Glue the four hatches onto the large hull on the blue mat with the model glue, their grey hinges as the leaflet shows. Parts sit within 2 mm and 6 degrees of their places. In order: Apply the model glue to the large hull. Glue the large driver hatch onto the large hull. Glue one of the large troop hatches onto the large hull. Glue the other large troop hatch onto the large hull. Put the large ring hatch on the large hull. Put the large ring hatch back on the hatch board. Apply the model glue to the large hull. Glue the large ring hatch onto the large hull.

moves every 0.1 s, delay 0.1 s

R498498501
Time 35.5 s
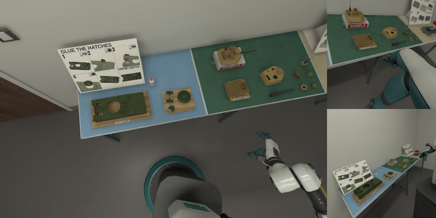C575 R603711264474594521557497582096t515488623i521606624m504606625r487607622l472604602e653690178

Rm500498500
Ri498500500m500481499r500489501l500498501
Ri496500500m500456485r500458494l502476507
Ri495500500m502445462r502437467l506446496
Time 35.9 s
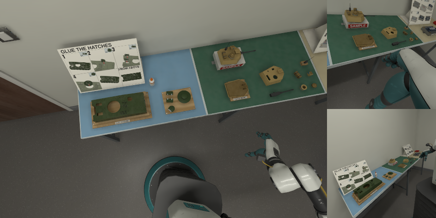C575 R603711264474594521557497582096t515488623i520606624m504594625r487600622l472602603e654689178

Rm502458456r503449447l507439468
R497498501i498500500m502482468r502476456l504462454
Rr501496479l502488463
Rm500499494l500500483
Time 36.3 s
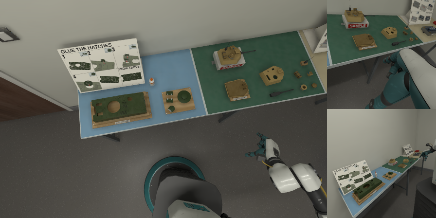C575 R603711264474594521557497582071t515488623i516604624m506544580r490540572l478538570e654689178

Rt500501500i500499500m500500496r500501495l501500494
R501500505499504505500t500511501i500489501
R507502511497511514500t500514501i500488501
R514504517494518524500t500515501i500485501r500500499
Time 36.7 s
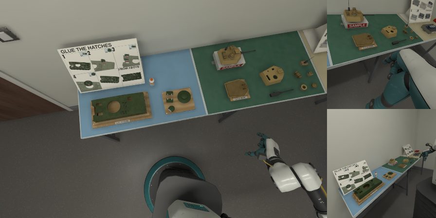C575 R604712265470593521560501580062t515494624i516598625m506544575r490540566l479539559e653690178

R519505520493523531500t500513500i500486500
R522506522493527534500t500505500i500494500
R522506522493528535500t501518499i501483499m500500497r500500498l500501498
R521507521493528535500t500506500i500494500m500500499r500500499l500501500
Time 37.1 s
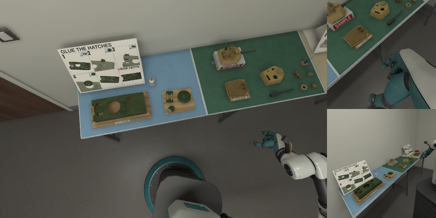C575 R610714272445579526574532559041t515508624i516584625m506544575r490540566l479539559e653691177

R522508521493528536500t501519498i501481498m500500498r500500498l500501499
R521508520494528536500t499496500i499506500m500500502r500500501l500500501
R521507518494528536500
R521507517494527536500
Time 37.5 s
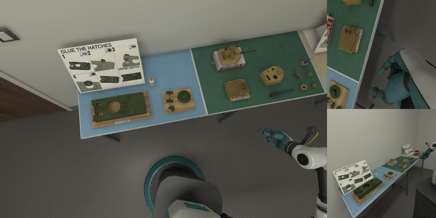C575 R620716282425545549560576523025t515519624i516574625m506544574r490540565l479540559e652697177

R521507517495527536500
R521507516495527536500
R521507514496526537500
R521506513496525538500
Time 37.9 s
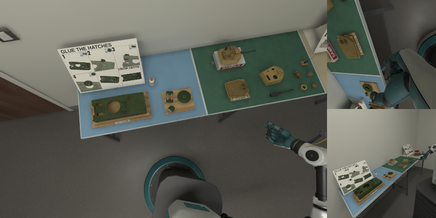C575 R629718289434513574519598500035t515513624i515581625m506544575r490540566l479539559e651702177

R521506513497525538500
R521505512497524538500
R521506510498524538500
R522505509499523539500
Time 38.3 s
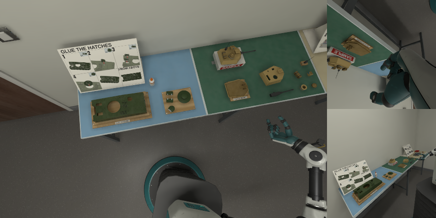C575 R639720295463488592465593498035t515513624i515581625m506544575r490540566l479539559e649709175

R522504509499522540500
R522503508500521541500
R522503508500521541500
R523503506501520540500
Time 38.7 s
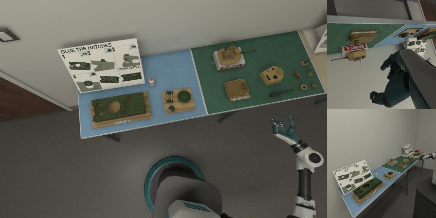C575 R650722299503480598421560514035t515513624i515581625m506544575r490540566l479539559e645718174

R523502506502519541500
R524502505502518542500
R524501506502517542500
R525502506502517542500
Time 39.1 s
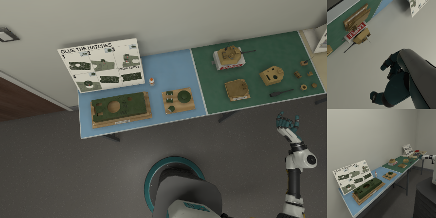C575 R662724301537491593408508538035t515513624i515581625m506544575r490540566l479539559e640726174

R526502506503516542500
R526502506503515543500
R527501506502514543500
R526501506502513541500
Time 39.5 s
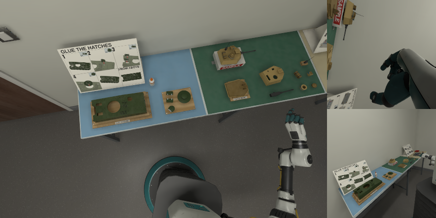C575 R673727303553518583429456555035t515513624i515581625m506544575r490540566l479539559e636732177

R523500506501511536500
R521501505501510533500
R524501505500511535500
R526503506500511540500
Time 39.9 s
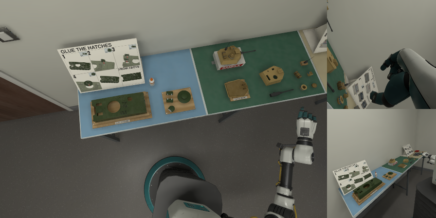C575 R683730305549544575470428562035t515513624i515581625m506544575r490540566l479539559e635734182

R526503506499511543500
R528504504499511544500
R527503501498511544500
R525503498497510543500
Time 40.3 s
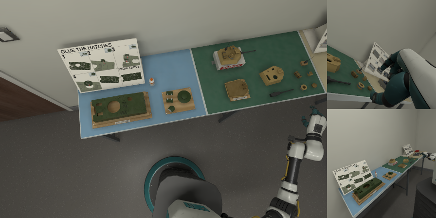C575 R694734307525569568525427564035t515513624i515581625m506544575r490540566l479539559e636731189

R523503495497509544500
R521504493498508544500
R518504490499508545500
R515504488500507544500
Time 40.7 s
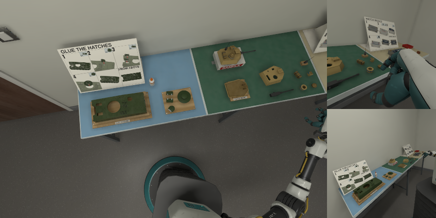C575 R702737306486575565569460560035t515513624i515581625m506544575r490540566l479539559e640723196

R510502487501505537500
R506500488502504529500
R502500492501502517500
R500498496500501507500
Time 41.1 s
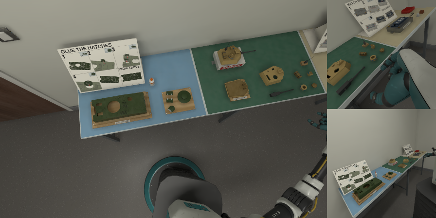C575 R705738301457559568584498554035t515513624i515581625m506544575r490540566l479539559e643716201

hold
hold
R498498499
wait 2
R497497498
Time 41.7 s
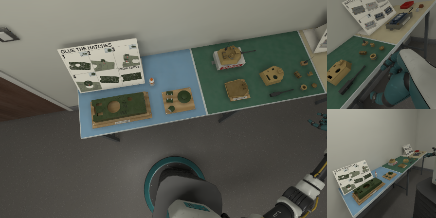C575 R706738301456559568584500554035t515513624i515581625m506544575r490540566l479539559e643715203

R497496498
hold
R498497498
hold
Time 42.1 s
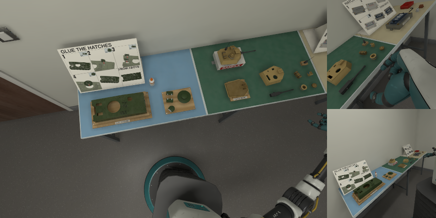C575 R705738301456559568584500554035t515513624i515581625m506544575r490540566l479539559e643715202

hold
B500500501
B499501506
B498502514
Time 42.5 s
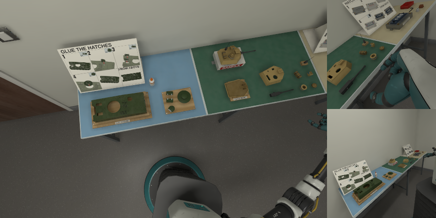C575 R705738301456559568584500554035t515513624i515581625m506544575r490540566l479539559e644715202

B496503524
B494504534
B493505544
B492506553
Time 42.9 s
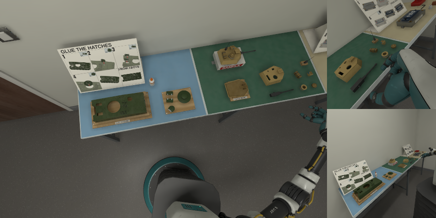C575 R694738313451559564579500561035t515513624i515581625m506544575r490540566l479539559e641715207

B491507560
B489508568
B488509574
B487509578
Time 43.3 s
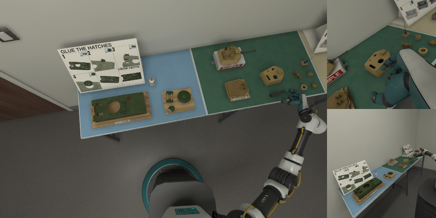C575 R664738337440559555567500574035t515513624i515581625m506544575r490540566l479539559e632715223

B486510582
B486510584
B486510586
B487509585
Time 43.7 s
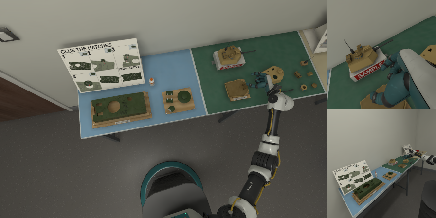C575 R619738361429559539548500588035t515513624i515581625m506544575r490540566l479539559e614715242

B487509584
B487509582
B487509577
B488509573
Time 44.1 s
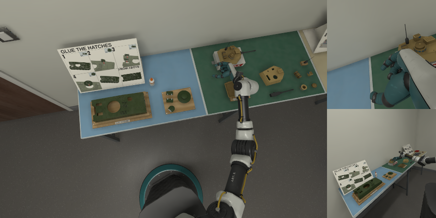C575 R569738373422559521526500597035t515513624i515581625m506544575r490540566l479539559e593715257

B489508566
B490507560
B492506552
B493506544
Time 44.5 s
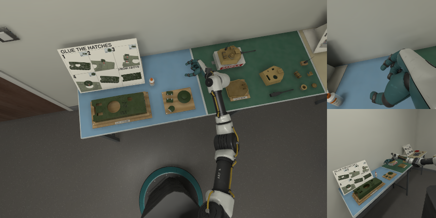C575 R530738374419559506508500600035t515513624i515581625m506544575r490540566l479539559e573715264

B495504535
B496503525
B498502514
hold
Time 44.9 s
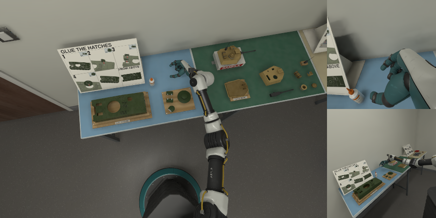C575 R510738372419559499498500600035t515513624i515581625m506544575r490540566l479539559e562715267

hold
hold
hold
hold
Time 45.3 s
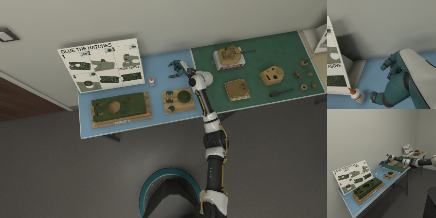C575 R509738372419559498498500600035t515513624i515581625m506544575r490540566l479539559e561715267

R492504495500499500500
R484511493500498500500
R475519490500497499500
R471521489500497499500
R473519489500497499500
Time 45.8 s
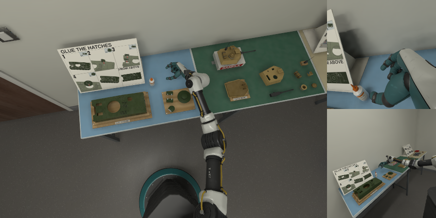C575 R505741370419559497496500600035t515513624i515581625m506544575r490540566l479539559e558718267

R480514491501498499500
R490507494
hold
R500497498
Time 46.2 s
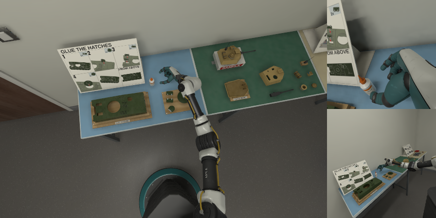C575 R495750367420560494493500600035t515513624i515581625m506544575r490540566l479539559e553722265

hold
hold
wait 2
R500497497
hold
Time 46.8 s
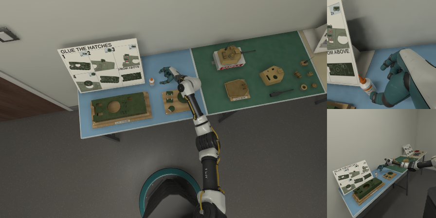C575 R495749367420560494493500600035t515513624i515581625m506544575r490540566l479539559e553722265

R500497498
hold
hold
hold
R491507497t500504500i500497500m500500499
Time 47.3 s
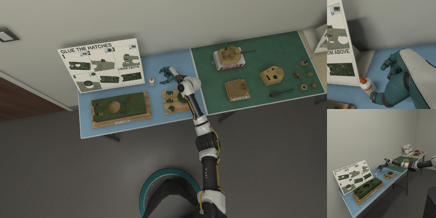C575 R495749367420560494493500600035t515513624i515581625m506544575r490540566l479539559e553722265

R482516497t501513499i501488499m500500498r500500498l500500499
R475521496t500505500i500496500m500500499r500499500l501500500
R476519497500500500500t501513498i501488498m500500498r500500498l501500499
R478517496t499495501i499504501m500500501r500500501l500500501
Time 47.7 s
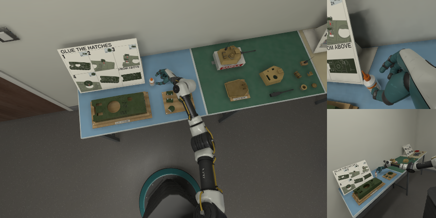C575 R488756367420560494493500600023t515521624i516574625m506544573r490540565l479539559e547724265

R482513496
R490506497
Rt500497500
hold
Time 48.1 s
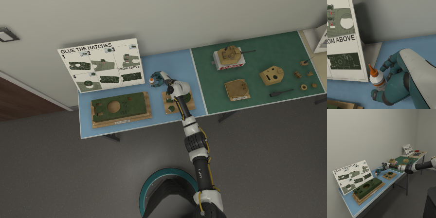C575 R482761366420560494493500600029t514517625i515577626m506544574r490540566l478539559e539724265

hold
R500498497
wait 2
Rt500506500i500494500
hold
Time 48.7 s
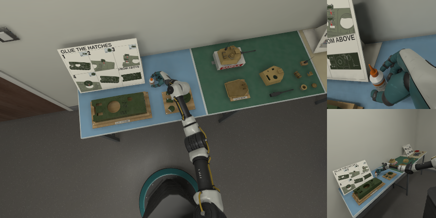C575 R482761366420560494493500600029t515516624i515577626m506544574r490540566l478539559e539724265

Ri500494500
Rt500504500i500494500
Rt500504500i500494500
Rt500504500i500494500
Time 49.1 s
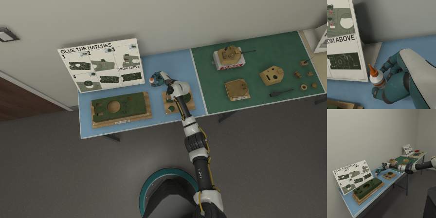C575 R482761366420560494493500600019t515523624i515570626m506544574r490540566l478539559e539724265

Rt500504500
Rt501505499i501493498
Rt501512497i502487496m500500497r500500497l501500498
Rt502517495i503482494
R502492498t502518495m500500497r500500497l501500497
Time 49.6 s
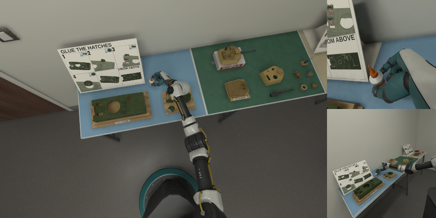C575 R482761366420560494493500600016t515524625i516566625m506544573r490540565l478539559e539724265

R504483498t502518495i502483495m500500497r500500497
R508474498m500500497r500500497l501500498
R512468498m500500497r500500497l500500498
R517464499
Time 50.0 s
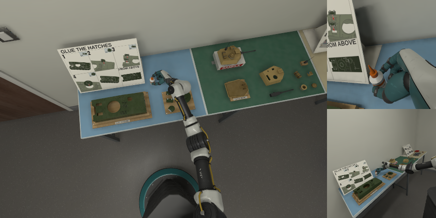C575 R484757366420560494493500600015t515525624i516566625m506544569r490540561l479539556e542724265

R522461500m500500497r500501497l500500498
R522462493500496501500
R517466481499491501500m500500497r500501498l500501498
R509472466500484501500
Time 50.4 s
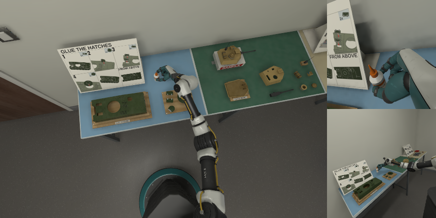C575 R491743366420560493492500600014t515526624i516566625m506544566r490541558l479540554e552722266

R502478455500479501500m500501498r499501498l500501498
R498484453500479501500
R498488461500483501500
R498492473500488500500m500500499r500502499l500501499
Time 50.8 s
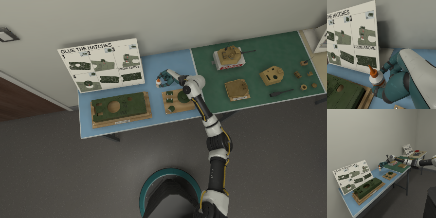C575 R493734350424559474468500595015t515526624i516566625m506545564r490541556l478541552e567717264

R499495487
hold
R500498498
hold
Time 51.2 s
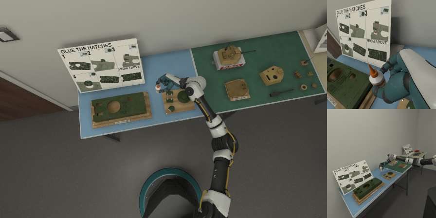C575 R493733343427559466458500591015t515526624i516566625m506545563r490543556l478542551e571715263

R500498498501499500500
R494498499508496499500
R487499499517493496500
R480500500525491494500
R476500500531489492500
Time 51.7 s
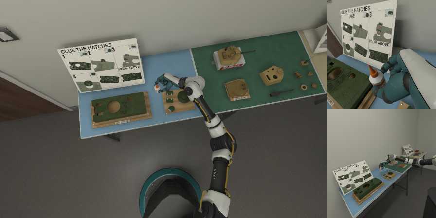C575 R491733344430564469454491588015t515526624i516566625m506545563r490543556l478542551e569717264

R474500500533488491500
R474500499534488490500
R474501499534488489500
R474501499533488489500
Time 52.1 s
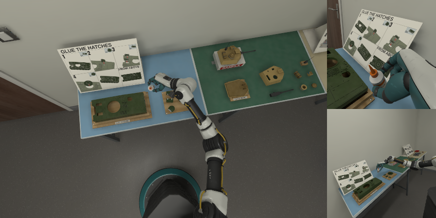C575 R483735345440579488440466572015t515526624i516566625m506545563r490543556l478542551e561722263

R473502498533488488500
R473502498533489488500
R474503498533489487500
R474503498532489486500
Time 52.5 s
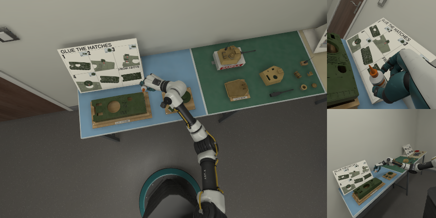C575 R471736347455586522421450536015t515526624i516566625m506545563r490543556l478542551e550728261

R474503498532490485500
R474504497532490484500
R475505497532490484500
R476505497532491483500
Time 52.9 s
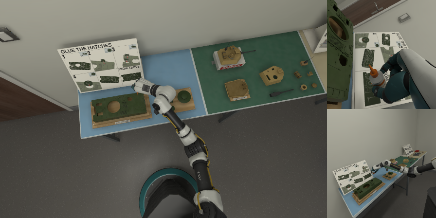C575 R461738348466577554409459502015t515526624i516566625m506545563r490543556l478542551e539734258

R476506496532491482500
R477507495531491481500
R478508495530491480500
R480509495529492480500
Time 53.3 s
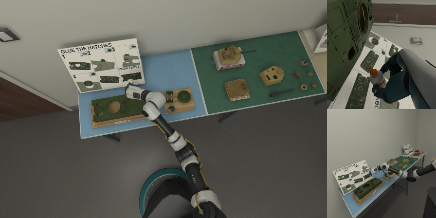C575 R452741348474555579403487478015t515526624i516566625m506545563r490543556l478542551e527739252

R484507495525493483500
R488506495519495486500
R494502497510497492500
hold
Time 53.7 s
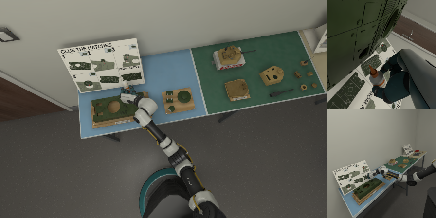C575 R445743347476531592407519469015t515526624i516566625m506545563r490543556l478542551e519742246

hold
hold
hold
R500504500
R500509502
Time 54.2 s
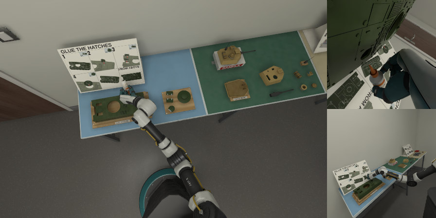C575 R444744347476529593408523469015t515526624i516566625m506545563r490543556l478542551e518742246

R501510501
R500505500
R500501499
R500498498
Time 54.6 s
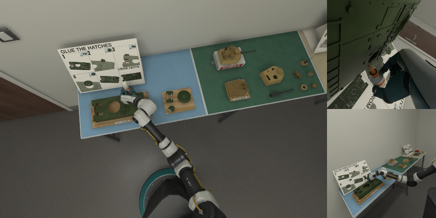C575 R445748348476529593408523469015t515526624i516566625m506545563r490543556l478542551e518742246

R500495497
R500492494
R500491484
R500495475
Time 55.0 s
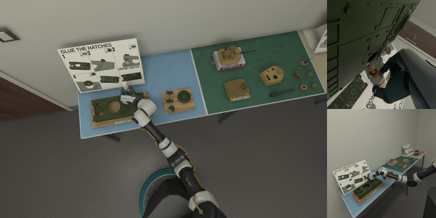C575 R444747347476529593408523469015t515526624i516566625m506545563r490543556l478542551e518742245

R500500479
R500504491
hold
hold
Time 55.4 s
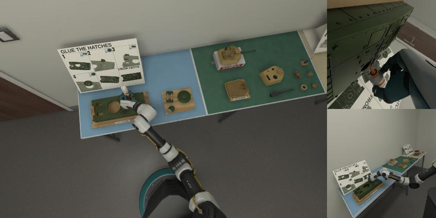C575 R444747340476529593408523469015t515526624i516566625m506545563r490543556l478542551e520746241

R499495499
R497491500
R488490506
R482493510
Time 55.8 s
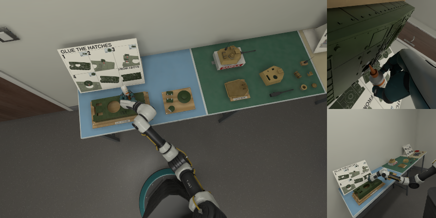C575 R444746341476529593408523469015t515526624i516566625m506545563r490543556l478542551e519746241

R485500508
R494504502
R500504499
R501499498501500500500
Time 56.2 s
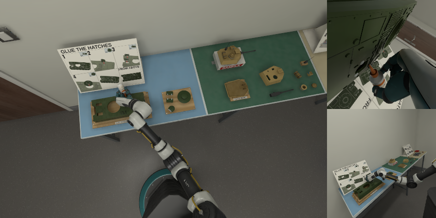C575 R439747344476529592408523469015t515526624i516566625m506545563r490543556l478542551e514742243

R500494498
R496491497
R487488496
R477490493
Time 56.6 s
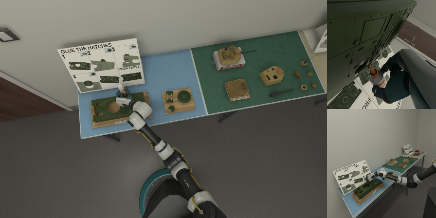C575 R438746344476529593408523469015t515526624i516566625m506545563r490543556l478542551e513742243

R460493489
R445496485
R437497483
R439497483
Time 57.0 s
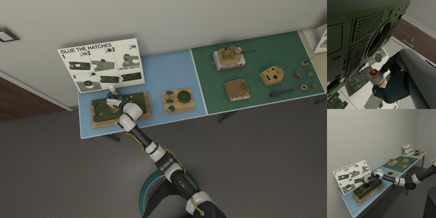C575 R424744341476529593408523469015t515526624i516566625m506545563r490543556l478542551e501737240

R452498486
R467498489
R484498494
hold
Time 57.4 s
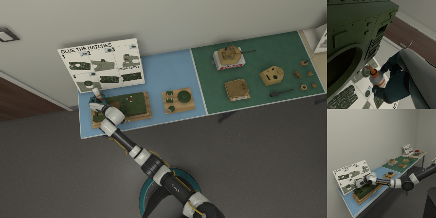C575 R403744335476529593408523469015t515526624i516566625m506545563r490543556l478542551e486726238

hold
hold
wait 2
R501499499
hold
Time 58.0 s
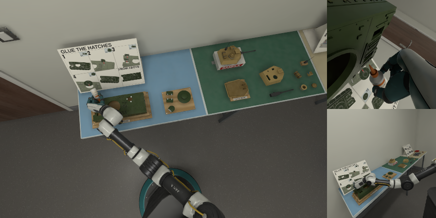C575 R402743335476529593408523469015t515526624i516566625m506545563r490543556l478542551e485725238

hold
hold
R501501499
R501505499
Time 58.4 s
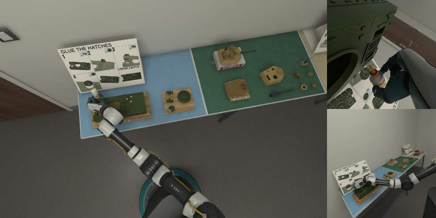C575 R402744335476529593408523469015t515526624i516566625m506545563r490543556l478542551e486725238

R501506498
R501504498
hold
R500498499
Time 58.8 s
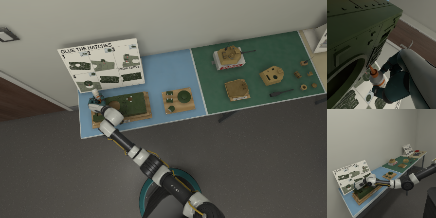C575 R402747335476529593408523469015t515526624i516566625m506545563r490543556l478542551e486726238

R499494499
R498491501
R494492505
R491495509
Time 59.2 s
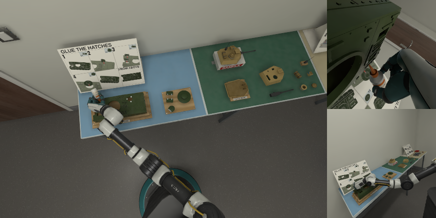C575 R402745336476529593408523469015t515526624i516566625m506545563r490543556l478542551e485725238

R493500507
R498504502
R501504498
hold
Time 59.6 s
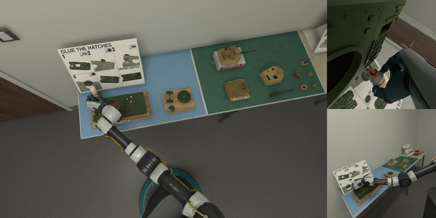C575 R399746339476529593408523469015t515526624i516566625m506545563r490543556l478542551e483718241

R500495497
R497492496
R486492490
R477495486
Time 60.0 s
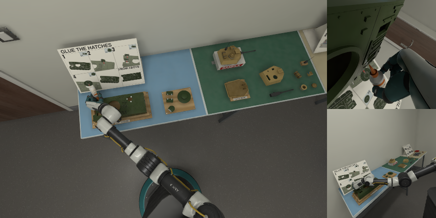C575 R399745338476529593408523469015t515526624i516566625m506545563r490543556l478542551e483718241

R480500487
R493504493
R501504497
R502500498
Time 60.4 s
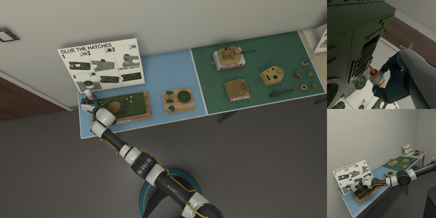C575 R392746335476529593408523469015t515526624i516566625m506545563r490543556l478542551e478711240

R502494498
R501491494
R502491485
R504492477
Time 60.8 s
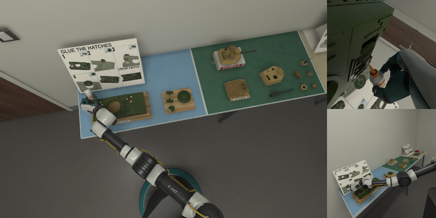C575 R393745334476529593408523469015t515526624i516566625m506545563r490543556l478542551e479713239

R506495471
R507497467
R506502471
R503506483
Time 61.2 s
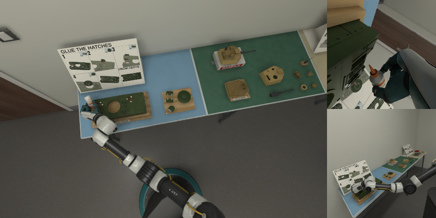C575 R395744322476529593408523469015t515526624i516566625m506545563r490543556l478542551e482727230

R501506495
hold
R501498500
R501493499
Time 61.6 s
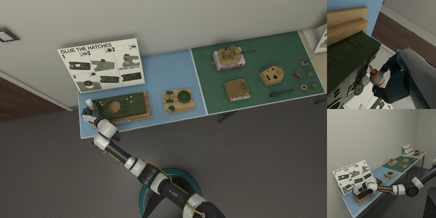C575 R395747320476529593408523469015t515526624i516566625m506545563r490543556l478542551e483731227

R507491502
R519493508
R523498511
R515503507
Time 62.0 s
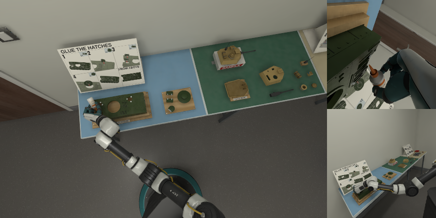C575 R400744323476529593408523469015t515526624i516566625m506545563r490543556l478542551e484732228

R504505501
R500503498
R500498498
R501493497
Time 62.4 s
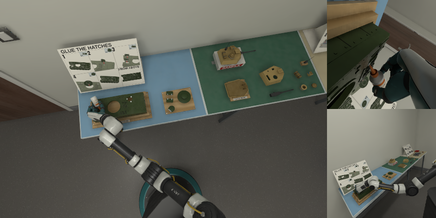C575 R402747324476529593408523469015t515526624i516566625m506545563r490543556l478542551e487734228

R504491495
R508493491
R509498490
R506503493
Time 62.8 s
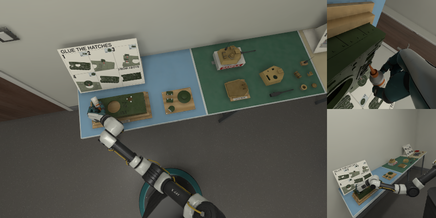C575 R404745322476529593408523469015t515526624i516566625m506545563r490543556l478542551e488736227

R502504497
R500503499
R500498500
R500493500
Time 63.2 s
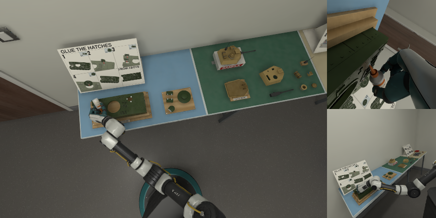C575 R405747321476529593408523469015t515526624i516566625m506545563r490543556l478542551e489738226

R503489507
R509489521
R514491534
R515495539
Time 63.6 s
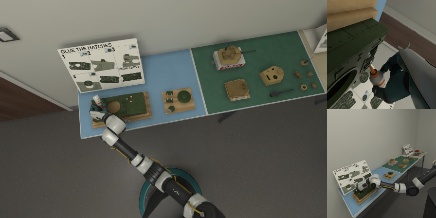C575 R407743327476529593408523469015t515526624i516566625m506545563r490543556l478542551e489736229

R512497532
R507498516
R502497503
hold
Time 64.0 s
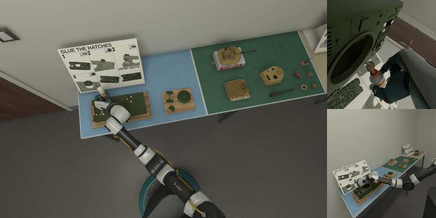C575 R411743338476529593408523469015t515526624i516566625m506545563r490543556l478542551e492731239

hold
hold
hold
R500502499
R500506498
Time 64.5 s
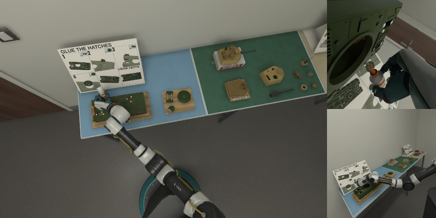C575 R411743338476529593408523469015t515526624i516566625m506545563r490543556l478542551e492731239

R500507498
R500504498
R500501498
R500499498
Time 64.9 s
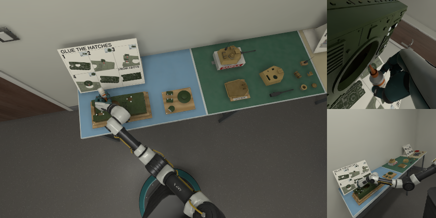C575 R411746338476529593408523469015t515526624i516566625m506545563r490543556l478542551e492731238

R500495498
R502491495
R508489482
R515492469
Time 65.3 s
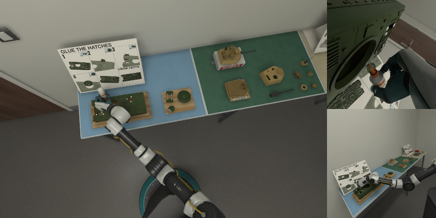C575 R411744337476529593408523469015t515526624i516566625m506545563r490543556l478542551e492732238

R520497461
R520500463
R513505475
R505506490
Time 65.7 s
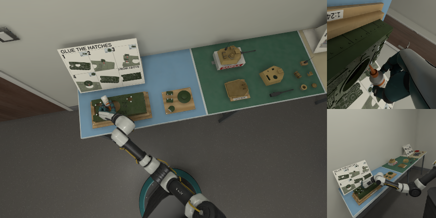C575 R419744322476529593408523469015t515526624i516566625m506545563r490543556l478542551e497743228

R500505499
R499501500
R500495500
R503491501
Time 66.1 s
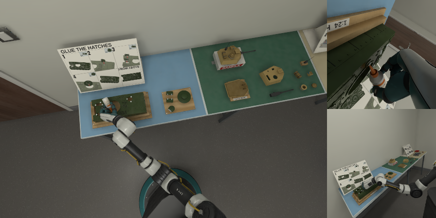C575 R419746322476529593408523469015t515526624i516566625m506545563r490543556l478542551e498745225

R510489513
R518491526
R523496535
R523501534
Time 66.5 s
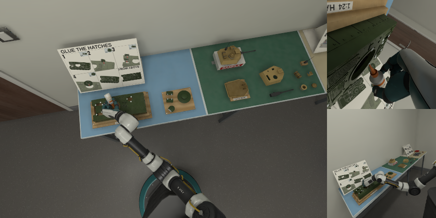C575 R424743329476529593408523469015t515526624i516566625m506545563r490543556l478542551e501744230

R514505521
R506506507
hold
hold
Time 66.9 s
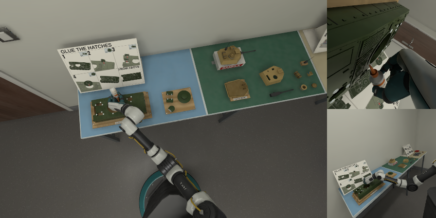C575 R429746337476529593408523469015t515526624i516566625m506545563r490543556l478542551e505742238

R500495498
R500492498
R500486499
R501484499499500501500
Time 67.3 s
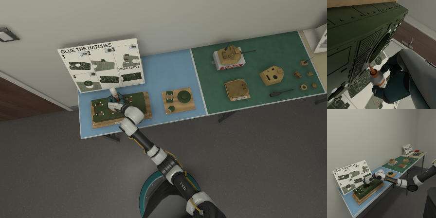C575 R429744337476529593408523469015t515526624i516566625m506545563r490543556l478542551e506742238

R505486503493503505500
R511491509486507510500
R517494515479510514500
R521496517474512518500
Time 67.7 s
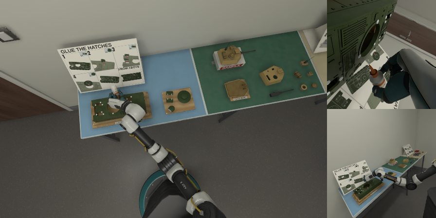C575 R432741339478539590404510472015t515526624i516566625m506545563r490543556l478542551e506740240

R524496518472514519500
R526497518471515519500
R526499517472515518500
R526500516472515519500
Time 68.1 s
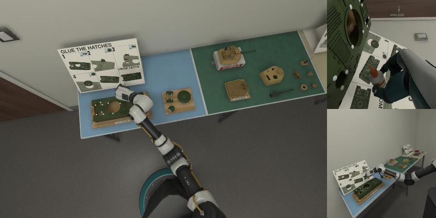C575 R440741346481563576402482490015t515526624i516566625m506545563r490543556l478542551e513737249

R527500516472515519500
R528501516472516518500
R528502515472516518500
R528503514473516518500
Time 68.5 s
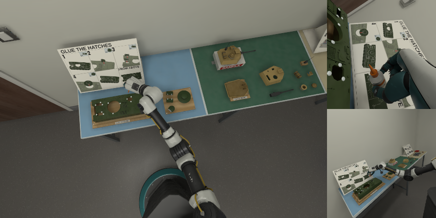C575 R452744353474584547413458527015t515526624i516566625m506545563r490543556l478542551e521733256

R529503514473517518500
R529503513473518518500
R529504512473518518500
R529504512474518518500
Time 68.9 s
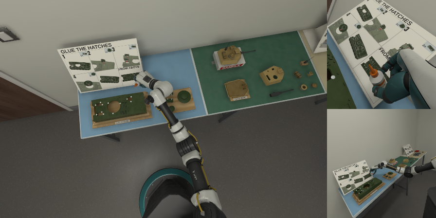C575 R463746358460589521435456562015t515526624i516566625m506545563r490543556l478542551e529729261

R530504512474518519500
R529505511474518519500
R529505510474518519500
R528505509475518518500
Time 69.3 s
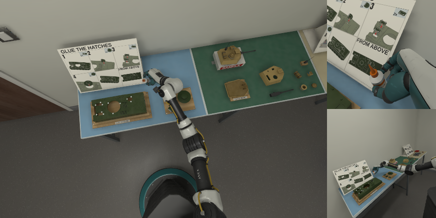C575 R474748363440580502465472589015t515526624i516566625m506545563r490543556l478542551e537726264

R527508509475518518500
R523512508478516517500
R511519504486510511500
R501523500494505504500
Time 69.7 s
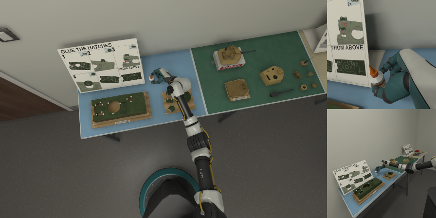C575 R483753366422562494491497600015t515526624i516566625m506545563r490543556l478542551e542724265

R495521497
R496514497
R499507497
hold
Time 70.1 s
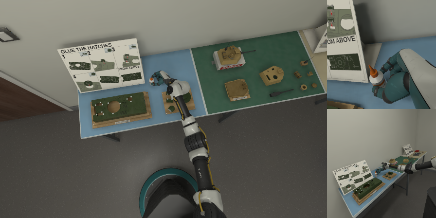C575 R482761366421561494493500600015t515526624i516566625m506545563r490543556l478542551e539724265

hold
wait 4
R499496497
hold
hold
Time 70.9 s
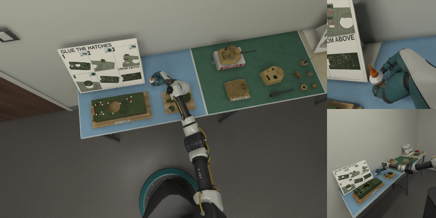C575 R482761366421561494493500600015t515526624i516566625m506545563r490543556l478542551e539724265

hold
Rt501509498i501491498
Rt501500500i500499500
Rt500498500i500502500
R500496498500500499500t500496500i500504500
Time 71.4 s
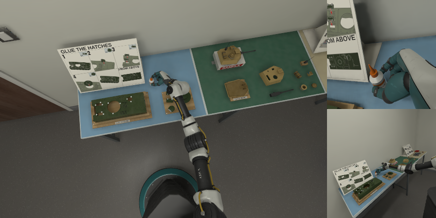C575 R482761366421561494493500600017t515524624i515568626m506545563r490543556l478542551e539724265

Rt500490500i500511500m500499503r500499502l500499501
R502495498t500488500i500512500m500499507r500496503l501498505
R509490498t500492500m500498507r500499505l500499504
R519483498500499501500t500497500i500503499m500499507r500499504l501498504
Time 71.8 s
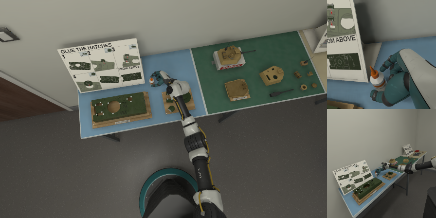C575 R482760366422562494493500600032t515514624i515579626m506544567r490541558l478540553e539724265

R529480493500496500500m500500505r500500506l501499504
R535482485500491499500l501499504
R537490471500484496500m500501502r500500504
R537498459501477494500
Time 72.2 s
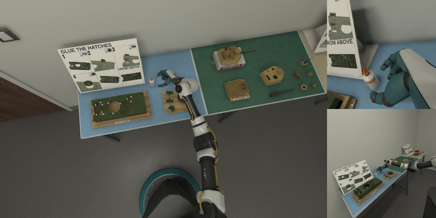C575 R494754363423563488485500599034t515513624i515580625m506543573r490540564l479539558e550723265

R535502451502473493500l500500501
R533501450503472494500
R531501450504472495500
R529500452504473495500
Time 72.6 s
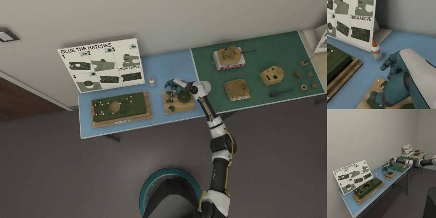C575 R508756344438570465451500587034t515513624i515580625m506544574r490540566l479539560e570719262

R524500460503478496500
R517499470501484498500
R509499483500491499500
hold
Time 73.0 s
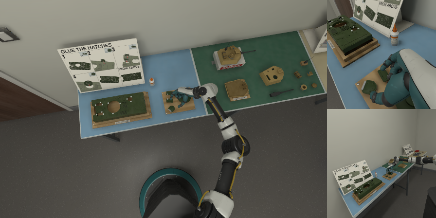C575 R517757329452574453430500571034t515513624i515580625m506544574r490540566l479539560e582711260

R500498497500499500500
hold
hold
R494504492t500503500i500497500
R487510486500499500500t500509500i500491500m500500498r500500499l500500498
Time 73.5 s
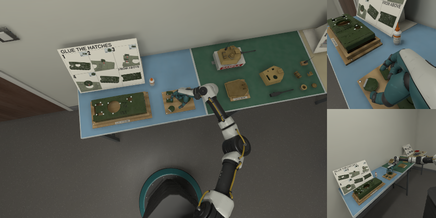C575 R518757329453574452428500570034t515513624i515580625m506544574r490540566l479539560e582710260

R485515483t500504500i500497500m500499500r500499500l501500500
R487515487t500499500i500501500m500500501r500500501
R492516491t500497500r500500501l500500501
R496513495
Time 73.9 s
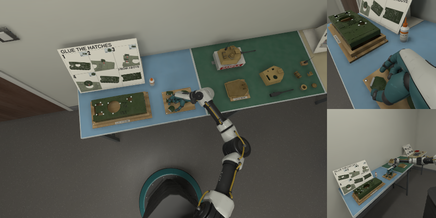C575 R513763324454574452428500569027t515518624i515576625m506543574r490540566l479539559e583713258

R499507497
R499501498
hold
R500498499
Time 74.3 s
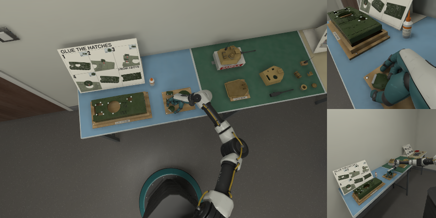C575 R512767323454574452428500569030t515516624i515578625m506544575r490540566l478539560e582716257

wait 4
R501499499
hold
R500498499
hold
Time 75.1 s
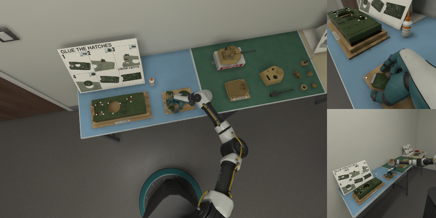C575 R512767323454574452428500569030t515516624i515578625m506544575r490540566l478539560e581716257

hold
hold
Rt500506500i500496500
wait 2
Rt500504500i500496500
Rt500504500
Rt500504500i500496500
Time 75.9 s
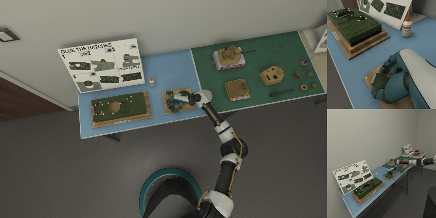C575 R512767323454574452428500569021t515522624i515573625m506544575r490540566l478539560e581716257

Rt500501500i500499500
Rt500504499i500496500m500500498r500500498l501501498
R499492499m500500497r500500497
R498480499t500506499i500494499m500500497l501500497
R487472502500502500500m500500497r500500497l500500498
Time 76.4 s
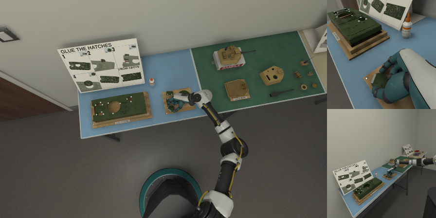C575 R512766323454574452428500569019t515524624i515572626m506544572r490540564l479540558e582716257

R469470506500505500500t500505499i500496499m500500497r500500497l500500498
R452474510500508501500i500497500m500500497l500500498
R444476512500511502500t500501501i500499501m500500504r500500504l500500504
R441477512500513502500i500499501
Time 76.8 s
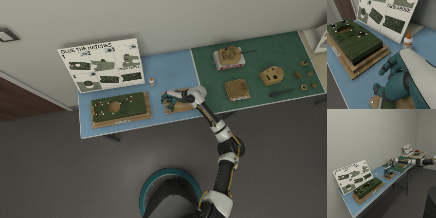C575 R498755327450574455433500575010t515530623i516566625m506544569r490540561l479539555e578717259

R442479511500514502500t500501501i500497501
R462486506500510502500t500504500i500496500l500500501
R484493501t500505500i500495500
Ri500494500
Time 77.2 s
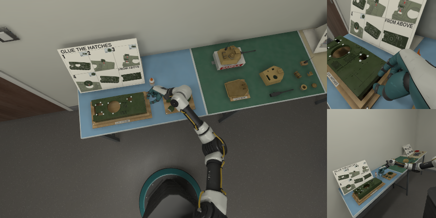C575 R479749331442572463446499584006t515532624i516563626m506544574r490540566l479539560e562727259

Rt499504500i500495500
R500498498t500504500i501494500
Rt500504500i501494500
Rt500505500i501494500
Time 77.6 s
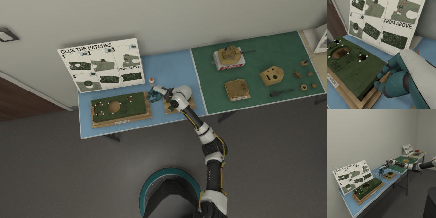C575 R479748331441572463446498584000t515537624i516557626m506544574r490540566l478539560e562728259

R507500499500498499500t500487500i499513499
R520503499500495498500t500477500i499525500
R537507498500492497500i499523499
R551510497501489496500
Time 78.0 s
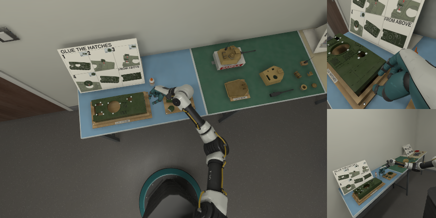C575 R484750331444573461442499582019t515523625i516571626m506544574r490540566l478539560e564726260

R559512496501489497500
R561511495501490498500
R555510495502491499500
R543506496502493499500
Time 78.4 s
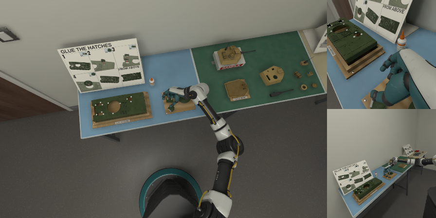C575 R508755330453576455431501573030t515516624i515578625m506544574r490540566l478539560e577716260

R528503496501496500500
R513500497
hold
hold
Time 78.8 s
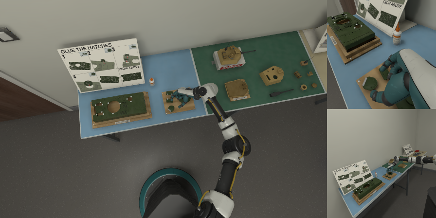C575 R518757329455576453428500569030t515515624i515578625m506544574r490540566l478539560e582710260

R492504492500499499500
R485510486
R483515484500498500500
R486516487
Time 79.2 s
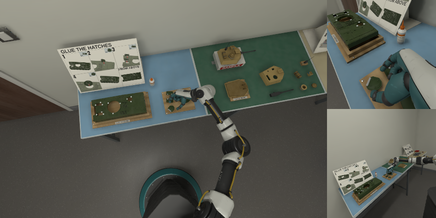C575 R514760326456577453427500568030t515516624i515578625m506544574r490540566l478539560e582712259

R492516491
R496513495
R499507498
hold
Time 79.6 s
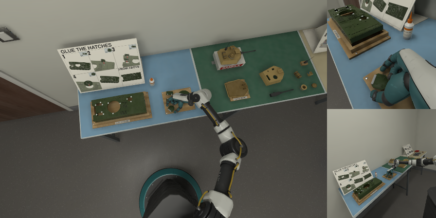C575 R511767323457576452426500567030t515516624i515578625m506544574r490540566l478539560e581716257

R500498498
hold
hold
Rt500506500i500495500
hold
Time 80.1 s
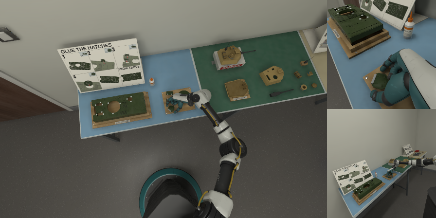C575 R511767323457576452426500567030t515516624i515578625m506544574r490540566l478539560e581717257

Rt500506500
Rt500505500i500496500
Rt500504500i500496500
Rt500501500i500499500
Rt500503499i500497499l500500499
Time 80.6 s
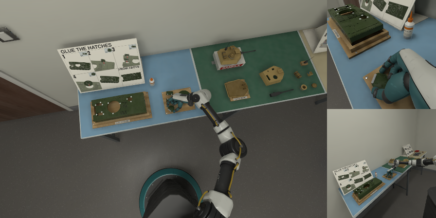C575 R511767323457576452426500567021t515522625i515573625m506544574r490540566l478539560e581717257

Rt500505499i500495499m500500497r500500497l501500497
R499492499t500506499i500494499
R498480499m500500497r500500497
R487472502501502500500m500500497r500500497l500500498
R469471506501505500500m500500497l500500498
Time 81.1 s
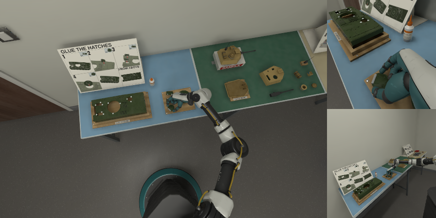C575 R511763323456577453426500568019t515523624i515572625m506544571r490540563l479539557e582715258

R452474509501508501500m500500497r500501498l500500498
R443475511501511501500
R441478512501514501500m500500498r500501498l500501499
R441479511501516503500
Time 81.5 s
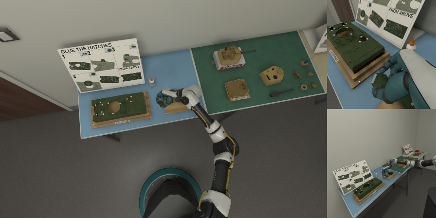C575 R491753328451577459435499576019t515523624i515572625m506544567r490541560l479539555e573721259

R441482510500518504500
R441484508498520505500
R440489506497522505500
R442496505496524505500
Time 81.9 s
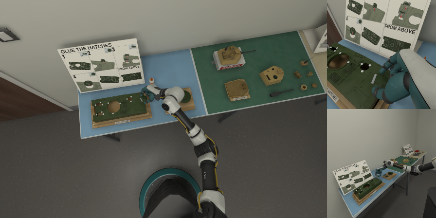C575 R467746333437573472456497590019t515523624i515572625m507544566r490541559l479540554e553732258

R452504502496521505500
R467512500497515503500
R484514499499508501500
R495508499
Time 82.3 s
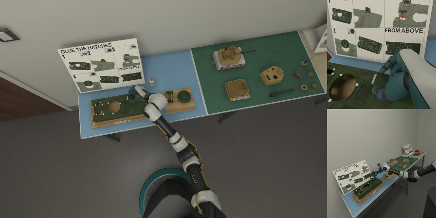C575 R450749335428568485480501598019t515523624i515572625m507544566r490541559l479540554e531740252

hold
R500499498
hold
hold
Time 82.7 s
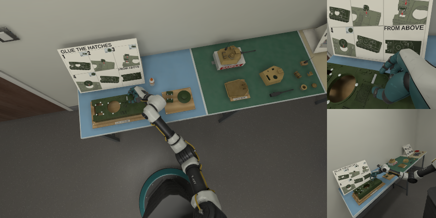C575 R449750335428568486481500598019t515523624i515572625m507544566r490541559l479540554e529741250

R499502499501501501500
R498505499
R498507498
R499504498
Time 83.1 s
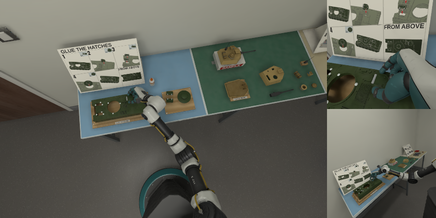C575 R448752335427568487482499598019t515523624i515572625m507544566r490541559l479540554e529741249

hold
R500501498
hold
hold
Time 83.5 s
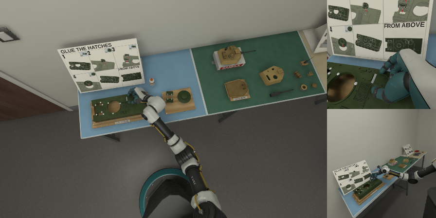C575 R448753335427567487482499598019t516523624i515572625m507544566r490541559l479540554e529742249

Rt499503500i501497500
Rt499500500i500500501
R499499499500500499500t500498500i500502500
R499497499t500496500i500504500
R502488498500500500500
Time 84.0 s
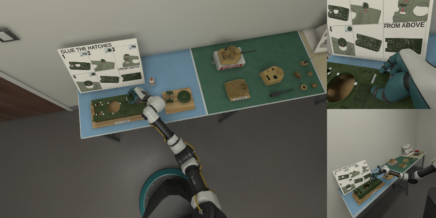C575 R448753335428568487482499598021t516522625i515573626m507544566r490541559l479540554e529742249

R508478499500501502500
R528478501500504503500t500498500i500500499m500500503r500500502l500500502
R548488502500506503500t499498500i500499500m500500505r500499504l500499504
R561496502500507501500m500500506r500499504
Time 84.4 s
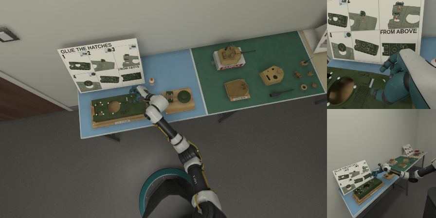C575 R455747335426566490486499599025t516519625i515575625m507544568r490541560l478540555e533741250

R562499501500507499500m500500505r500499504
R560502499500506496500l500500502
R559505498500505492500
R559506497500505488500r499500501
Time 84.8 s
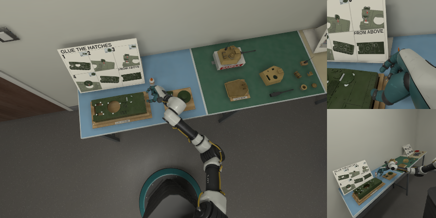C575 R480748336427568497495499600026t515518625i515575626m507544574r491540565l478539559e561738251

R557507497500504485500l501500501
R556509497500503482500
R552509498499502480500
R542508498499502481500
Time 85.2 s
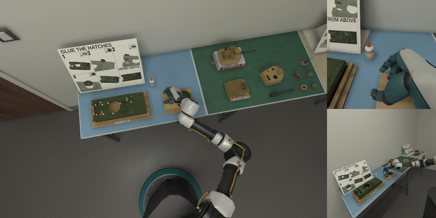C575 R504752336444583501500500600026t515518625i515575626m507544574r490540566l479539560e586719252

R529505498500501485500
R516502499500500491500
R506499499500500496500
hold
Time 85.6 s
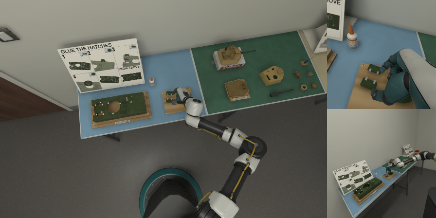C575 R515755336459591501501500600026t515518625i515575626m507544574r490540566l479539560e594697256

hold
hold
hold
R498503500t500505500i500495500
R493510499t500505499i500495499l500500499
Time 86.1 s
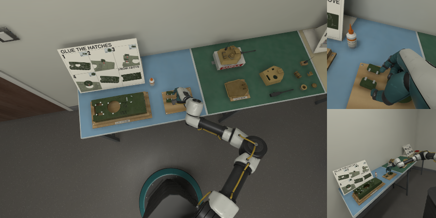C575 R515755336460591501502500600026t515518625i515575626m507544574r490540566l479539560e594696256

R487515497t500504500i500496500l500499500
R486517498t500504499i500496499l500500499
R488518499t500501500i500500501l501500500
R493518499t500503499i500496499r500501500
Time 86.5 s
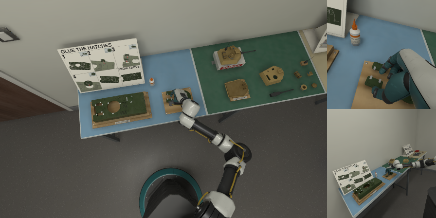C575 R511762336459591501502500600017t515524624i515569625m507544574r490540566l478539559e587720251

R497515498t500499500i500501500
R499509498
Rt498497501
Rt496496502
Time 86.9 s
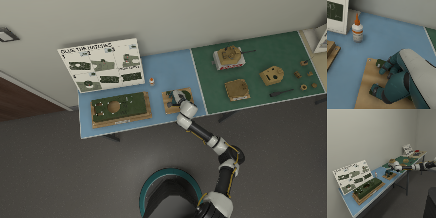C575 R509765336459591501502499600015t519527623i515570625m507544574r490540566l479539559e582728249

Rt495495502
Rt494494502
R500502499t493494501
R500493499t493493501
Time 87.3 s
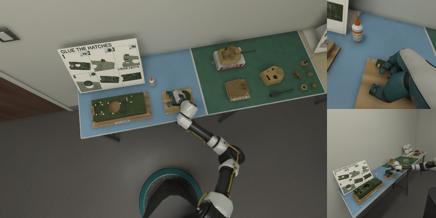C575 R509765336459591501502500600015t518526624i515570625m507544574r490540566l479539559e582728249

R503486496500501498500t492493501
R508482490500504496500t496496500
R512482485500506494500t502501499
R513485483500506493500t504503499
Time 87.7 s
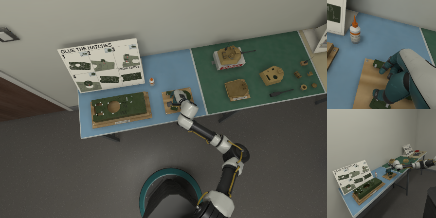C575 R512761334462593502505500600022t511520625i515570625m507544574r490540566l479539559e586722250

R510488486500505494500
R505493492499503496500
hold
hold
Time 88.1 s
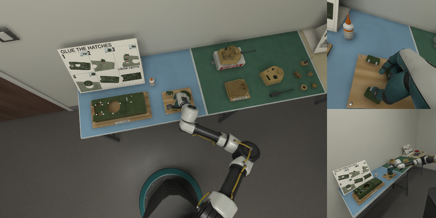C575 R515757330469595503511500599019t515522624i515570625m507544574r490540566l479539559e592710252

hold
R501503495501503502500
R502508490501506504500
R503512485501508505500
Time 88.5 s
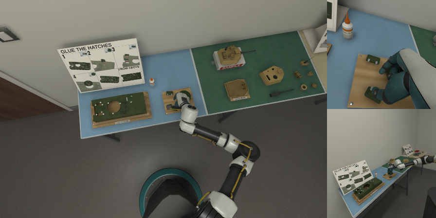C575 R516759329468595505514500599019t515522624i515570625m507544574r490540566l479539559e592710252

R502513484501508506500
R501513487501506504500
R501511492
R500509496500501501500
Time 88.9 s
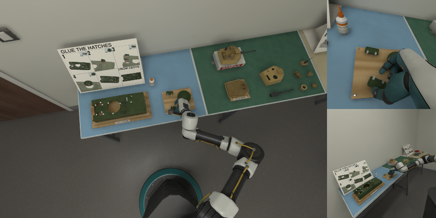C575 R516764324462592509523500597019t515522624i515570625m507544574r490540566l479539559e596708250

R500508498
R499505498
hold
hold
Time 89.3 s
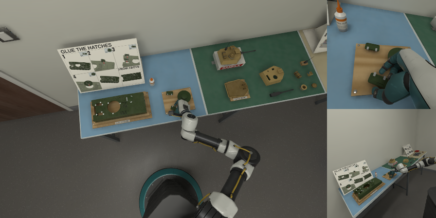C575 R516767323462592509524500597019t515523624i515570625m507544574r490540566l479539559e595716246

hold
Rt500504500i500496500
hold
Rt500504500
Rt500504500i500496500
Ri500496500
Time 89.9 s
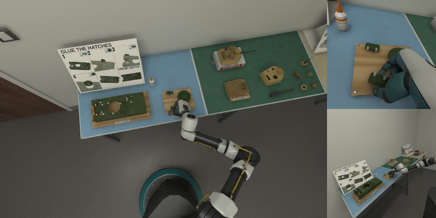C575 R516767323462592509524500597014t515526624i515567625m507544574r490540566l479539559e595716246

Rt500504500i500496500
Rt500502500i500498500
Rt500505499i500495499m500500498r500500498l500500498
R499495503m500500497r500500497
R498487510t500507498i501493498m500500497l500500497
R490479516501500502500m500500497r500500497
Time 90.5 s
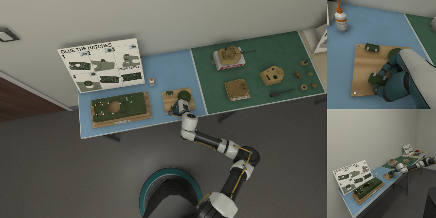C575 R516766324462592509524500597011t515528624i515564626m507544572r490540563l479539558e594716246

R478475519503499507500m500500497r500500497l501500498
R463476516505499512500m500500497l500501498
R451478513506499516500
R442480510506499517500m500500498r500501498l500501498
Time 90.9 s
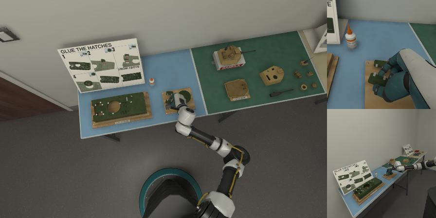C575 R506757331451587512523499597010t515528624i515564625m507544568r490540561l479540555e587725248

R440481509506499515500
R438481508505500512500
R438483507504500509500
R437484506502499505500
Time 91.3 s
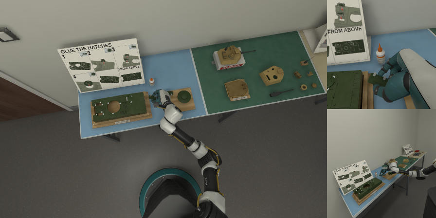C575 R484750335437576517522497598010t515528624i515564625m507544567r490541559l478541553e559744245

R436486505500498502500
R436488503499496499500
R436491500498495496500
R435492497497494493500
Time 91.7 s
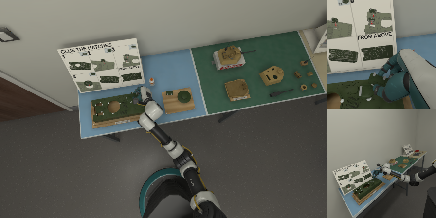C575 R455745338434574514518498598010t515528624i515564625m507544567r490541559l478541553e526745244

R435493494497492490500
R434494491497490488500
R434496487498488486500
R438498483499486487500
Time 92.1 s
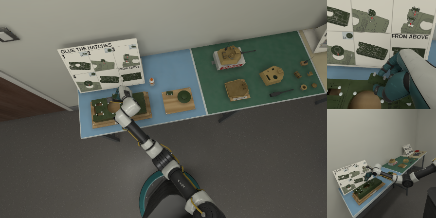C575 R428744335444583502505501600010t515528624i515564625m507544567r490541559l478541553e500732245

R442500479501485487500
R452504479502486489500
R468510483502490493500
R483512489501494497500
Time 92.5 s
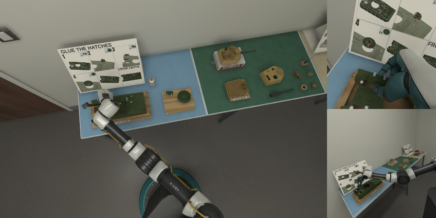C575 R407745327460591493485501599010t515528624i515564625m507544567r490541559l478541553e482713244

R494508495501497499500
R499501498
hold
hold
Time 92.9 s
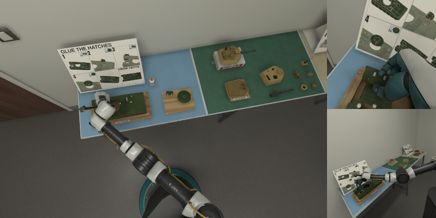C575 R404749326461592493481500598010t515528624i515564625m507544567r490541559l478541553e480709244

hold
hold
hold
R502498499
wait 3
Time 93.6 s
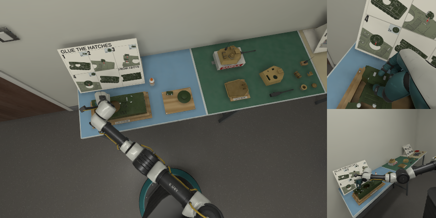C575 R404749326461592493482500598010t515528624i515564625m507544567r490541559l478541553e480709243

R499501499499501500500
R499504500499502500500
R500505499
R501504498500501500500t502506499r500501500
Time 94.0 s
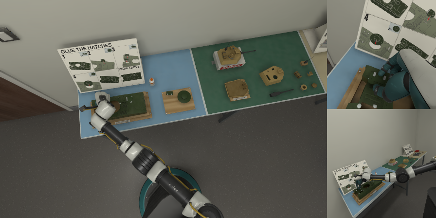C575 R404750326461592492483501598010t515528624i515564625m507544567r490541559l478541553e479707244

R501502498
R500499498
hold
hold
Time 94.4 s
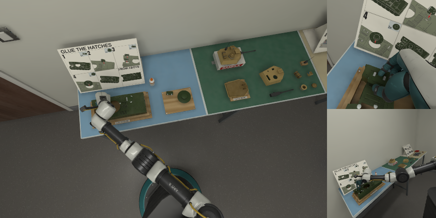C575 R404752326461592493484501599011t516528624i516563625m507544567r490542559l478541553e479707244

hold
R501499498500500499500t500504499i500498499
Rt499500500i500500501
R501498498t500498500i500502500
R501496498t500496500i500504500
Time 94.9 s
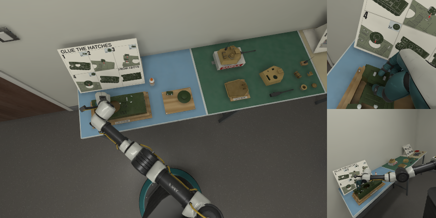C575 R403752326462592493484501599011t516527624i515564625m507544567r490542559l478541553e479706244

R504486500499501501500t500495500i500507500m500500502r500500502l500500501
R511476505498502504500i500507500m500499503
R527478514496505510500t499498500i499504500m500500506l500500502
R543489521494507515500r500500502
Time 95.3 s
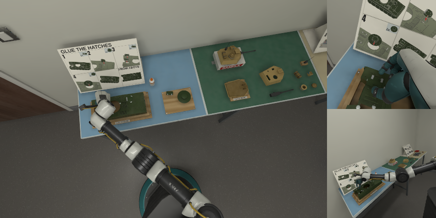C575 R405747327460591492485502599019t516522625i516570625m507544568r490542560l478541554e480708245

R555497525494508517500m499500504l500500502
R561498524495506518500r500500502
R566500520497504517500r500500502l500500502
R568501515500503515500
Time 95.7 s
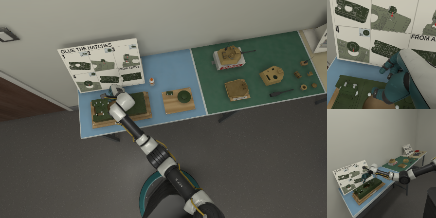C575 R421745336443581490493507600020t515522625i515572625m506543573r490542562l478541556e497724250

R569501511502502511500r500500502
R569502507503501509500l500500501
R568502506503501506500r500499501
R568505504503501503500r500499501
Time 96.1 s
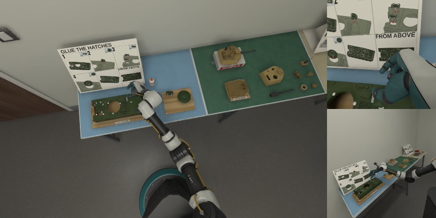C575 R448745342428569493496506600020t515522625i515572625m506543574r490542564l478541558e525737253

R568506504503501500500l501499501
R566508503503500497500r500499501
R567509504502501495500
R566510505501501493500l500499501
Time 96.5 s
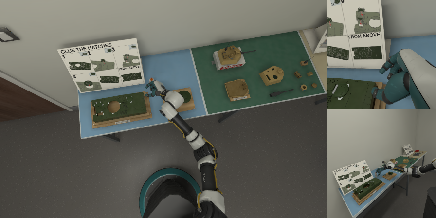C575 R478749345427568498497501600020t515522625i515572625m506543574r490540566l479540559e556736254

R565510505501502492500
R564510505500502490500
R556509504500502490500
R543507503500501491500
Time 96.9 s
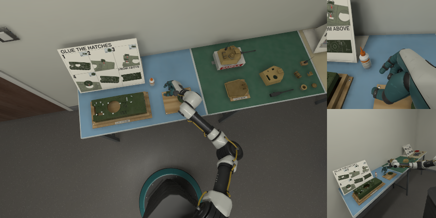C575 R505754348434575500500500600020t515522625i515572625m506543574r490540566l478539560e581722254

R526504501
R512500500500500497500
hold
hold
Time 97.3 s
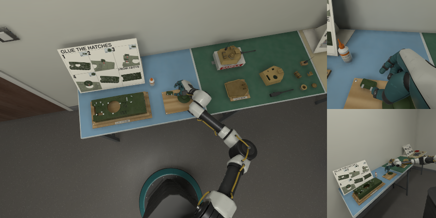C575 R518757349441581501500500600020t515522625i515572625m506543574r490540566l478539560e589711254

hold
R491506498t500502500i500499500
R482513497t501506499i501495499m500500499r500501498l501500498
R479518497t500501500i501500500m500500501r500501500l501500500
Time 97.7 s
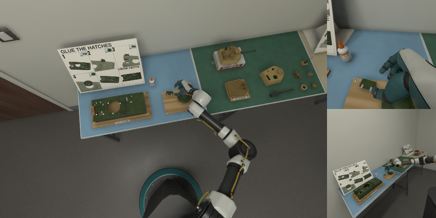C575 R517757349441581501500499600020t515522625i515572625m506543574r490540566l478539560e588713254

R482517498500500500500i500500501
R489516498r500500501l500500501
R495514498
R500508499i500499499
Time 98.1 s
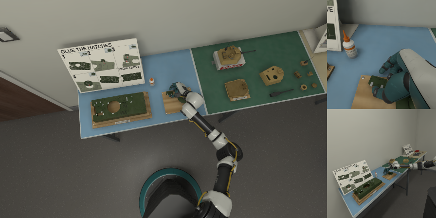C575 R510765349441581500500500600018t515524624i515571626m506543574r490541566l479539560e578727252

R500501499
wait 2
Rt499500500
Rt499505500i499497500
hold
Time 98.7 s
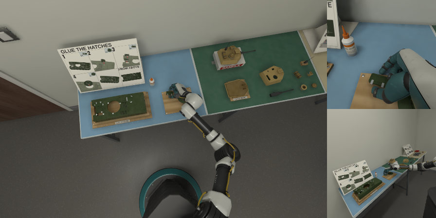C575 R510767348441581500500500600018t516523624i516570625m506543574r490541566l479539560e577728252

Rt499505500i499497500
Rt499505500i500496500
Rt499505500i500496500
Rt499505499i500496500
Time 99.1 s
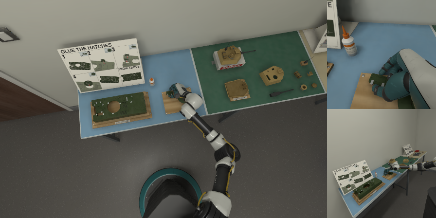C575 R510767348441581500500500600012t516528625i515567625m506543574r490541566l479539560e577728252

Rt499502499i500499500
Rt499506498i501494498m500501498r500500498l500501498
R499492499t500504499i501495499m500500497r500500497l500500497
R497480498500500501500m500500497
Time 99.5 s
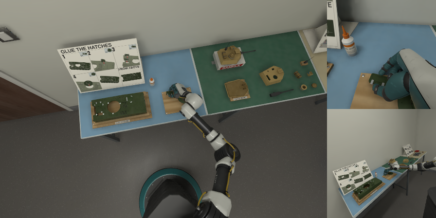C575 R510767348441581500500500600010t516530624i515566625m506544573r490541565l479539559e577728252

R485471496500500504500t500504499m500500497r500500497l500500498
R465470493499501509500m500500497l500501498
R447474490498501513500
R440478488498501514500
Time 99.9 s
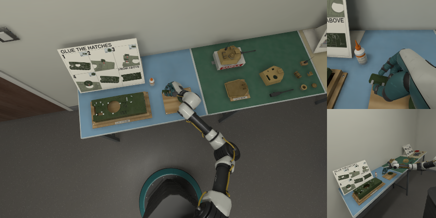C575 R501757347435576500501501600010t515529624i515566626m506543569r490541562l478540556e576727253

R437479486498501514500
R438480485497500513500
R438481483497499511500t501504499r499501499
R438484482498499508500
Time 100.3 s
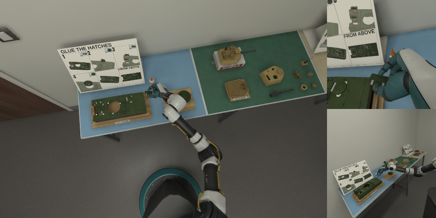C575 R475749342422562498501505600010t515529624i515566626m506543569r490541562l478540555e558738252

R437487480498499505500
R436490479499498503500
R436492476500497499500
R437494474501496496500
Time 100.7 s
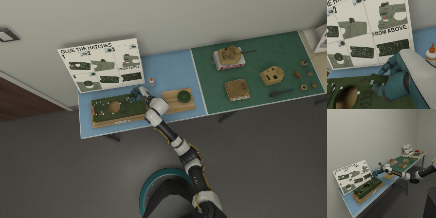C575 R453745335418557495499508600010t516529624i515566626m506543569r490541561l478540555e534743248

R437495472502495492500
R438497470503493489500
R440498467505492486500
R441499464507491483500
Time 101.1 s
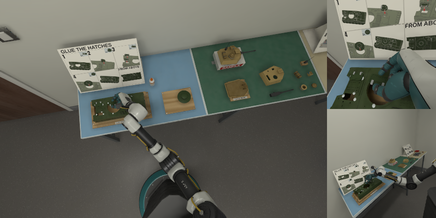C575 R424744323426567490491506599010t516529624i515566626m506543569r490541561l478540555e508741241

R452504468507492484500
R468510477505494489500
R484512487503497494500
R494506495
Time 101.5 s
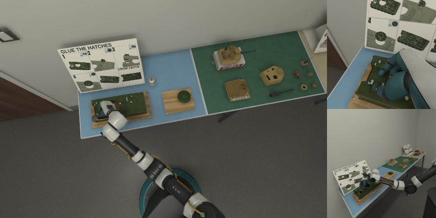C575 R408748312441580489482500598010t516529624i515566626m506543569r490541561l478540555e490734233

hold
R501498499500500500500
hold
hold
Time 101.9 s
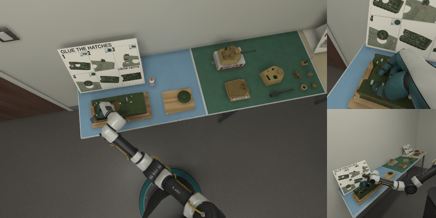C575 R407749311442581489481500598010t516529624i515566626m506543569r490541561l478540555e489733232

R500502498500501500500
R499505498501503500500
R499507498
R499504498
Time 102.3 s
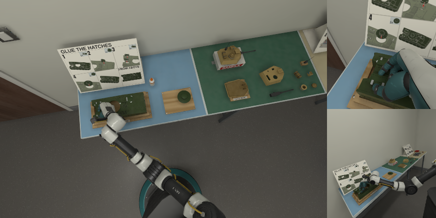C575 R407751311442581491484499599010t516529624i515566626m506543569r490541561l478540555e489734231

R500502499
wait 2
Rt500502500i500498500
R500499499500500499500t499500500i500501500
Rt500498500i500502500
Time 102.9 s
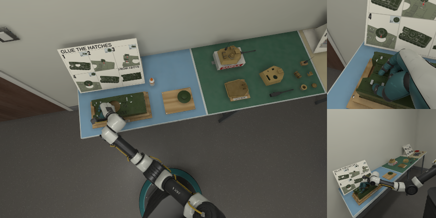C575 R407752311442581491484499599010t516529624i515566626m506543569r490541561l478540555e489734231

R500496498t500496500i500505500
R503486500500499501500t500489500i500511500m500500501r500500501l500500501
R509476505500498505500t499486500i500513500m500500502r500499503l500499502
R527477518500495512500t499490500i500508500m500500504l501499503
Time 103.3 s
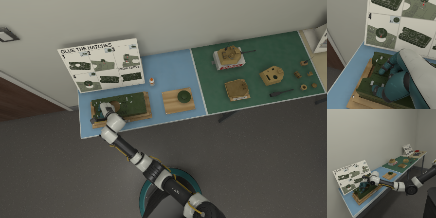C575 R407750311442581491483499599017t516525625i516571626m506543569r490541561l478540555e489734231

R546487529500492517500m500500504r500499503
R559494533501490518500r500500502
R563496530502490517500r500500502l500500502
R565499525502490514500
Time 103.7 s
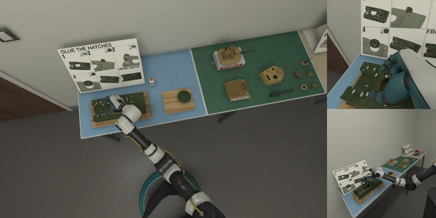C575 R421744321429569485475495597031t516515625i516579626m506543573r490540565l479539558e506740241

R564500521501492511500m500500501l500500501
R564501519500493508500
R565503517499495506500
R566504516498496504500
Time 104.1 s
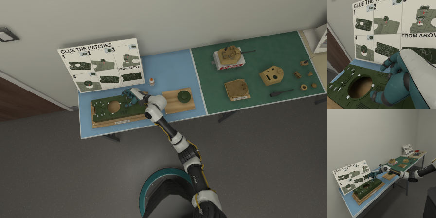C575 R444744330421558478466489593031t515515625i516579626m506543574r490540566l478539560e536740252

R566505514497497502500
R566505512497498500500
R565506511496499499500
R565506510496500498500
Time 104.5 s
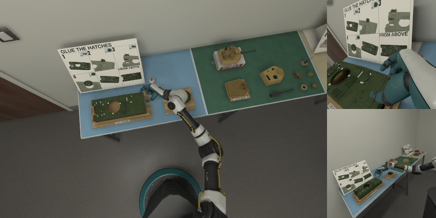C575 R473747337420554472461490592031t515515625i516579626m506543574r490540566l478539560e561731257

R565506509496501497500
R565506507497502496500
R566506506498502495500
R565506506499503495500
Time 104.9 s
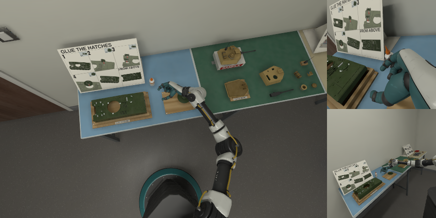C575 R500751341422555471463497593031t515515625i516579626m506543574r490540566l478539560e578717258

R565506505500503494500
R565506504501504494500
R561505503501504493500
R550503502501504494500
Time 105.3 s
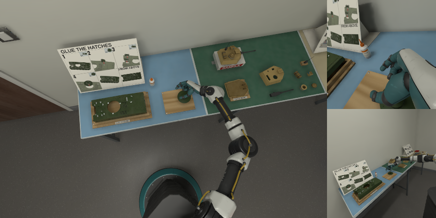C575 R526754344425561474467499594031t515515625i516579626m506543574r490540566l478539560e588704258

R538502500501503495500
R520500499
hold
R500498497
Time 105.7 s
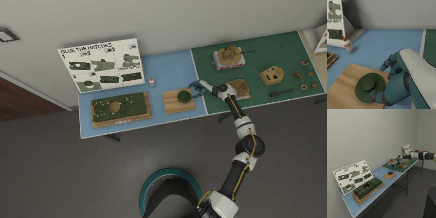C575 R543756346429567479471500596031t515515625i516579626m506543574r490540566l478539560e591697258

R499498497
hold
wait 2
R498497496
hold
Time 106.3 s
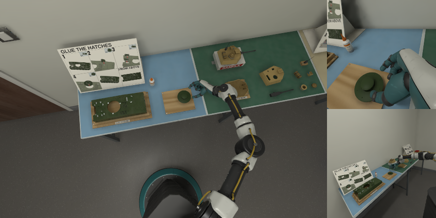C575 R543756346429566478471500596031t515515625i516579626m506543574r490540566l478539560e591697258

hold
hold
R490503494
R480507491
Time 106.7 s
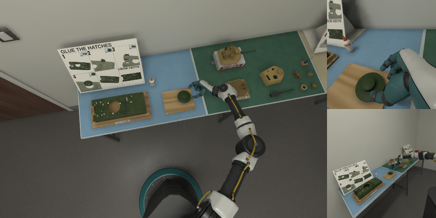C575 R542756346429566478471500596031t515515625i516579626m506543574r490540566l478539560e591697258

R476511490
R480512491
R488514494
R494513496
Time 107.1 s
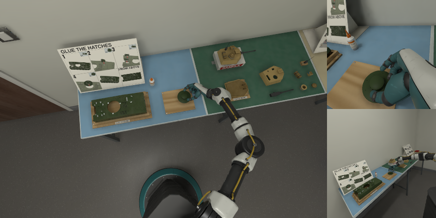C575 R534761343429566478471500596031t515515625i516579626m506543574r490540566l478539560e591700257

R498507498
hold
R500498498t499500500
hold
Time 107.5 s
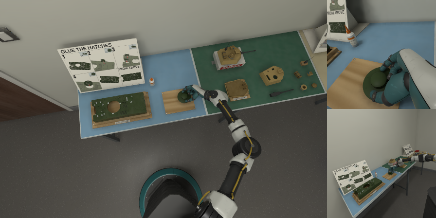C575 R533765342428566478471500596031t516515625i516579626m506543574r490540566l478539560e590704256

Ri499499500
Rt499500500
hold
R501499499
hold
Ri500500499
hold
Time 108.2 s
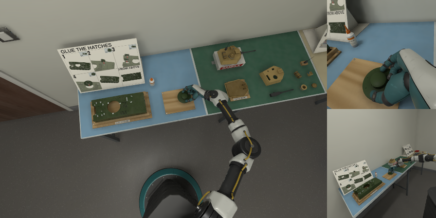C575 R533765343428566478471500596031t515515625i515578626m506543574r490540566l478539560e590704256

hold
Rt498501500
Rt499505500i500496501
hold
Rt499505500
Rt499505500i499494500
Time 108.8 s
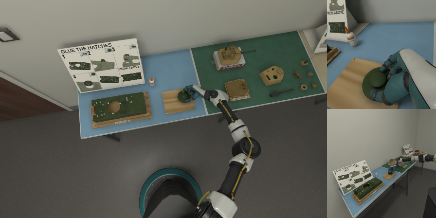C575 R533765343428566478471500596027t516518625i515577626m506543574r490540566l478539560e590704256

Ri499494500
Rt499505500i499493500
Rt499505500i500493500
Rt499501499i500496499
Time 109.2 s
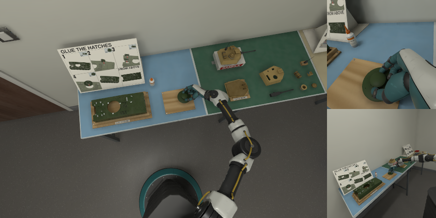C575 R533765343428566478471500596021t516521625i515573626m506543574r490540566l478539560e590704257

Rt500505499i501492498m500500499r500500499l501500499
Rt500508498i501490497m500500497r500500497l501500497
R498492498i501491498
R497480497m500500497r500500497l501500497
R484473497501500502500t500507499i500494499m500500497r500500497l501500497
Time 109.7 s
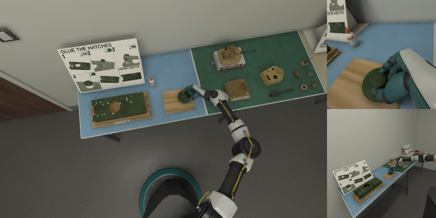C575 R533765343429566478471500596019t515522624i515570625m506543572r490540564l479539557e590704257

R464475495501498505500t500505499i500495499m500500497
R446482493501497508500t501506499m500500497r500501498l500501499
R438484492501497509500t501507499i501494499m500501498l500501499
R435485491502498510500t501508499i501493499m500501498r500501499
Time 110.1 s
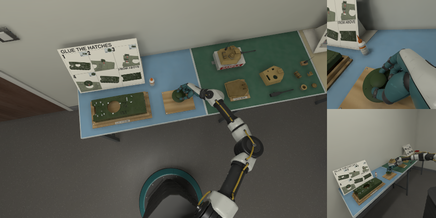C575 R521756341425562477469498595020t515522624i515570625m506543568r490540561l479539555e590702257

R436485491502498509500r500501498l500501499
R436485490502499509500t501508498i501492498m500500498l500501499
R436485489502499508500l500501499
R436486488502499506500m500500498r500501499
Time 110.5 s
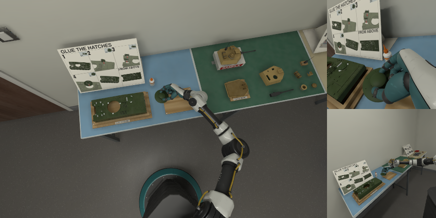C575 R495750338419553476467492594020t515523625i515571626m506544566r490541559l479541553e581718256

R435487487t501508499i501492499l500500499
R436488487501499501500
R436489486501499498500
R436490485501500495500
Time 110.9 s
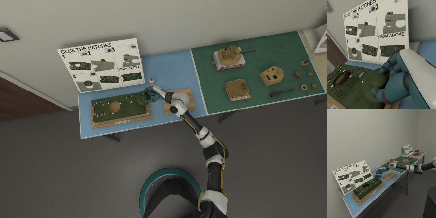C575 R469746334416549475466489593020t515522624i515570626m506544564r490542558l478541552e561734254

R436493484500502491500
R436494483498504489500
R437495481497505487500
R447499482497505488500
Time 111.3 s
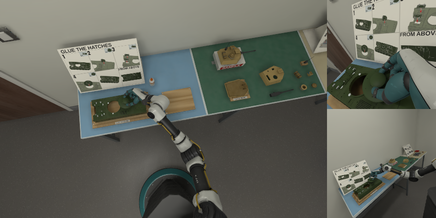C575 R443744328421557476466493594020t515522624i515570626m506544564r490542558l478541552e532741251

R464507486498505490500
R482510492500503494500
hold
hold
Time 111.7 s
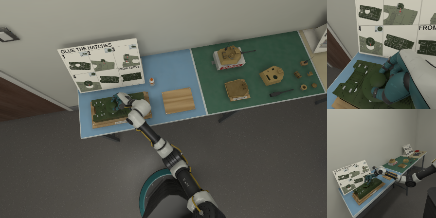C575 R427746322428566478471500596020t516522624i515570626m506544564r490542558l478541552e512740245

hold
hold
R499504499
R499509500500501501500
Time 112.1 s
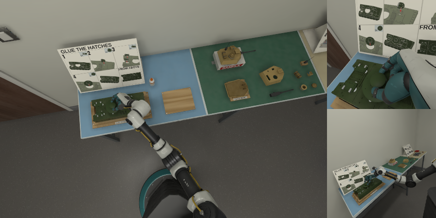C575 R427746323428566479471500596020t516522624i515570626m506544564r490542558l478541552e512740245

R499510500
R500507500500500501500
R500503499
hold
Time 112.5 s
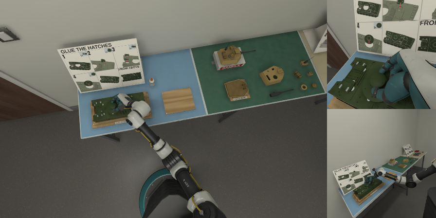C575 R426750323427566479472500596020t516522624i515570626m506544564r490542558l478541552e512741244

hold
Rt500504499i500496499
R500500498500500499500t499500500i499500500
R500499498t500498500i500502500
R500497498t500496500i500504500
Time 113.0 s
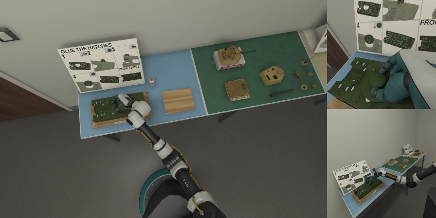C575 R426751323427565479472499596020t516522624i515570626m506544564r490542558l478541552e512740244

R503486498499501500500t500490500i500511500m500500502r500500502l500500502
R509474498499502502500t499480500i500523499m500499506l500500503
R529468497497506506500t499485500i500517500m500500506r500497504l500499503
R549471494495509509500i500509500m500500506r500498504l500500503
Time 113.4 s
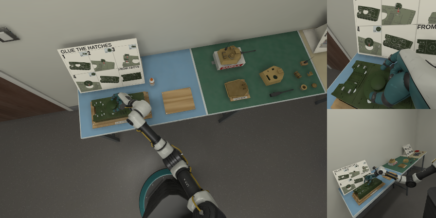C575 R429745323426564480474500596043t515507625i515588626m506543568r490542560l478541554e513740245

R562474491495511509500m500500504r500499504l501498503
R563474488497511507500i500499500m500500503r500501503l501499503
R560475485499510503500r500500502l501499503
R556476484501509500500m500500501r500500502
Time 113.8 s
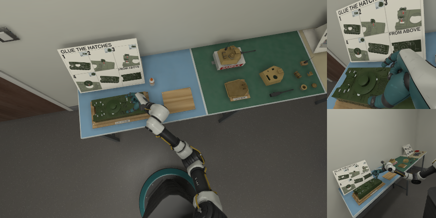C575 R450735321418555488487503599050t515502625i515592626m506544573r490540564l479539558e538746245

R546479485503507497500
R534484488503505496500
R518490493502503497500
hold
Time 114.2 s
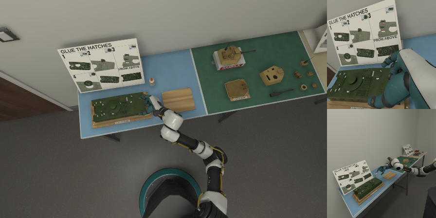C575 R470727316419558499499500600050t515502625i515591626m506544574r490540566l479539560e565740247

hold
hold
hold
hold
hold
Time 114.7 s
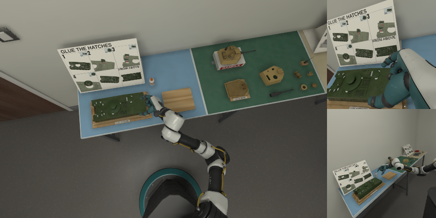C575 R470727316419558499499500600050t515502625i515591626m506544574r490540566l479539560e567738248

hold
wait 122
R487503503499498502500t500505500i500495500
R473508507497495503500t500511500i500489500
R457514511497493503500t500511500i500489500
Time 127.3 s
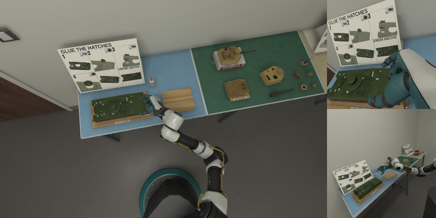C575 R468728316418557497497501600046t515505625i515588626m506544574r490540566l479539560e565739248

R446516513498491501500t500502500i500498500
R440517513500489498500t500507499i500494499m500500497r500500497l500500498
R438516511502488495500t500498500i500499500m500500501r499500500l500499500
R441517509504489492500t500503500i500494500m500500499r500500499l500500499
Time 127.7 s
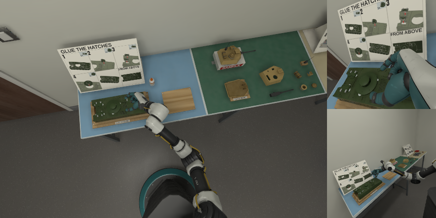C575 R449734321418556486486504599035t515512625i515581626m506544573r490540565l479539559e537745246

R447518505506490491500t500499500i500500501m500500502r500500502l500500501
R463522501505493494500t500502500i500501500r500500501
R481525498i500502500
R495524498
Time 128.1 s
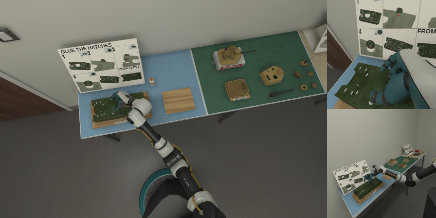C575 R428742323427565478471500596031t515514624i515578626m506543574r490540566l479539559e513739246

R499518499
R500509499
hold
R500499498
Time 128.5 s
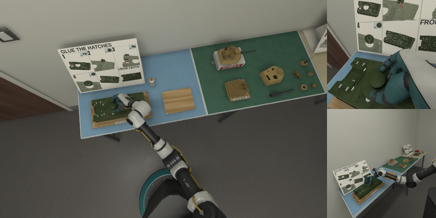C575 R427751323427565479472500596031t515515624i515579626m506544575r490540566l479539560e512741244

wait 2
Rt500505500i500495500
hold
Ri500494500
Rt499504500i500494500
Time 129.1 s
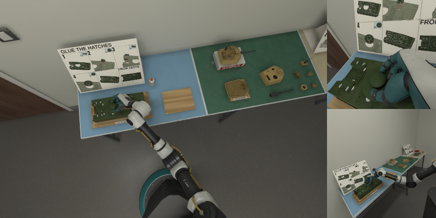C575 R427751323427565479472500596025t516519625i515575626m506544575r490540566l479539560e512741244

Rt499504500i500494500
Rt499504500i499494500
Rt499505500i499499500
Rt499502499i500496499
R500499499500500499500t500503499i501494498m500500498r500500498l500500499
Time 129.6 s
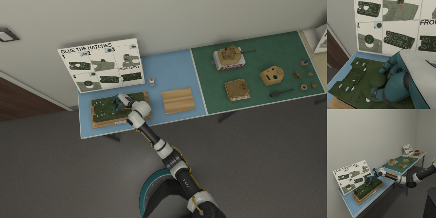C575 R427751323427565479472500596020t515522625i515572626m506544575r490540566l479539560e512741244

R500499499t500504499i501492499m500500497r500500497l500500498
Ri500493499m500500497l501500497
Rm500500497r500501498l501501498
hold
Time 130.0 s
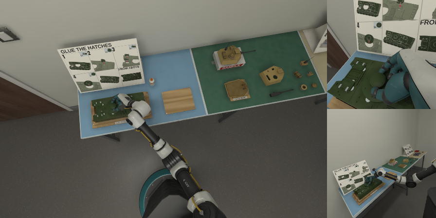C575 R427751323428566479472500596020t516522624i515570626m506544571r490540563l479539557e512740244

R500498498
R500497498
hold
R500496498
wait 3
R500496499
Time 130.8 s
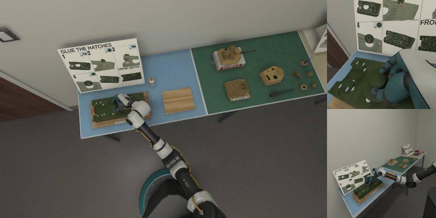C575 R427750323428566479472500596020t515521624i515570626m507544570r490541562l479540557e512741244

R500495499
hold
R501497499
hold
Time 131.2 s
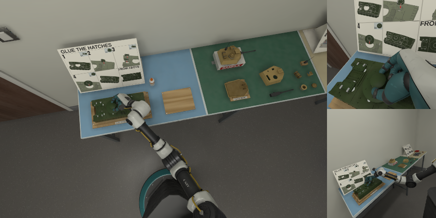C575 R427750323428566479472500596020t515521624i515570626m507544570r490541562l479540557e512740244

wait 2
R500488498t501506499m500500499r500500499l500500499
R503480499500500501500r500500498
R518480505501498504500
R536489512502496506500m500500499l500500499
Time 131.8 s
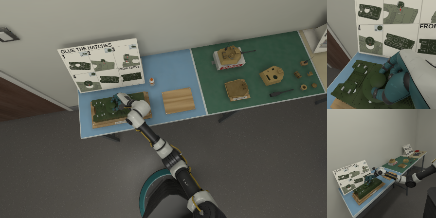C575 R427746323427565479472500596020t515521624i515570626m507544569r490541562l479540556e512740245

R554496517503495508500
R562498518503495508500t501507499i501493499
R566501517502496507500i501492499m500500499r500501499l500500499
R567502516501497505500t500508499m500500498
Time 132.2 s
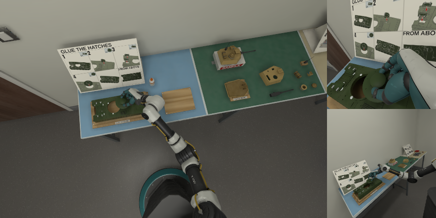C575 R445744329423559476467494594020t515522624i515570626m507544568r490541561l478540555e533740252

R565504513501497502500t500509499i501491498r500501498l500501498
R567505512500497499500m500501498
R566508510499498497500m500501498r500500498
R565510509498498496500t501509498
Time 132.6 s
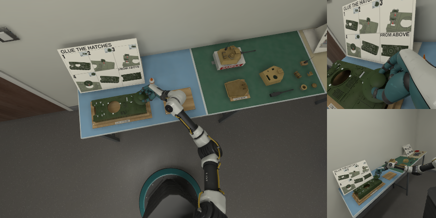C575 R472746336422557474463491592020t515521625i515569626m507544566r490542559l478541553e561732256

R565514507498498494500
R564515505498497493500
R562516503498498494500
R558516502499499495500
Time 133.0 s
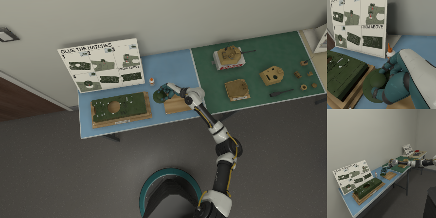C575 R495751339426561471461496592020t515522624i515569626m507545565r490542558l478541553e578718258

R541519500499499496500
R521522498
R506520497
R501514498
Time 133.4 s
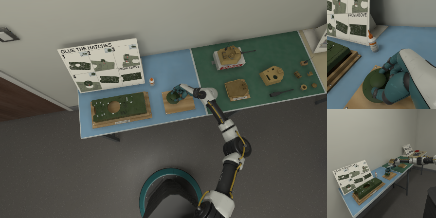C575 R515759340431565469459500591020t515522624i515569626m507545565r490542558l478541553e583713258

R500506499
hold
R500499498
hold
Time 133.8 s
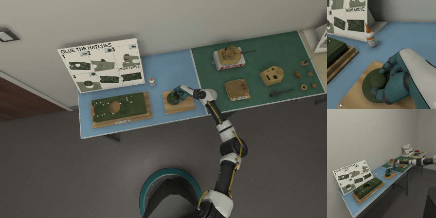C575 R516765340431565468458500591020t515521624i515569626m507545565r490542558l478541553e581716258

hold
R500499498501500499500t500504499i500496499
Rt499500500i499500500
R499498498t500498500i500502500
R499496499500501499500t500496500i500504500
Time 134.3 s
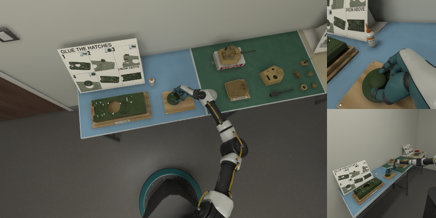C575 R516765340431566469458499591021t515521624i515570626m507545565r490542558l478541553e581716257

R498485501500501500500t500490500i501512500m500499502r500500502l500500501
R494472506499503502500t500490500i500512500m500499505r500499504l500500503
R484468521499508505500t500495500i500507500m500499507l501498505
R472472536498513506500m500500506r500500504
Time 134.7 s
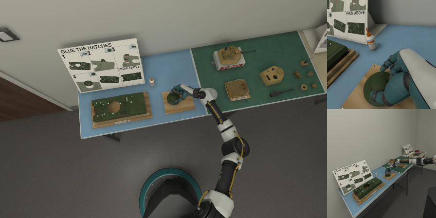C575 R516762341431566470459500591031t515515624i515578626m507544566r490542559l478541553e582714258

R464479545498517505500m500500504r500500503l501499503
R461484547499519503500t500501500l500500502
R465489539500517501500m500500502r500500502
R473492529500514500500
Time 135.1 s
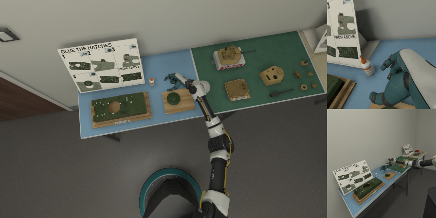C575 R503751359421560484480500598036t515512624i515582626m507543573r490541564l479539559e564720263

R486494514r500499501
R495496504r500499501
hold
hold
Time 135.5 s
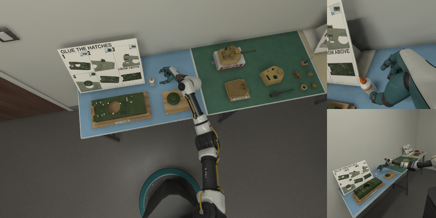C575 R495749367420560493492500600035t515512624i515582626m507543574r490540565l479539559e552721266

hold
R490508497t500502500i500498500
R482516496t500507499i501493499m500500498r500500498l500500499
R475521495t500502500i500498500m499500500r499500500l500500501
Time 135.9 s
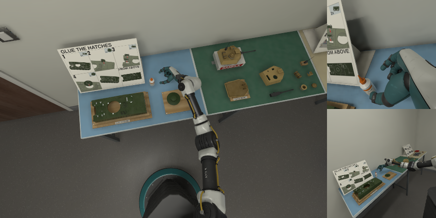C575 R495751367420560494492500600035t515512624i515581626m507543574r490540566l479539559e551721266

R476519496t500506500i500494500m500500498r500500499l500500499
R478516495t500501500i500498500m500500501r500500501l500500501
R482512496t500506500i500493499m500500498r500501499l501500499
R490505497t500498500i500502500m500500501r500500501l501500501
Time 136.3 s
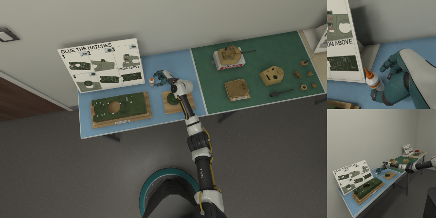C575 R485760366420559493492500600026t515518624i515575626m506543573r490540565l478539559e542723265

hold
hold
hold
hold
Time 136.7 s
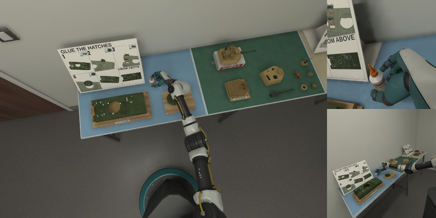C575 R482761366420560493492500600028t515517624i515577625m506543574r490540566l479539560e539723266

R500498497
Rt500505500i500495500
hold
R500497498t500505500i500495500
Rt500504500i500495500
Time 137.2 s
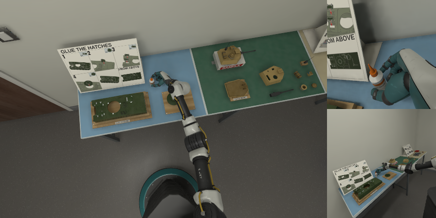C575 R482762366420560493492500600023t515520624i515573626m506543574r490540566l479539560e539723265

Rt500504500i500495500
Ri500495500
Rt500504500i500494500
Rt500499500i500499500
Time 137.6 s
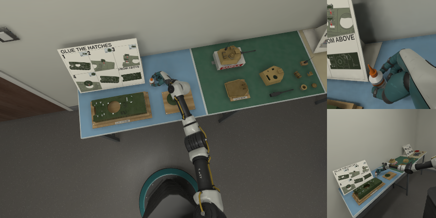C575 R482762366420560493492500600017t515524624i515568626m506543574r490540566l479539560e539723266

Rt500506499i501493498m500500499r500500499l500500499
Rt501513497i502487496m500500497r500500497l500500497
R501496497t501518496i502483495
R503486498i502485495m500500497r500500497l501500497
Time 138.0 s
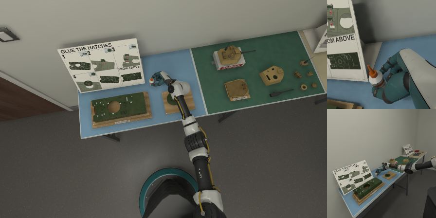C575 R482762366420560493492500600015t515524624i516566625m506544572r490540564l479539558e539723266

R507475498t501518495i502484495m500500497r500500497l501500498
R515464499m500500497l501500498
R520459498m500500497r500500497l500500498
R520455498504498497500
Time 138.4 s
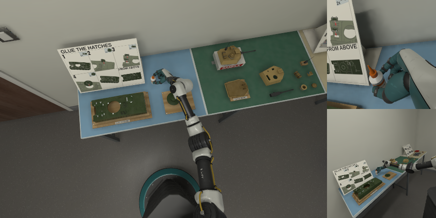C575 R486752367420560494492500600014t515525624i515566625m507544569r490540561l479539555e544724265

R512457496508494494500m500500497r500501497l500500498
R492470493515489490500
R472485490521486486500m500500497l500501498
R459496487525484484500r499501498
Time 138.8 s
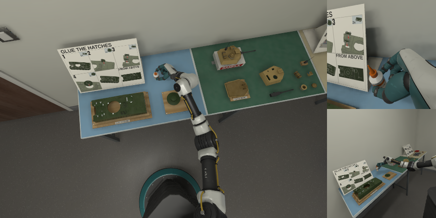C575 R488739365427568495482487597014t515525624i515566625m507544565r491540558l479540553e551721266

R458496487526484483500
R459495486526484483500t502517495m500501499r499501499l500501499
R460496485526484483500
R460496485526484483500
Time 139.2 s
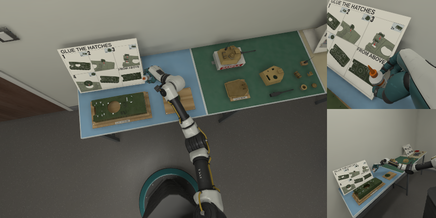C575 R472739361445583508455462581015t515525624i515566625m507544564r490541556l478541552e540725265

R460497485526485483500t502517496m500501499r500502499l500501499
R460497483526486483500
R460497482526486484500
R461497482526486483500
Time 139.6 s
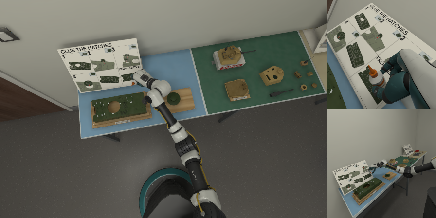C575 R458739357460588527433452557015t515525624i515566625m507545563r490543556l478542551e528728261

R461498482527486483500
R462498481527487483500
R463499480527487483500
R463499479527487482500
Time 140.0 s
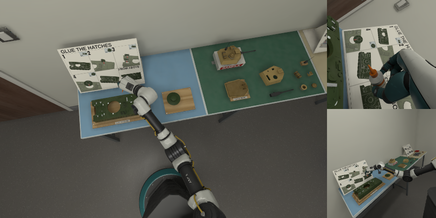C575 R441738350474579555412457520015t515525624i515566625m507545562r490543556l478542551e515731255

R464500478527488482500
R466500478526488482500
R466502477527488481500
R468502477527489481500
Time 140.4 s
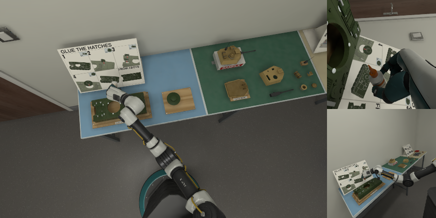C575 R429738344480563575403475495015t516525624i515566625m507545562r490543556l478542551e504734247

R470504477526489481500
R472505477526489480500
R474506478525489481500
R478506480522490483500
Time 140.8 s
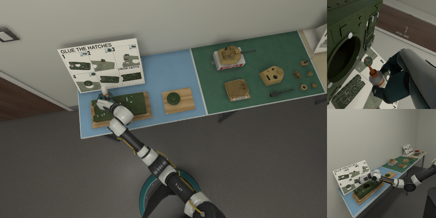C575 R417739336480537591403507476015t516525624i515566625m507545562r490543556l478542551e495735237

R484505484517493487500
R491502490510496492500
hold
hold
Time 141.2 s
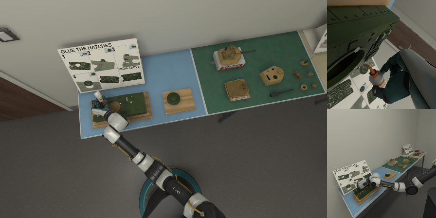C575 R409741330476518595410532471015t516525624i515566625m507545562r490543556l478542551e491736231

hold
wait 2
R499504499
R498510499
R499510499
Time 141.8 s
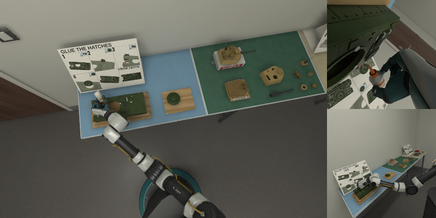C575 R409742330475518595410532471015t516525624i515566625m507545562r490543556l478542551e491736231

R500506498
R500501498
R500499498
R500494498
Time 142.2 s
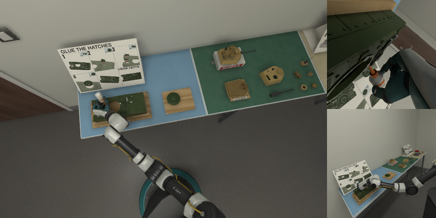C575 R409745330476518595410532471015t516525624i515566625m507545562r490543556l478542551e491736231

R502491495
R508492482
R514496471
R512502476
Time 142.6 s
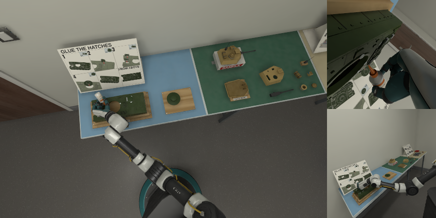C575 R410743328475518595410532471015t516525624i515566625m507545562r490543556l478542551e491738229

R505503490
R501504499
R500501500
R501495499
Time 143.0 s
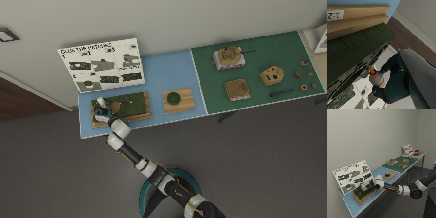C575 R413745322475518595410532471015t516525624i515566625m507545562r490543556l478542551e494742224

R504491499
R516490502
R528492506
R535496508
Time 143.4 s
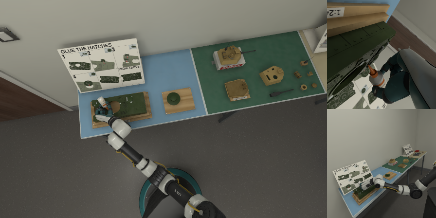C575 R415743322476518595410532471015t516525624i515566625m507545562r490543556l478542551e495743224

R534501508
R522505504
R508506501
R500504498
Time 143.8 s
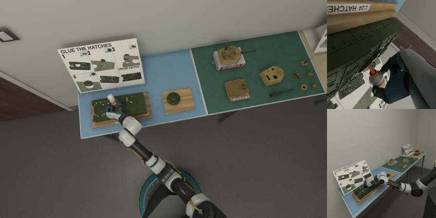C575 R428744326475518595410532471015t516525624i515566625m507545562r490543556l478542551e505748227

hold
R499495499
R498491503
R493489514
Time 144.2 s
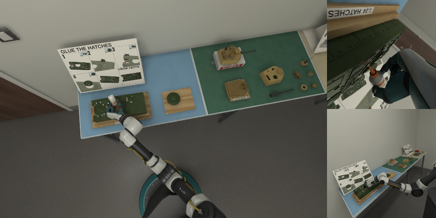C575 R428745326475518595410532471015t516525624i515566625m507545562r490543556l478542551e505748227

R487492525
R483496531
R484500530
R490504519
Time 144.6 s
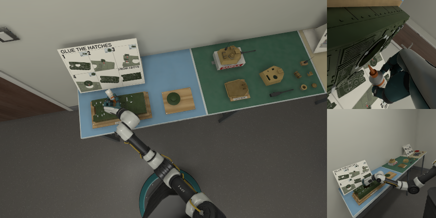C575 R423743335476518595410532471015t516525624i515566625m507545562r490543556l478542551e501742234

R496505506
R500505498
hold
R500495498
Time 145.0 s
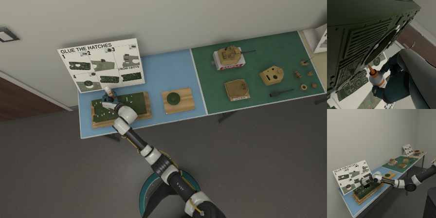C575 R420745340476518595410532471015t516525624i515566625m507545562r490543556l478542551e499738238

R500491499
R500486499
R502484500499500501500
R506486503493503506500
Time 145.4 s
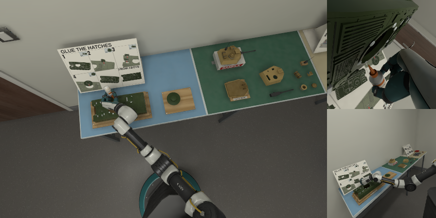C575 R421743340475518595410532471015t516525624i515566625m507545562r490543556l478542551e498737238

R512490508485506511500
R518493512477509516500
R523493515473511519500
R526496515471512520500
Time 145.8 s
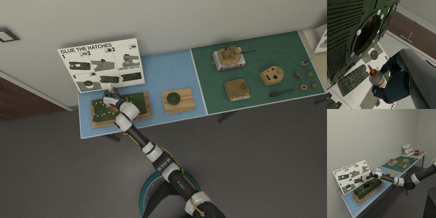C575 R425740343479533592405514473015t516525624i515566625m507545562r490543556l478542551e501735242

R527497515470513520500
R528498515470514520500
R529499514470514520500
R531501514469514520500
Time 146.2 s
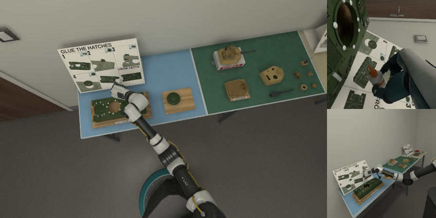C575 R436740349481563576402479492015t516525624i515566625m507545562r490543556l478542551e508733250

R531501514469515520500
R532502513470516519500
R532503512471516518500
R533504511471516518500
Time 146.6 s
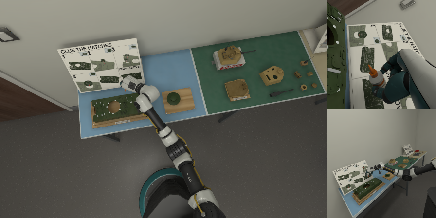C575 R448742354473583549413457526015t516525624i515566625m507545562r490543556l478542551e518730257

R532503511471516519500
R533504511470518519500
R534505511471518519500
R535506511471518519500
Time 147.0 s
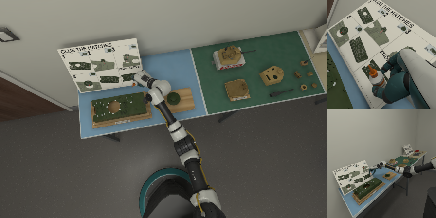C575 R460745358458589520435456562015t516525624i515566625m507545562r490543556l478542551e528727262

R534506510472518518500
R534506510473519518500
R534508510473520519500
R533509510474520519500
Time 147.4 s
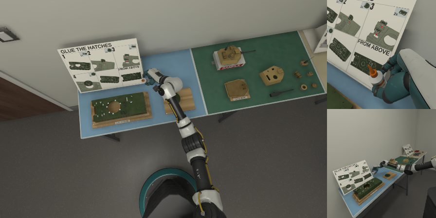C575 R473748363439579499465473590015t516525624i515566625m507545562r490543556l478542551e537725265

R530510508476518518500
R520507504484512511500
hold
R500497498
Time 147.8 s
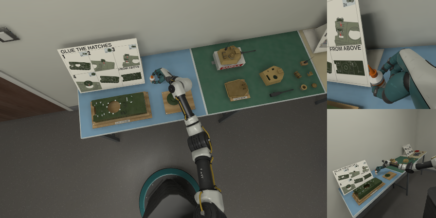C575 R484752366421561493491499600015t516525624i515566625m507545562r490543556l478542551e543723265

hold
R500497498500500500500
R499505498
R496517498500501501500
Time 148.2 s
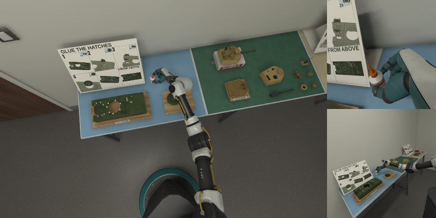C575 R484752366421561493492500600015t516525624i515566625m507545562r490543556l478542551e543723266

R494524497
R496520497
R498511498500500500500
R500504498
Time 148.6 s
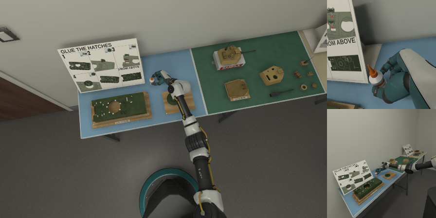C575 R483759367420560494492500600015t516525624i515566625m507545562r490543556l478542551e540723265

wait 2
R500498497
Rt501514496i502488497
Rt500505499i500496499
Rt500499500i500501500
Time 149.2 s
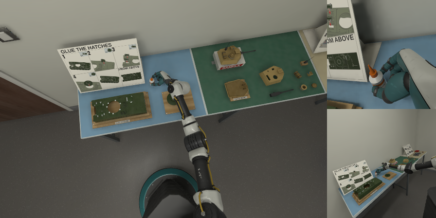C575 R482762367420560494492500600015t516525624i515566625m507545562r490543556l478542551e539723266

R500497498500500499500t500497500i500503500
Rt500495500i500504500
R500496498500500499500t500487500i500513500m500499505r500498504l501498503
R502495497t500490500i500511500m500498507l500499503
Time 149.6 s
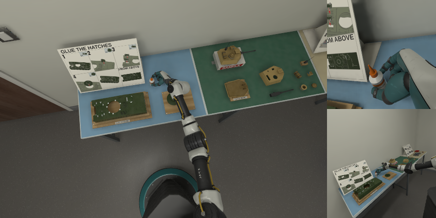C575 R482762367421561494492501600022t516521624i515570625m507545563r490543556l478542551e538723266

R511488498500500500500t500494500m500499508r500498507l501498506
R523482498500500502500m500500506r500500504l500499503
R536479492501498504500m500500505r500500503l501498503
R546483483502495505500r500500502l501499503
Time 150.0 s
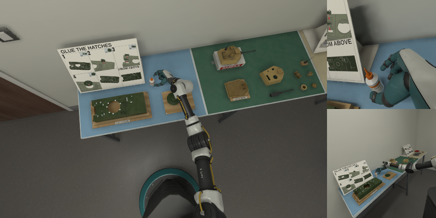C575 R486758367421561494492501600034t516513624i515580625m507544571r490541562l478540556e543723266

R551489473503492504500r500500502
R552495466503491503500r500500502
R550499462502491500500r500500502l500500501
R547499462501492496500
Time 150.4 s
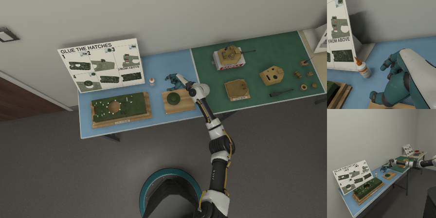C575 R508755356419557488483497598034t516513624i515580625m507544574r490541565l479539559e569721261

R541499465500492493500r500499501
R534500471499493491500
R525500479499495491500
R512499488
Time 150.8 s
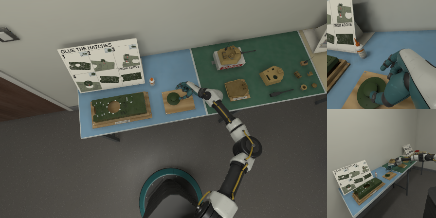C575 R524756343426565480473499596034t516513624i515580625m507544574r490540566l479539559e590702257

hold
R500498498500499500500
hold
hold
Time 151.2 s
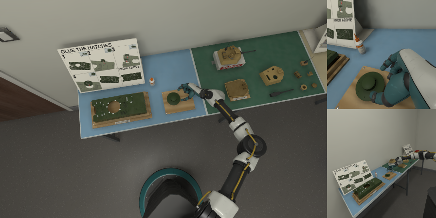C575 R526757342428567479471500596034t516513624i515580625m507544574r490540566l479539559e592695258

R490502495
R480507492t500505500i500495500r500500499
R475512491t500501500i500499500r500501500
R479513494t500506500i500495500m500500499r500500499
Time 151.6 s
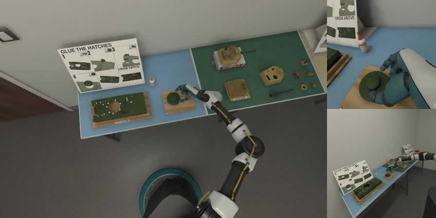C575 R521759340429567478471500596031t516515624i515578625m507544574r490540566l479539559e592699257

R487514496t499500500i500501500m499500500r500500501
R494513497
R498508498m500500501
R499502498
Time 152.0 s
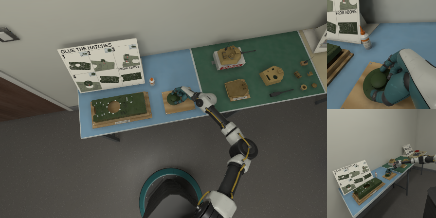C575 R516764339429567478471500596029t515516624i515578625m506544574r490540566l479539559e589709255

Rt499499500
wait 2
Rt499505500i499495500
hold
Ri500495500
Rt499504500i500495500
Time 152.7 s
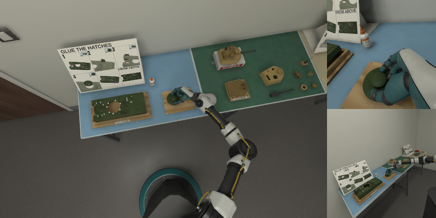C575 R516765339428567479471500596026t516518624i515576625m506544574r490540566l479539559e589710255

Rt499504500i500495500
Ri500495500
Rt499504500i500499500
Rt499501499i500497499
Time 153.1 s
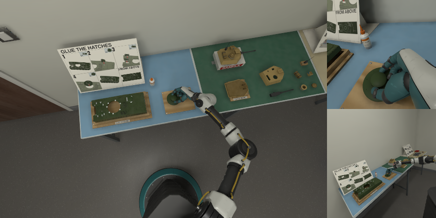C575 R516765339428567479471500596021t516522624i515573625m506544574r490540566l479539559e589710255

Rt499506499i500493499m500500498r500500498l500501499
Rt500507498i501491498m500500497r500500497l501500497
R499492498m500500497
R498481498t500507499m500500497r500500497l501500497
R487472497500500503500t500506499i500494499m500500497r500500497
R468473494500500508500t500504500i500496500m500500497l500501498
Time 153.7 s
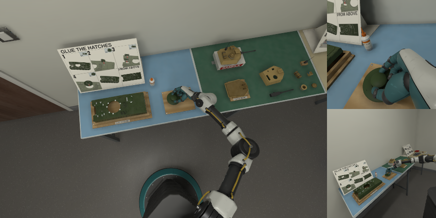C575 R515761339428566479471500596020t515522624i516571625m506544570r490540563l479539556e590707255

R451478491500501512500t500505499m500500497r500501498
R441480491501501513500t501506499i501495499l500501499
R439481490501501513500t501507499i501493499r500501498
R438481489501500512500t501508499i501492498m500500499l500501499
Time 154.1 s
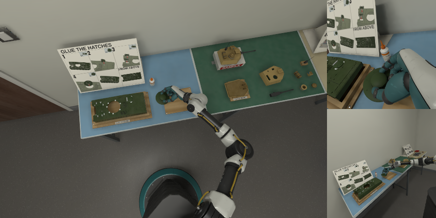C575 R499753337420556479472496596020t515522624i515572626m507544567r490541560l479540554e586714255

R439482488500500509500m500501498r500501498l500501499
R439483488500500505500l500501499
R438486487l500500499
R438489487500501499500m500500499r499501499
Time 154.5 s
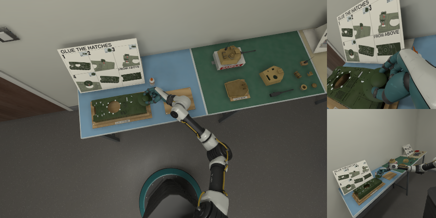C575 R471746332414546479473492596020t515522624i515571625m507545565r490542558l478541553e569733252

R437491487500502495500
R437493486500504491500
R438495484499505488500
R440496483499507485500
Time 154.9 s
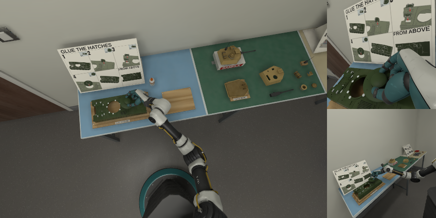C575 R446743327417552481475495597020t515522624i515571625m507545565r490543558l478541552e540743249

R448499484500506486500
R466506487501505489500
R483510492500503493500
hold
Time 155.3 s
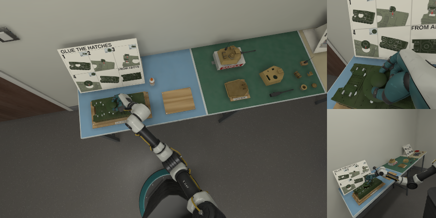C575 R428746322426566487482500598020t515522624i515571625m507545565r490543558l478541552e512743242

hold
hold
hold
R499503500
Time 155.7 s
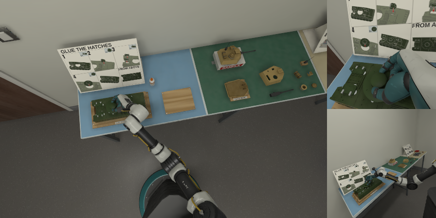C575 R427746322426567487483500599020t515522624i515571625m507545565r490543558l478541552e510742240

R498508501500500501500
R499510501
R500508500
hold
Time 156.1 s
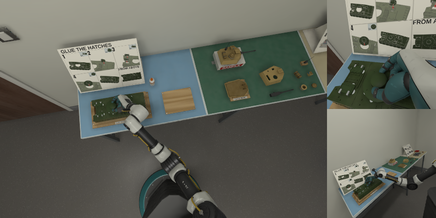C575 R426750323426566487483500599020t515522624i515571625m507545565r490543558l478541552e510743240

R500500498
R500499498
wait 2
Rt500504499i500496499
R500499498500500499500t499500500i499500500
Rt500498500i500502500
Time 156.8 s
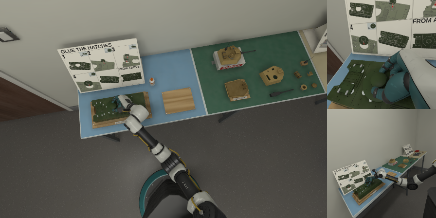C575 R427751323426566487483500599020t516523624i515572625m507545565r490543558l478541552e510743240

R500496499t500496500i500504500
R503486499500501501500t500488500i500511500m500499502r500500502l500500502
R510473498499502503500t500480500i500521500m500499505l500500503
R529468497498504508500t500484500i500515500m500499507r501497504l500500503
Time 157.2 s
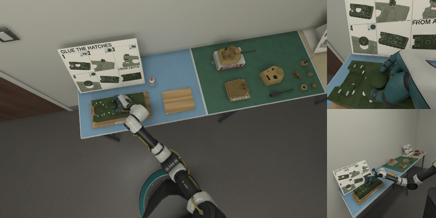C575 R427748323426566487484500599032t516515625i515580625m507544566r490542559l478541553e510743240

R549471495496506511500t499492500i500507500m500500506r500498504l500500503
R562475491496507511500m500500504r500500503l501498503
R563474489497506508500m500500503r500501503l501498503
R560475486500505503500r500500502l501499503
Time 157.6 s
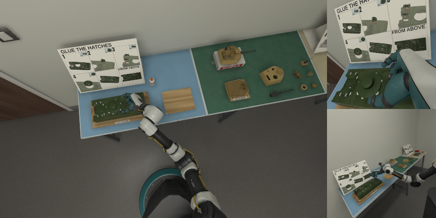C575 R446737321417555492492503600049t515503625i515591625m507543573r490541563l478540557e529747242

R557475485501504499500r500500502
R547479486502503496500r500499501
R534484489503502495500r500499501
R518490493502501496500
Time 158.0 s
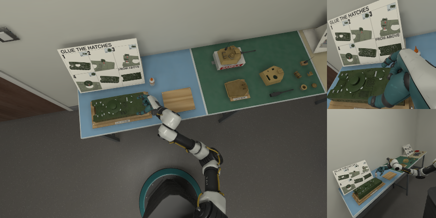C575 R466729317417556497498502600049t515503625i515591625m507543574r490541565l479539560e560742246

hold
hold
R499499499
hold
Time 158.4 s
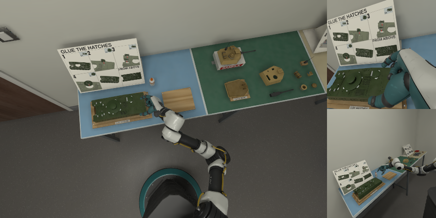C575 R470727315419559499499500600049t515503625i515591625m507543574r490540566l479539560e568738248

hold
hold
hold
hold
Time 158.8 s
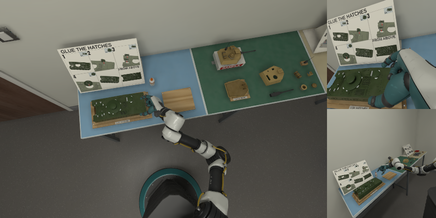C575 R471727315419559499499500600049t515503625i515591625m507543574r490540566l479539560e568737248

hold
hold
hold
hold
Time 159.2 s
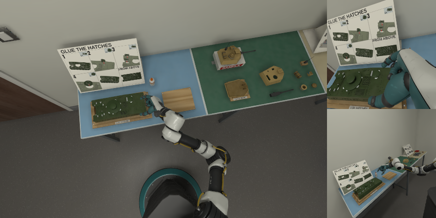C575 R471727315419559499499500600049t515503625i515591625m507543574r490540566l479539560e568737248

hold
hold
hold
hold
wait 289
done
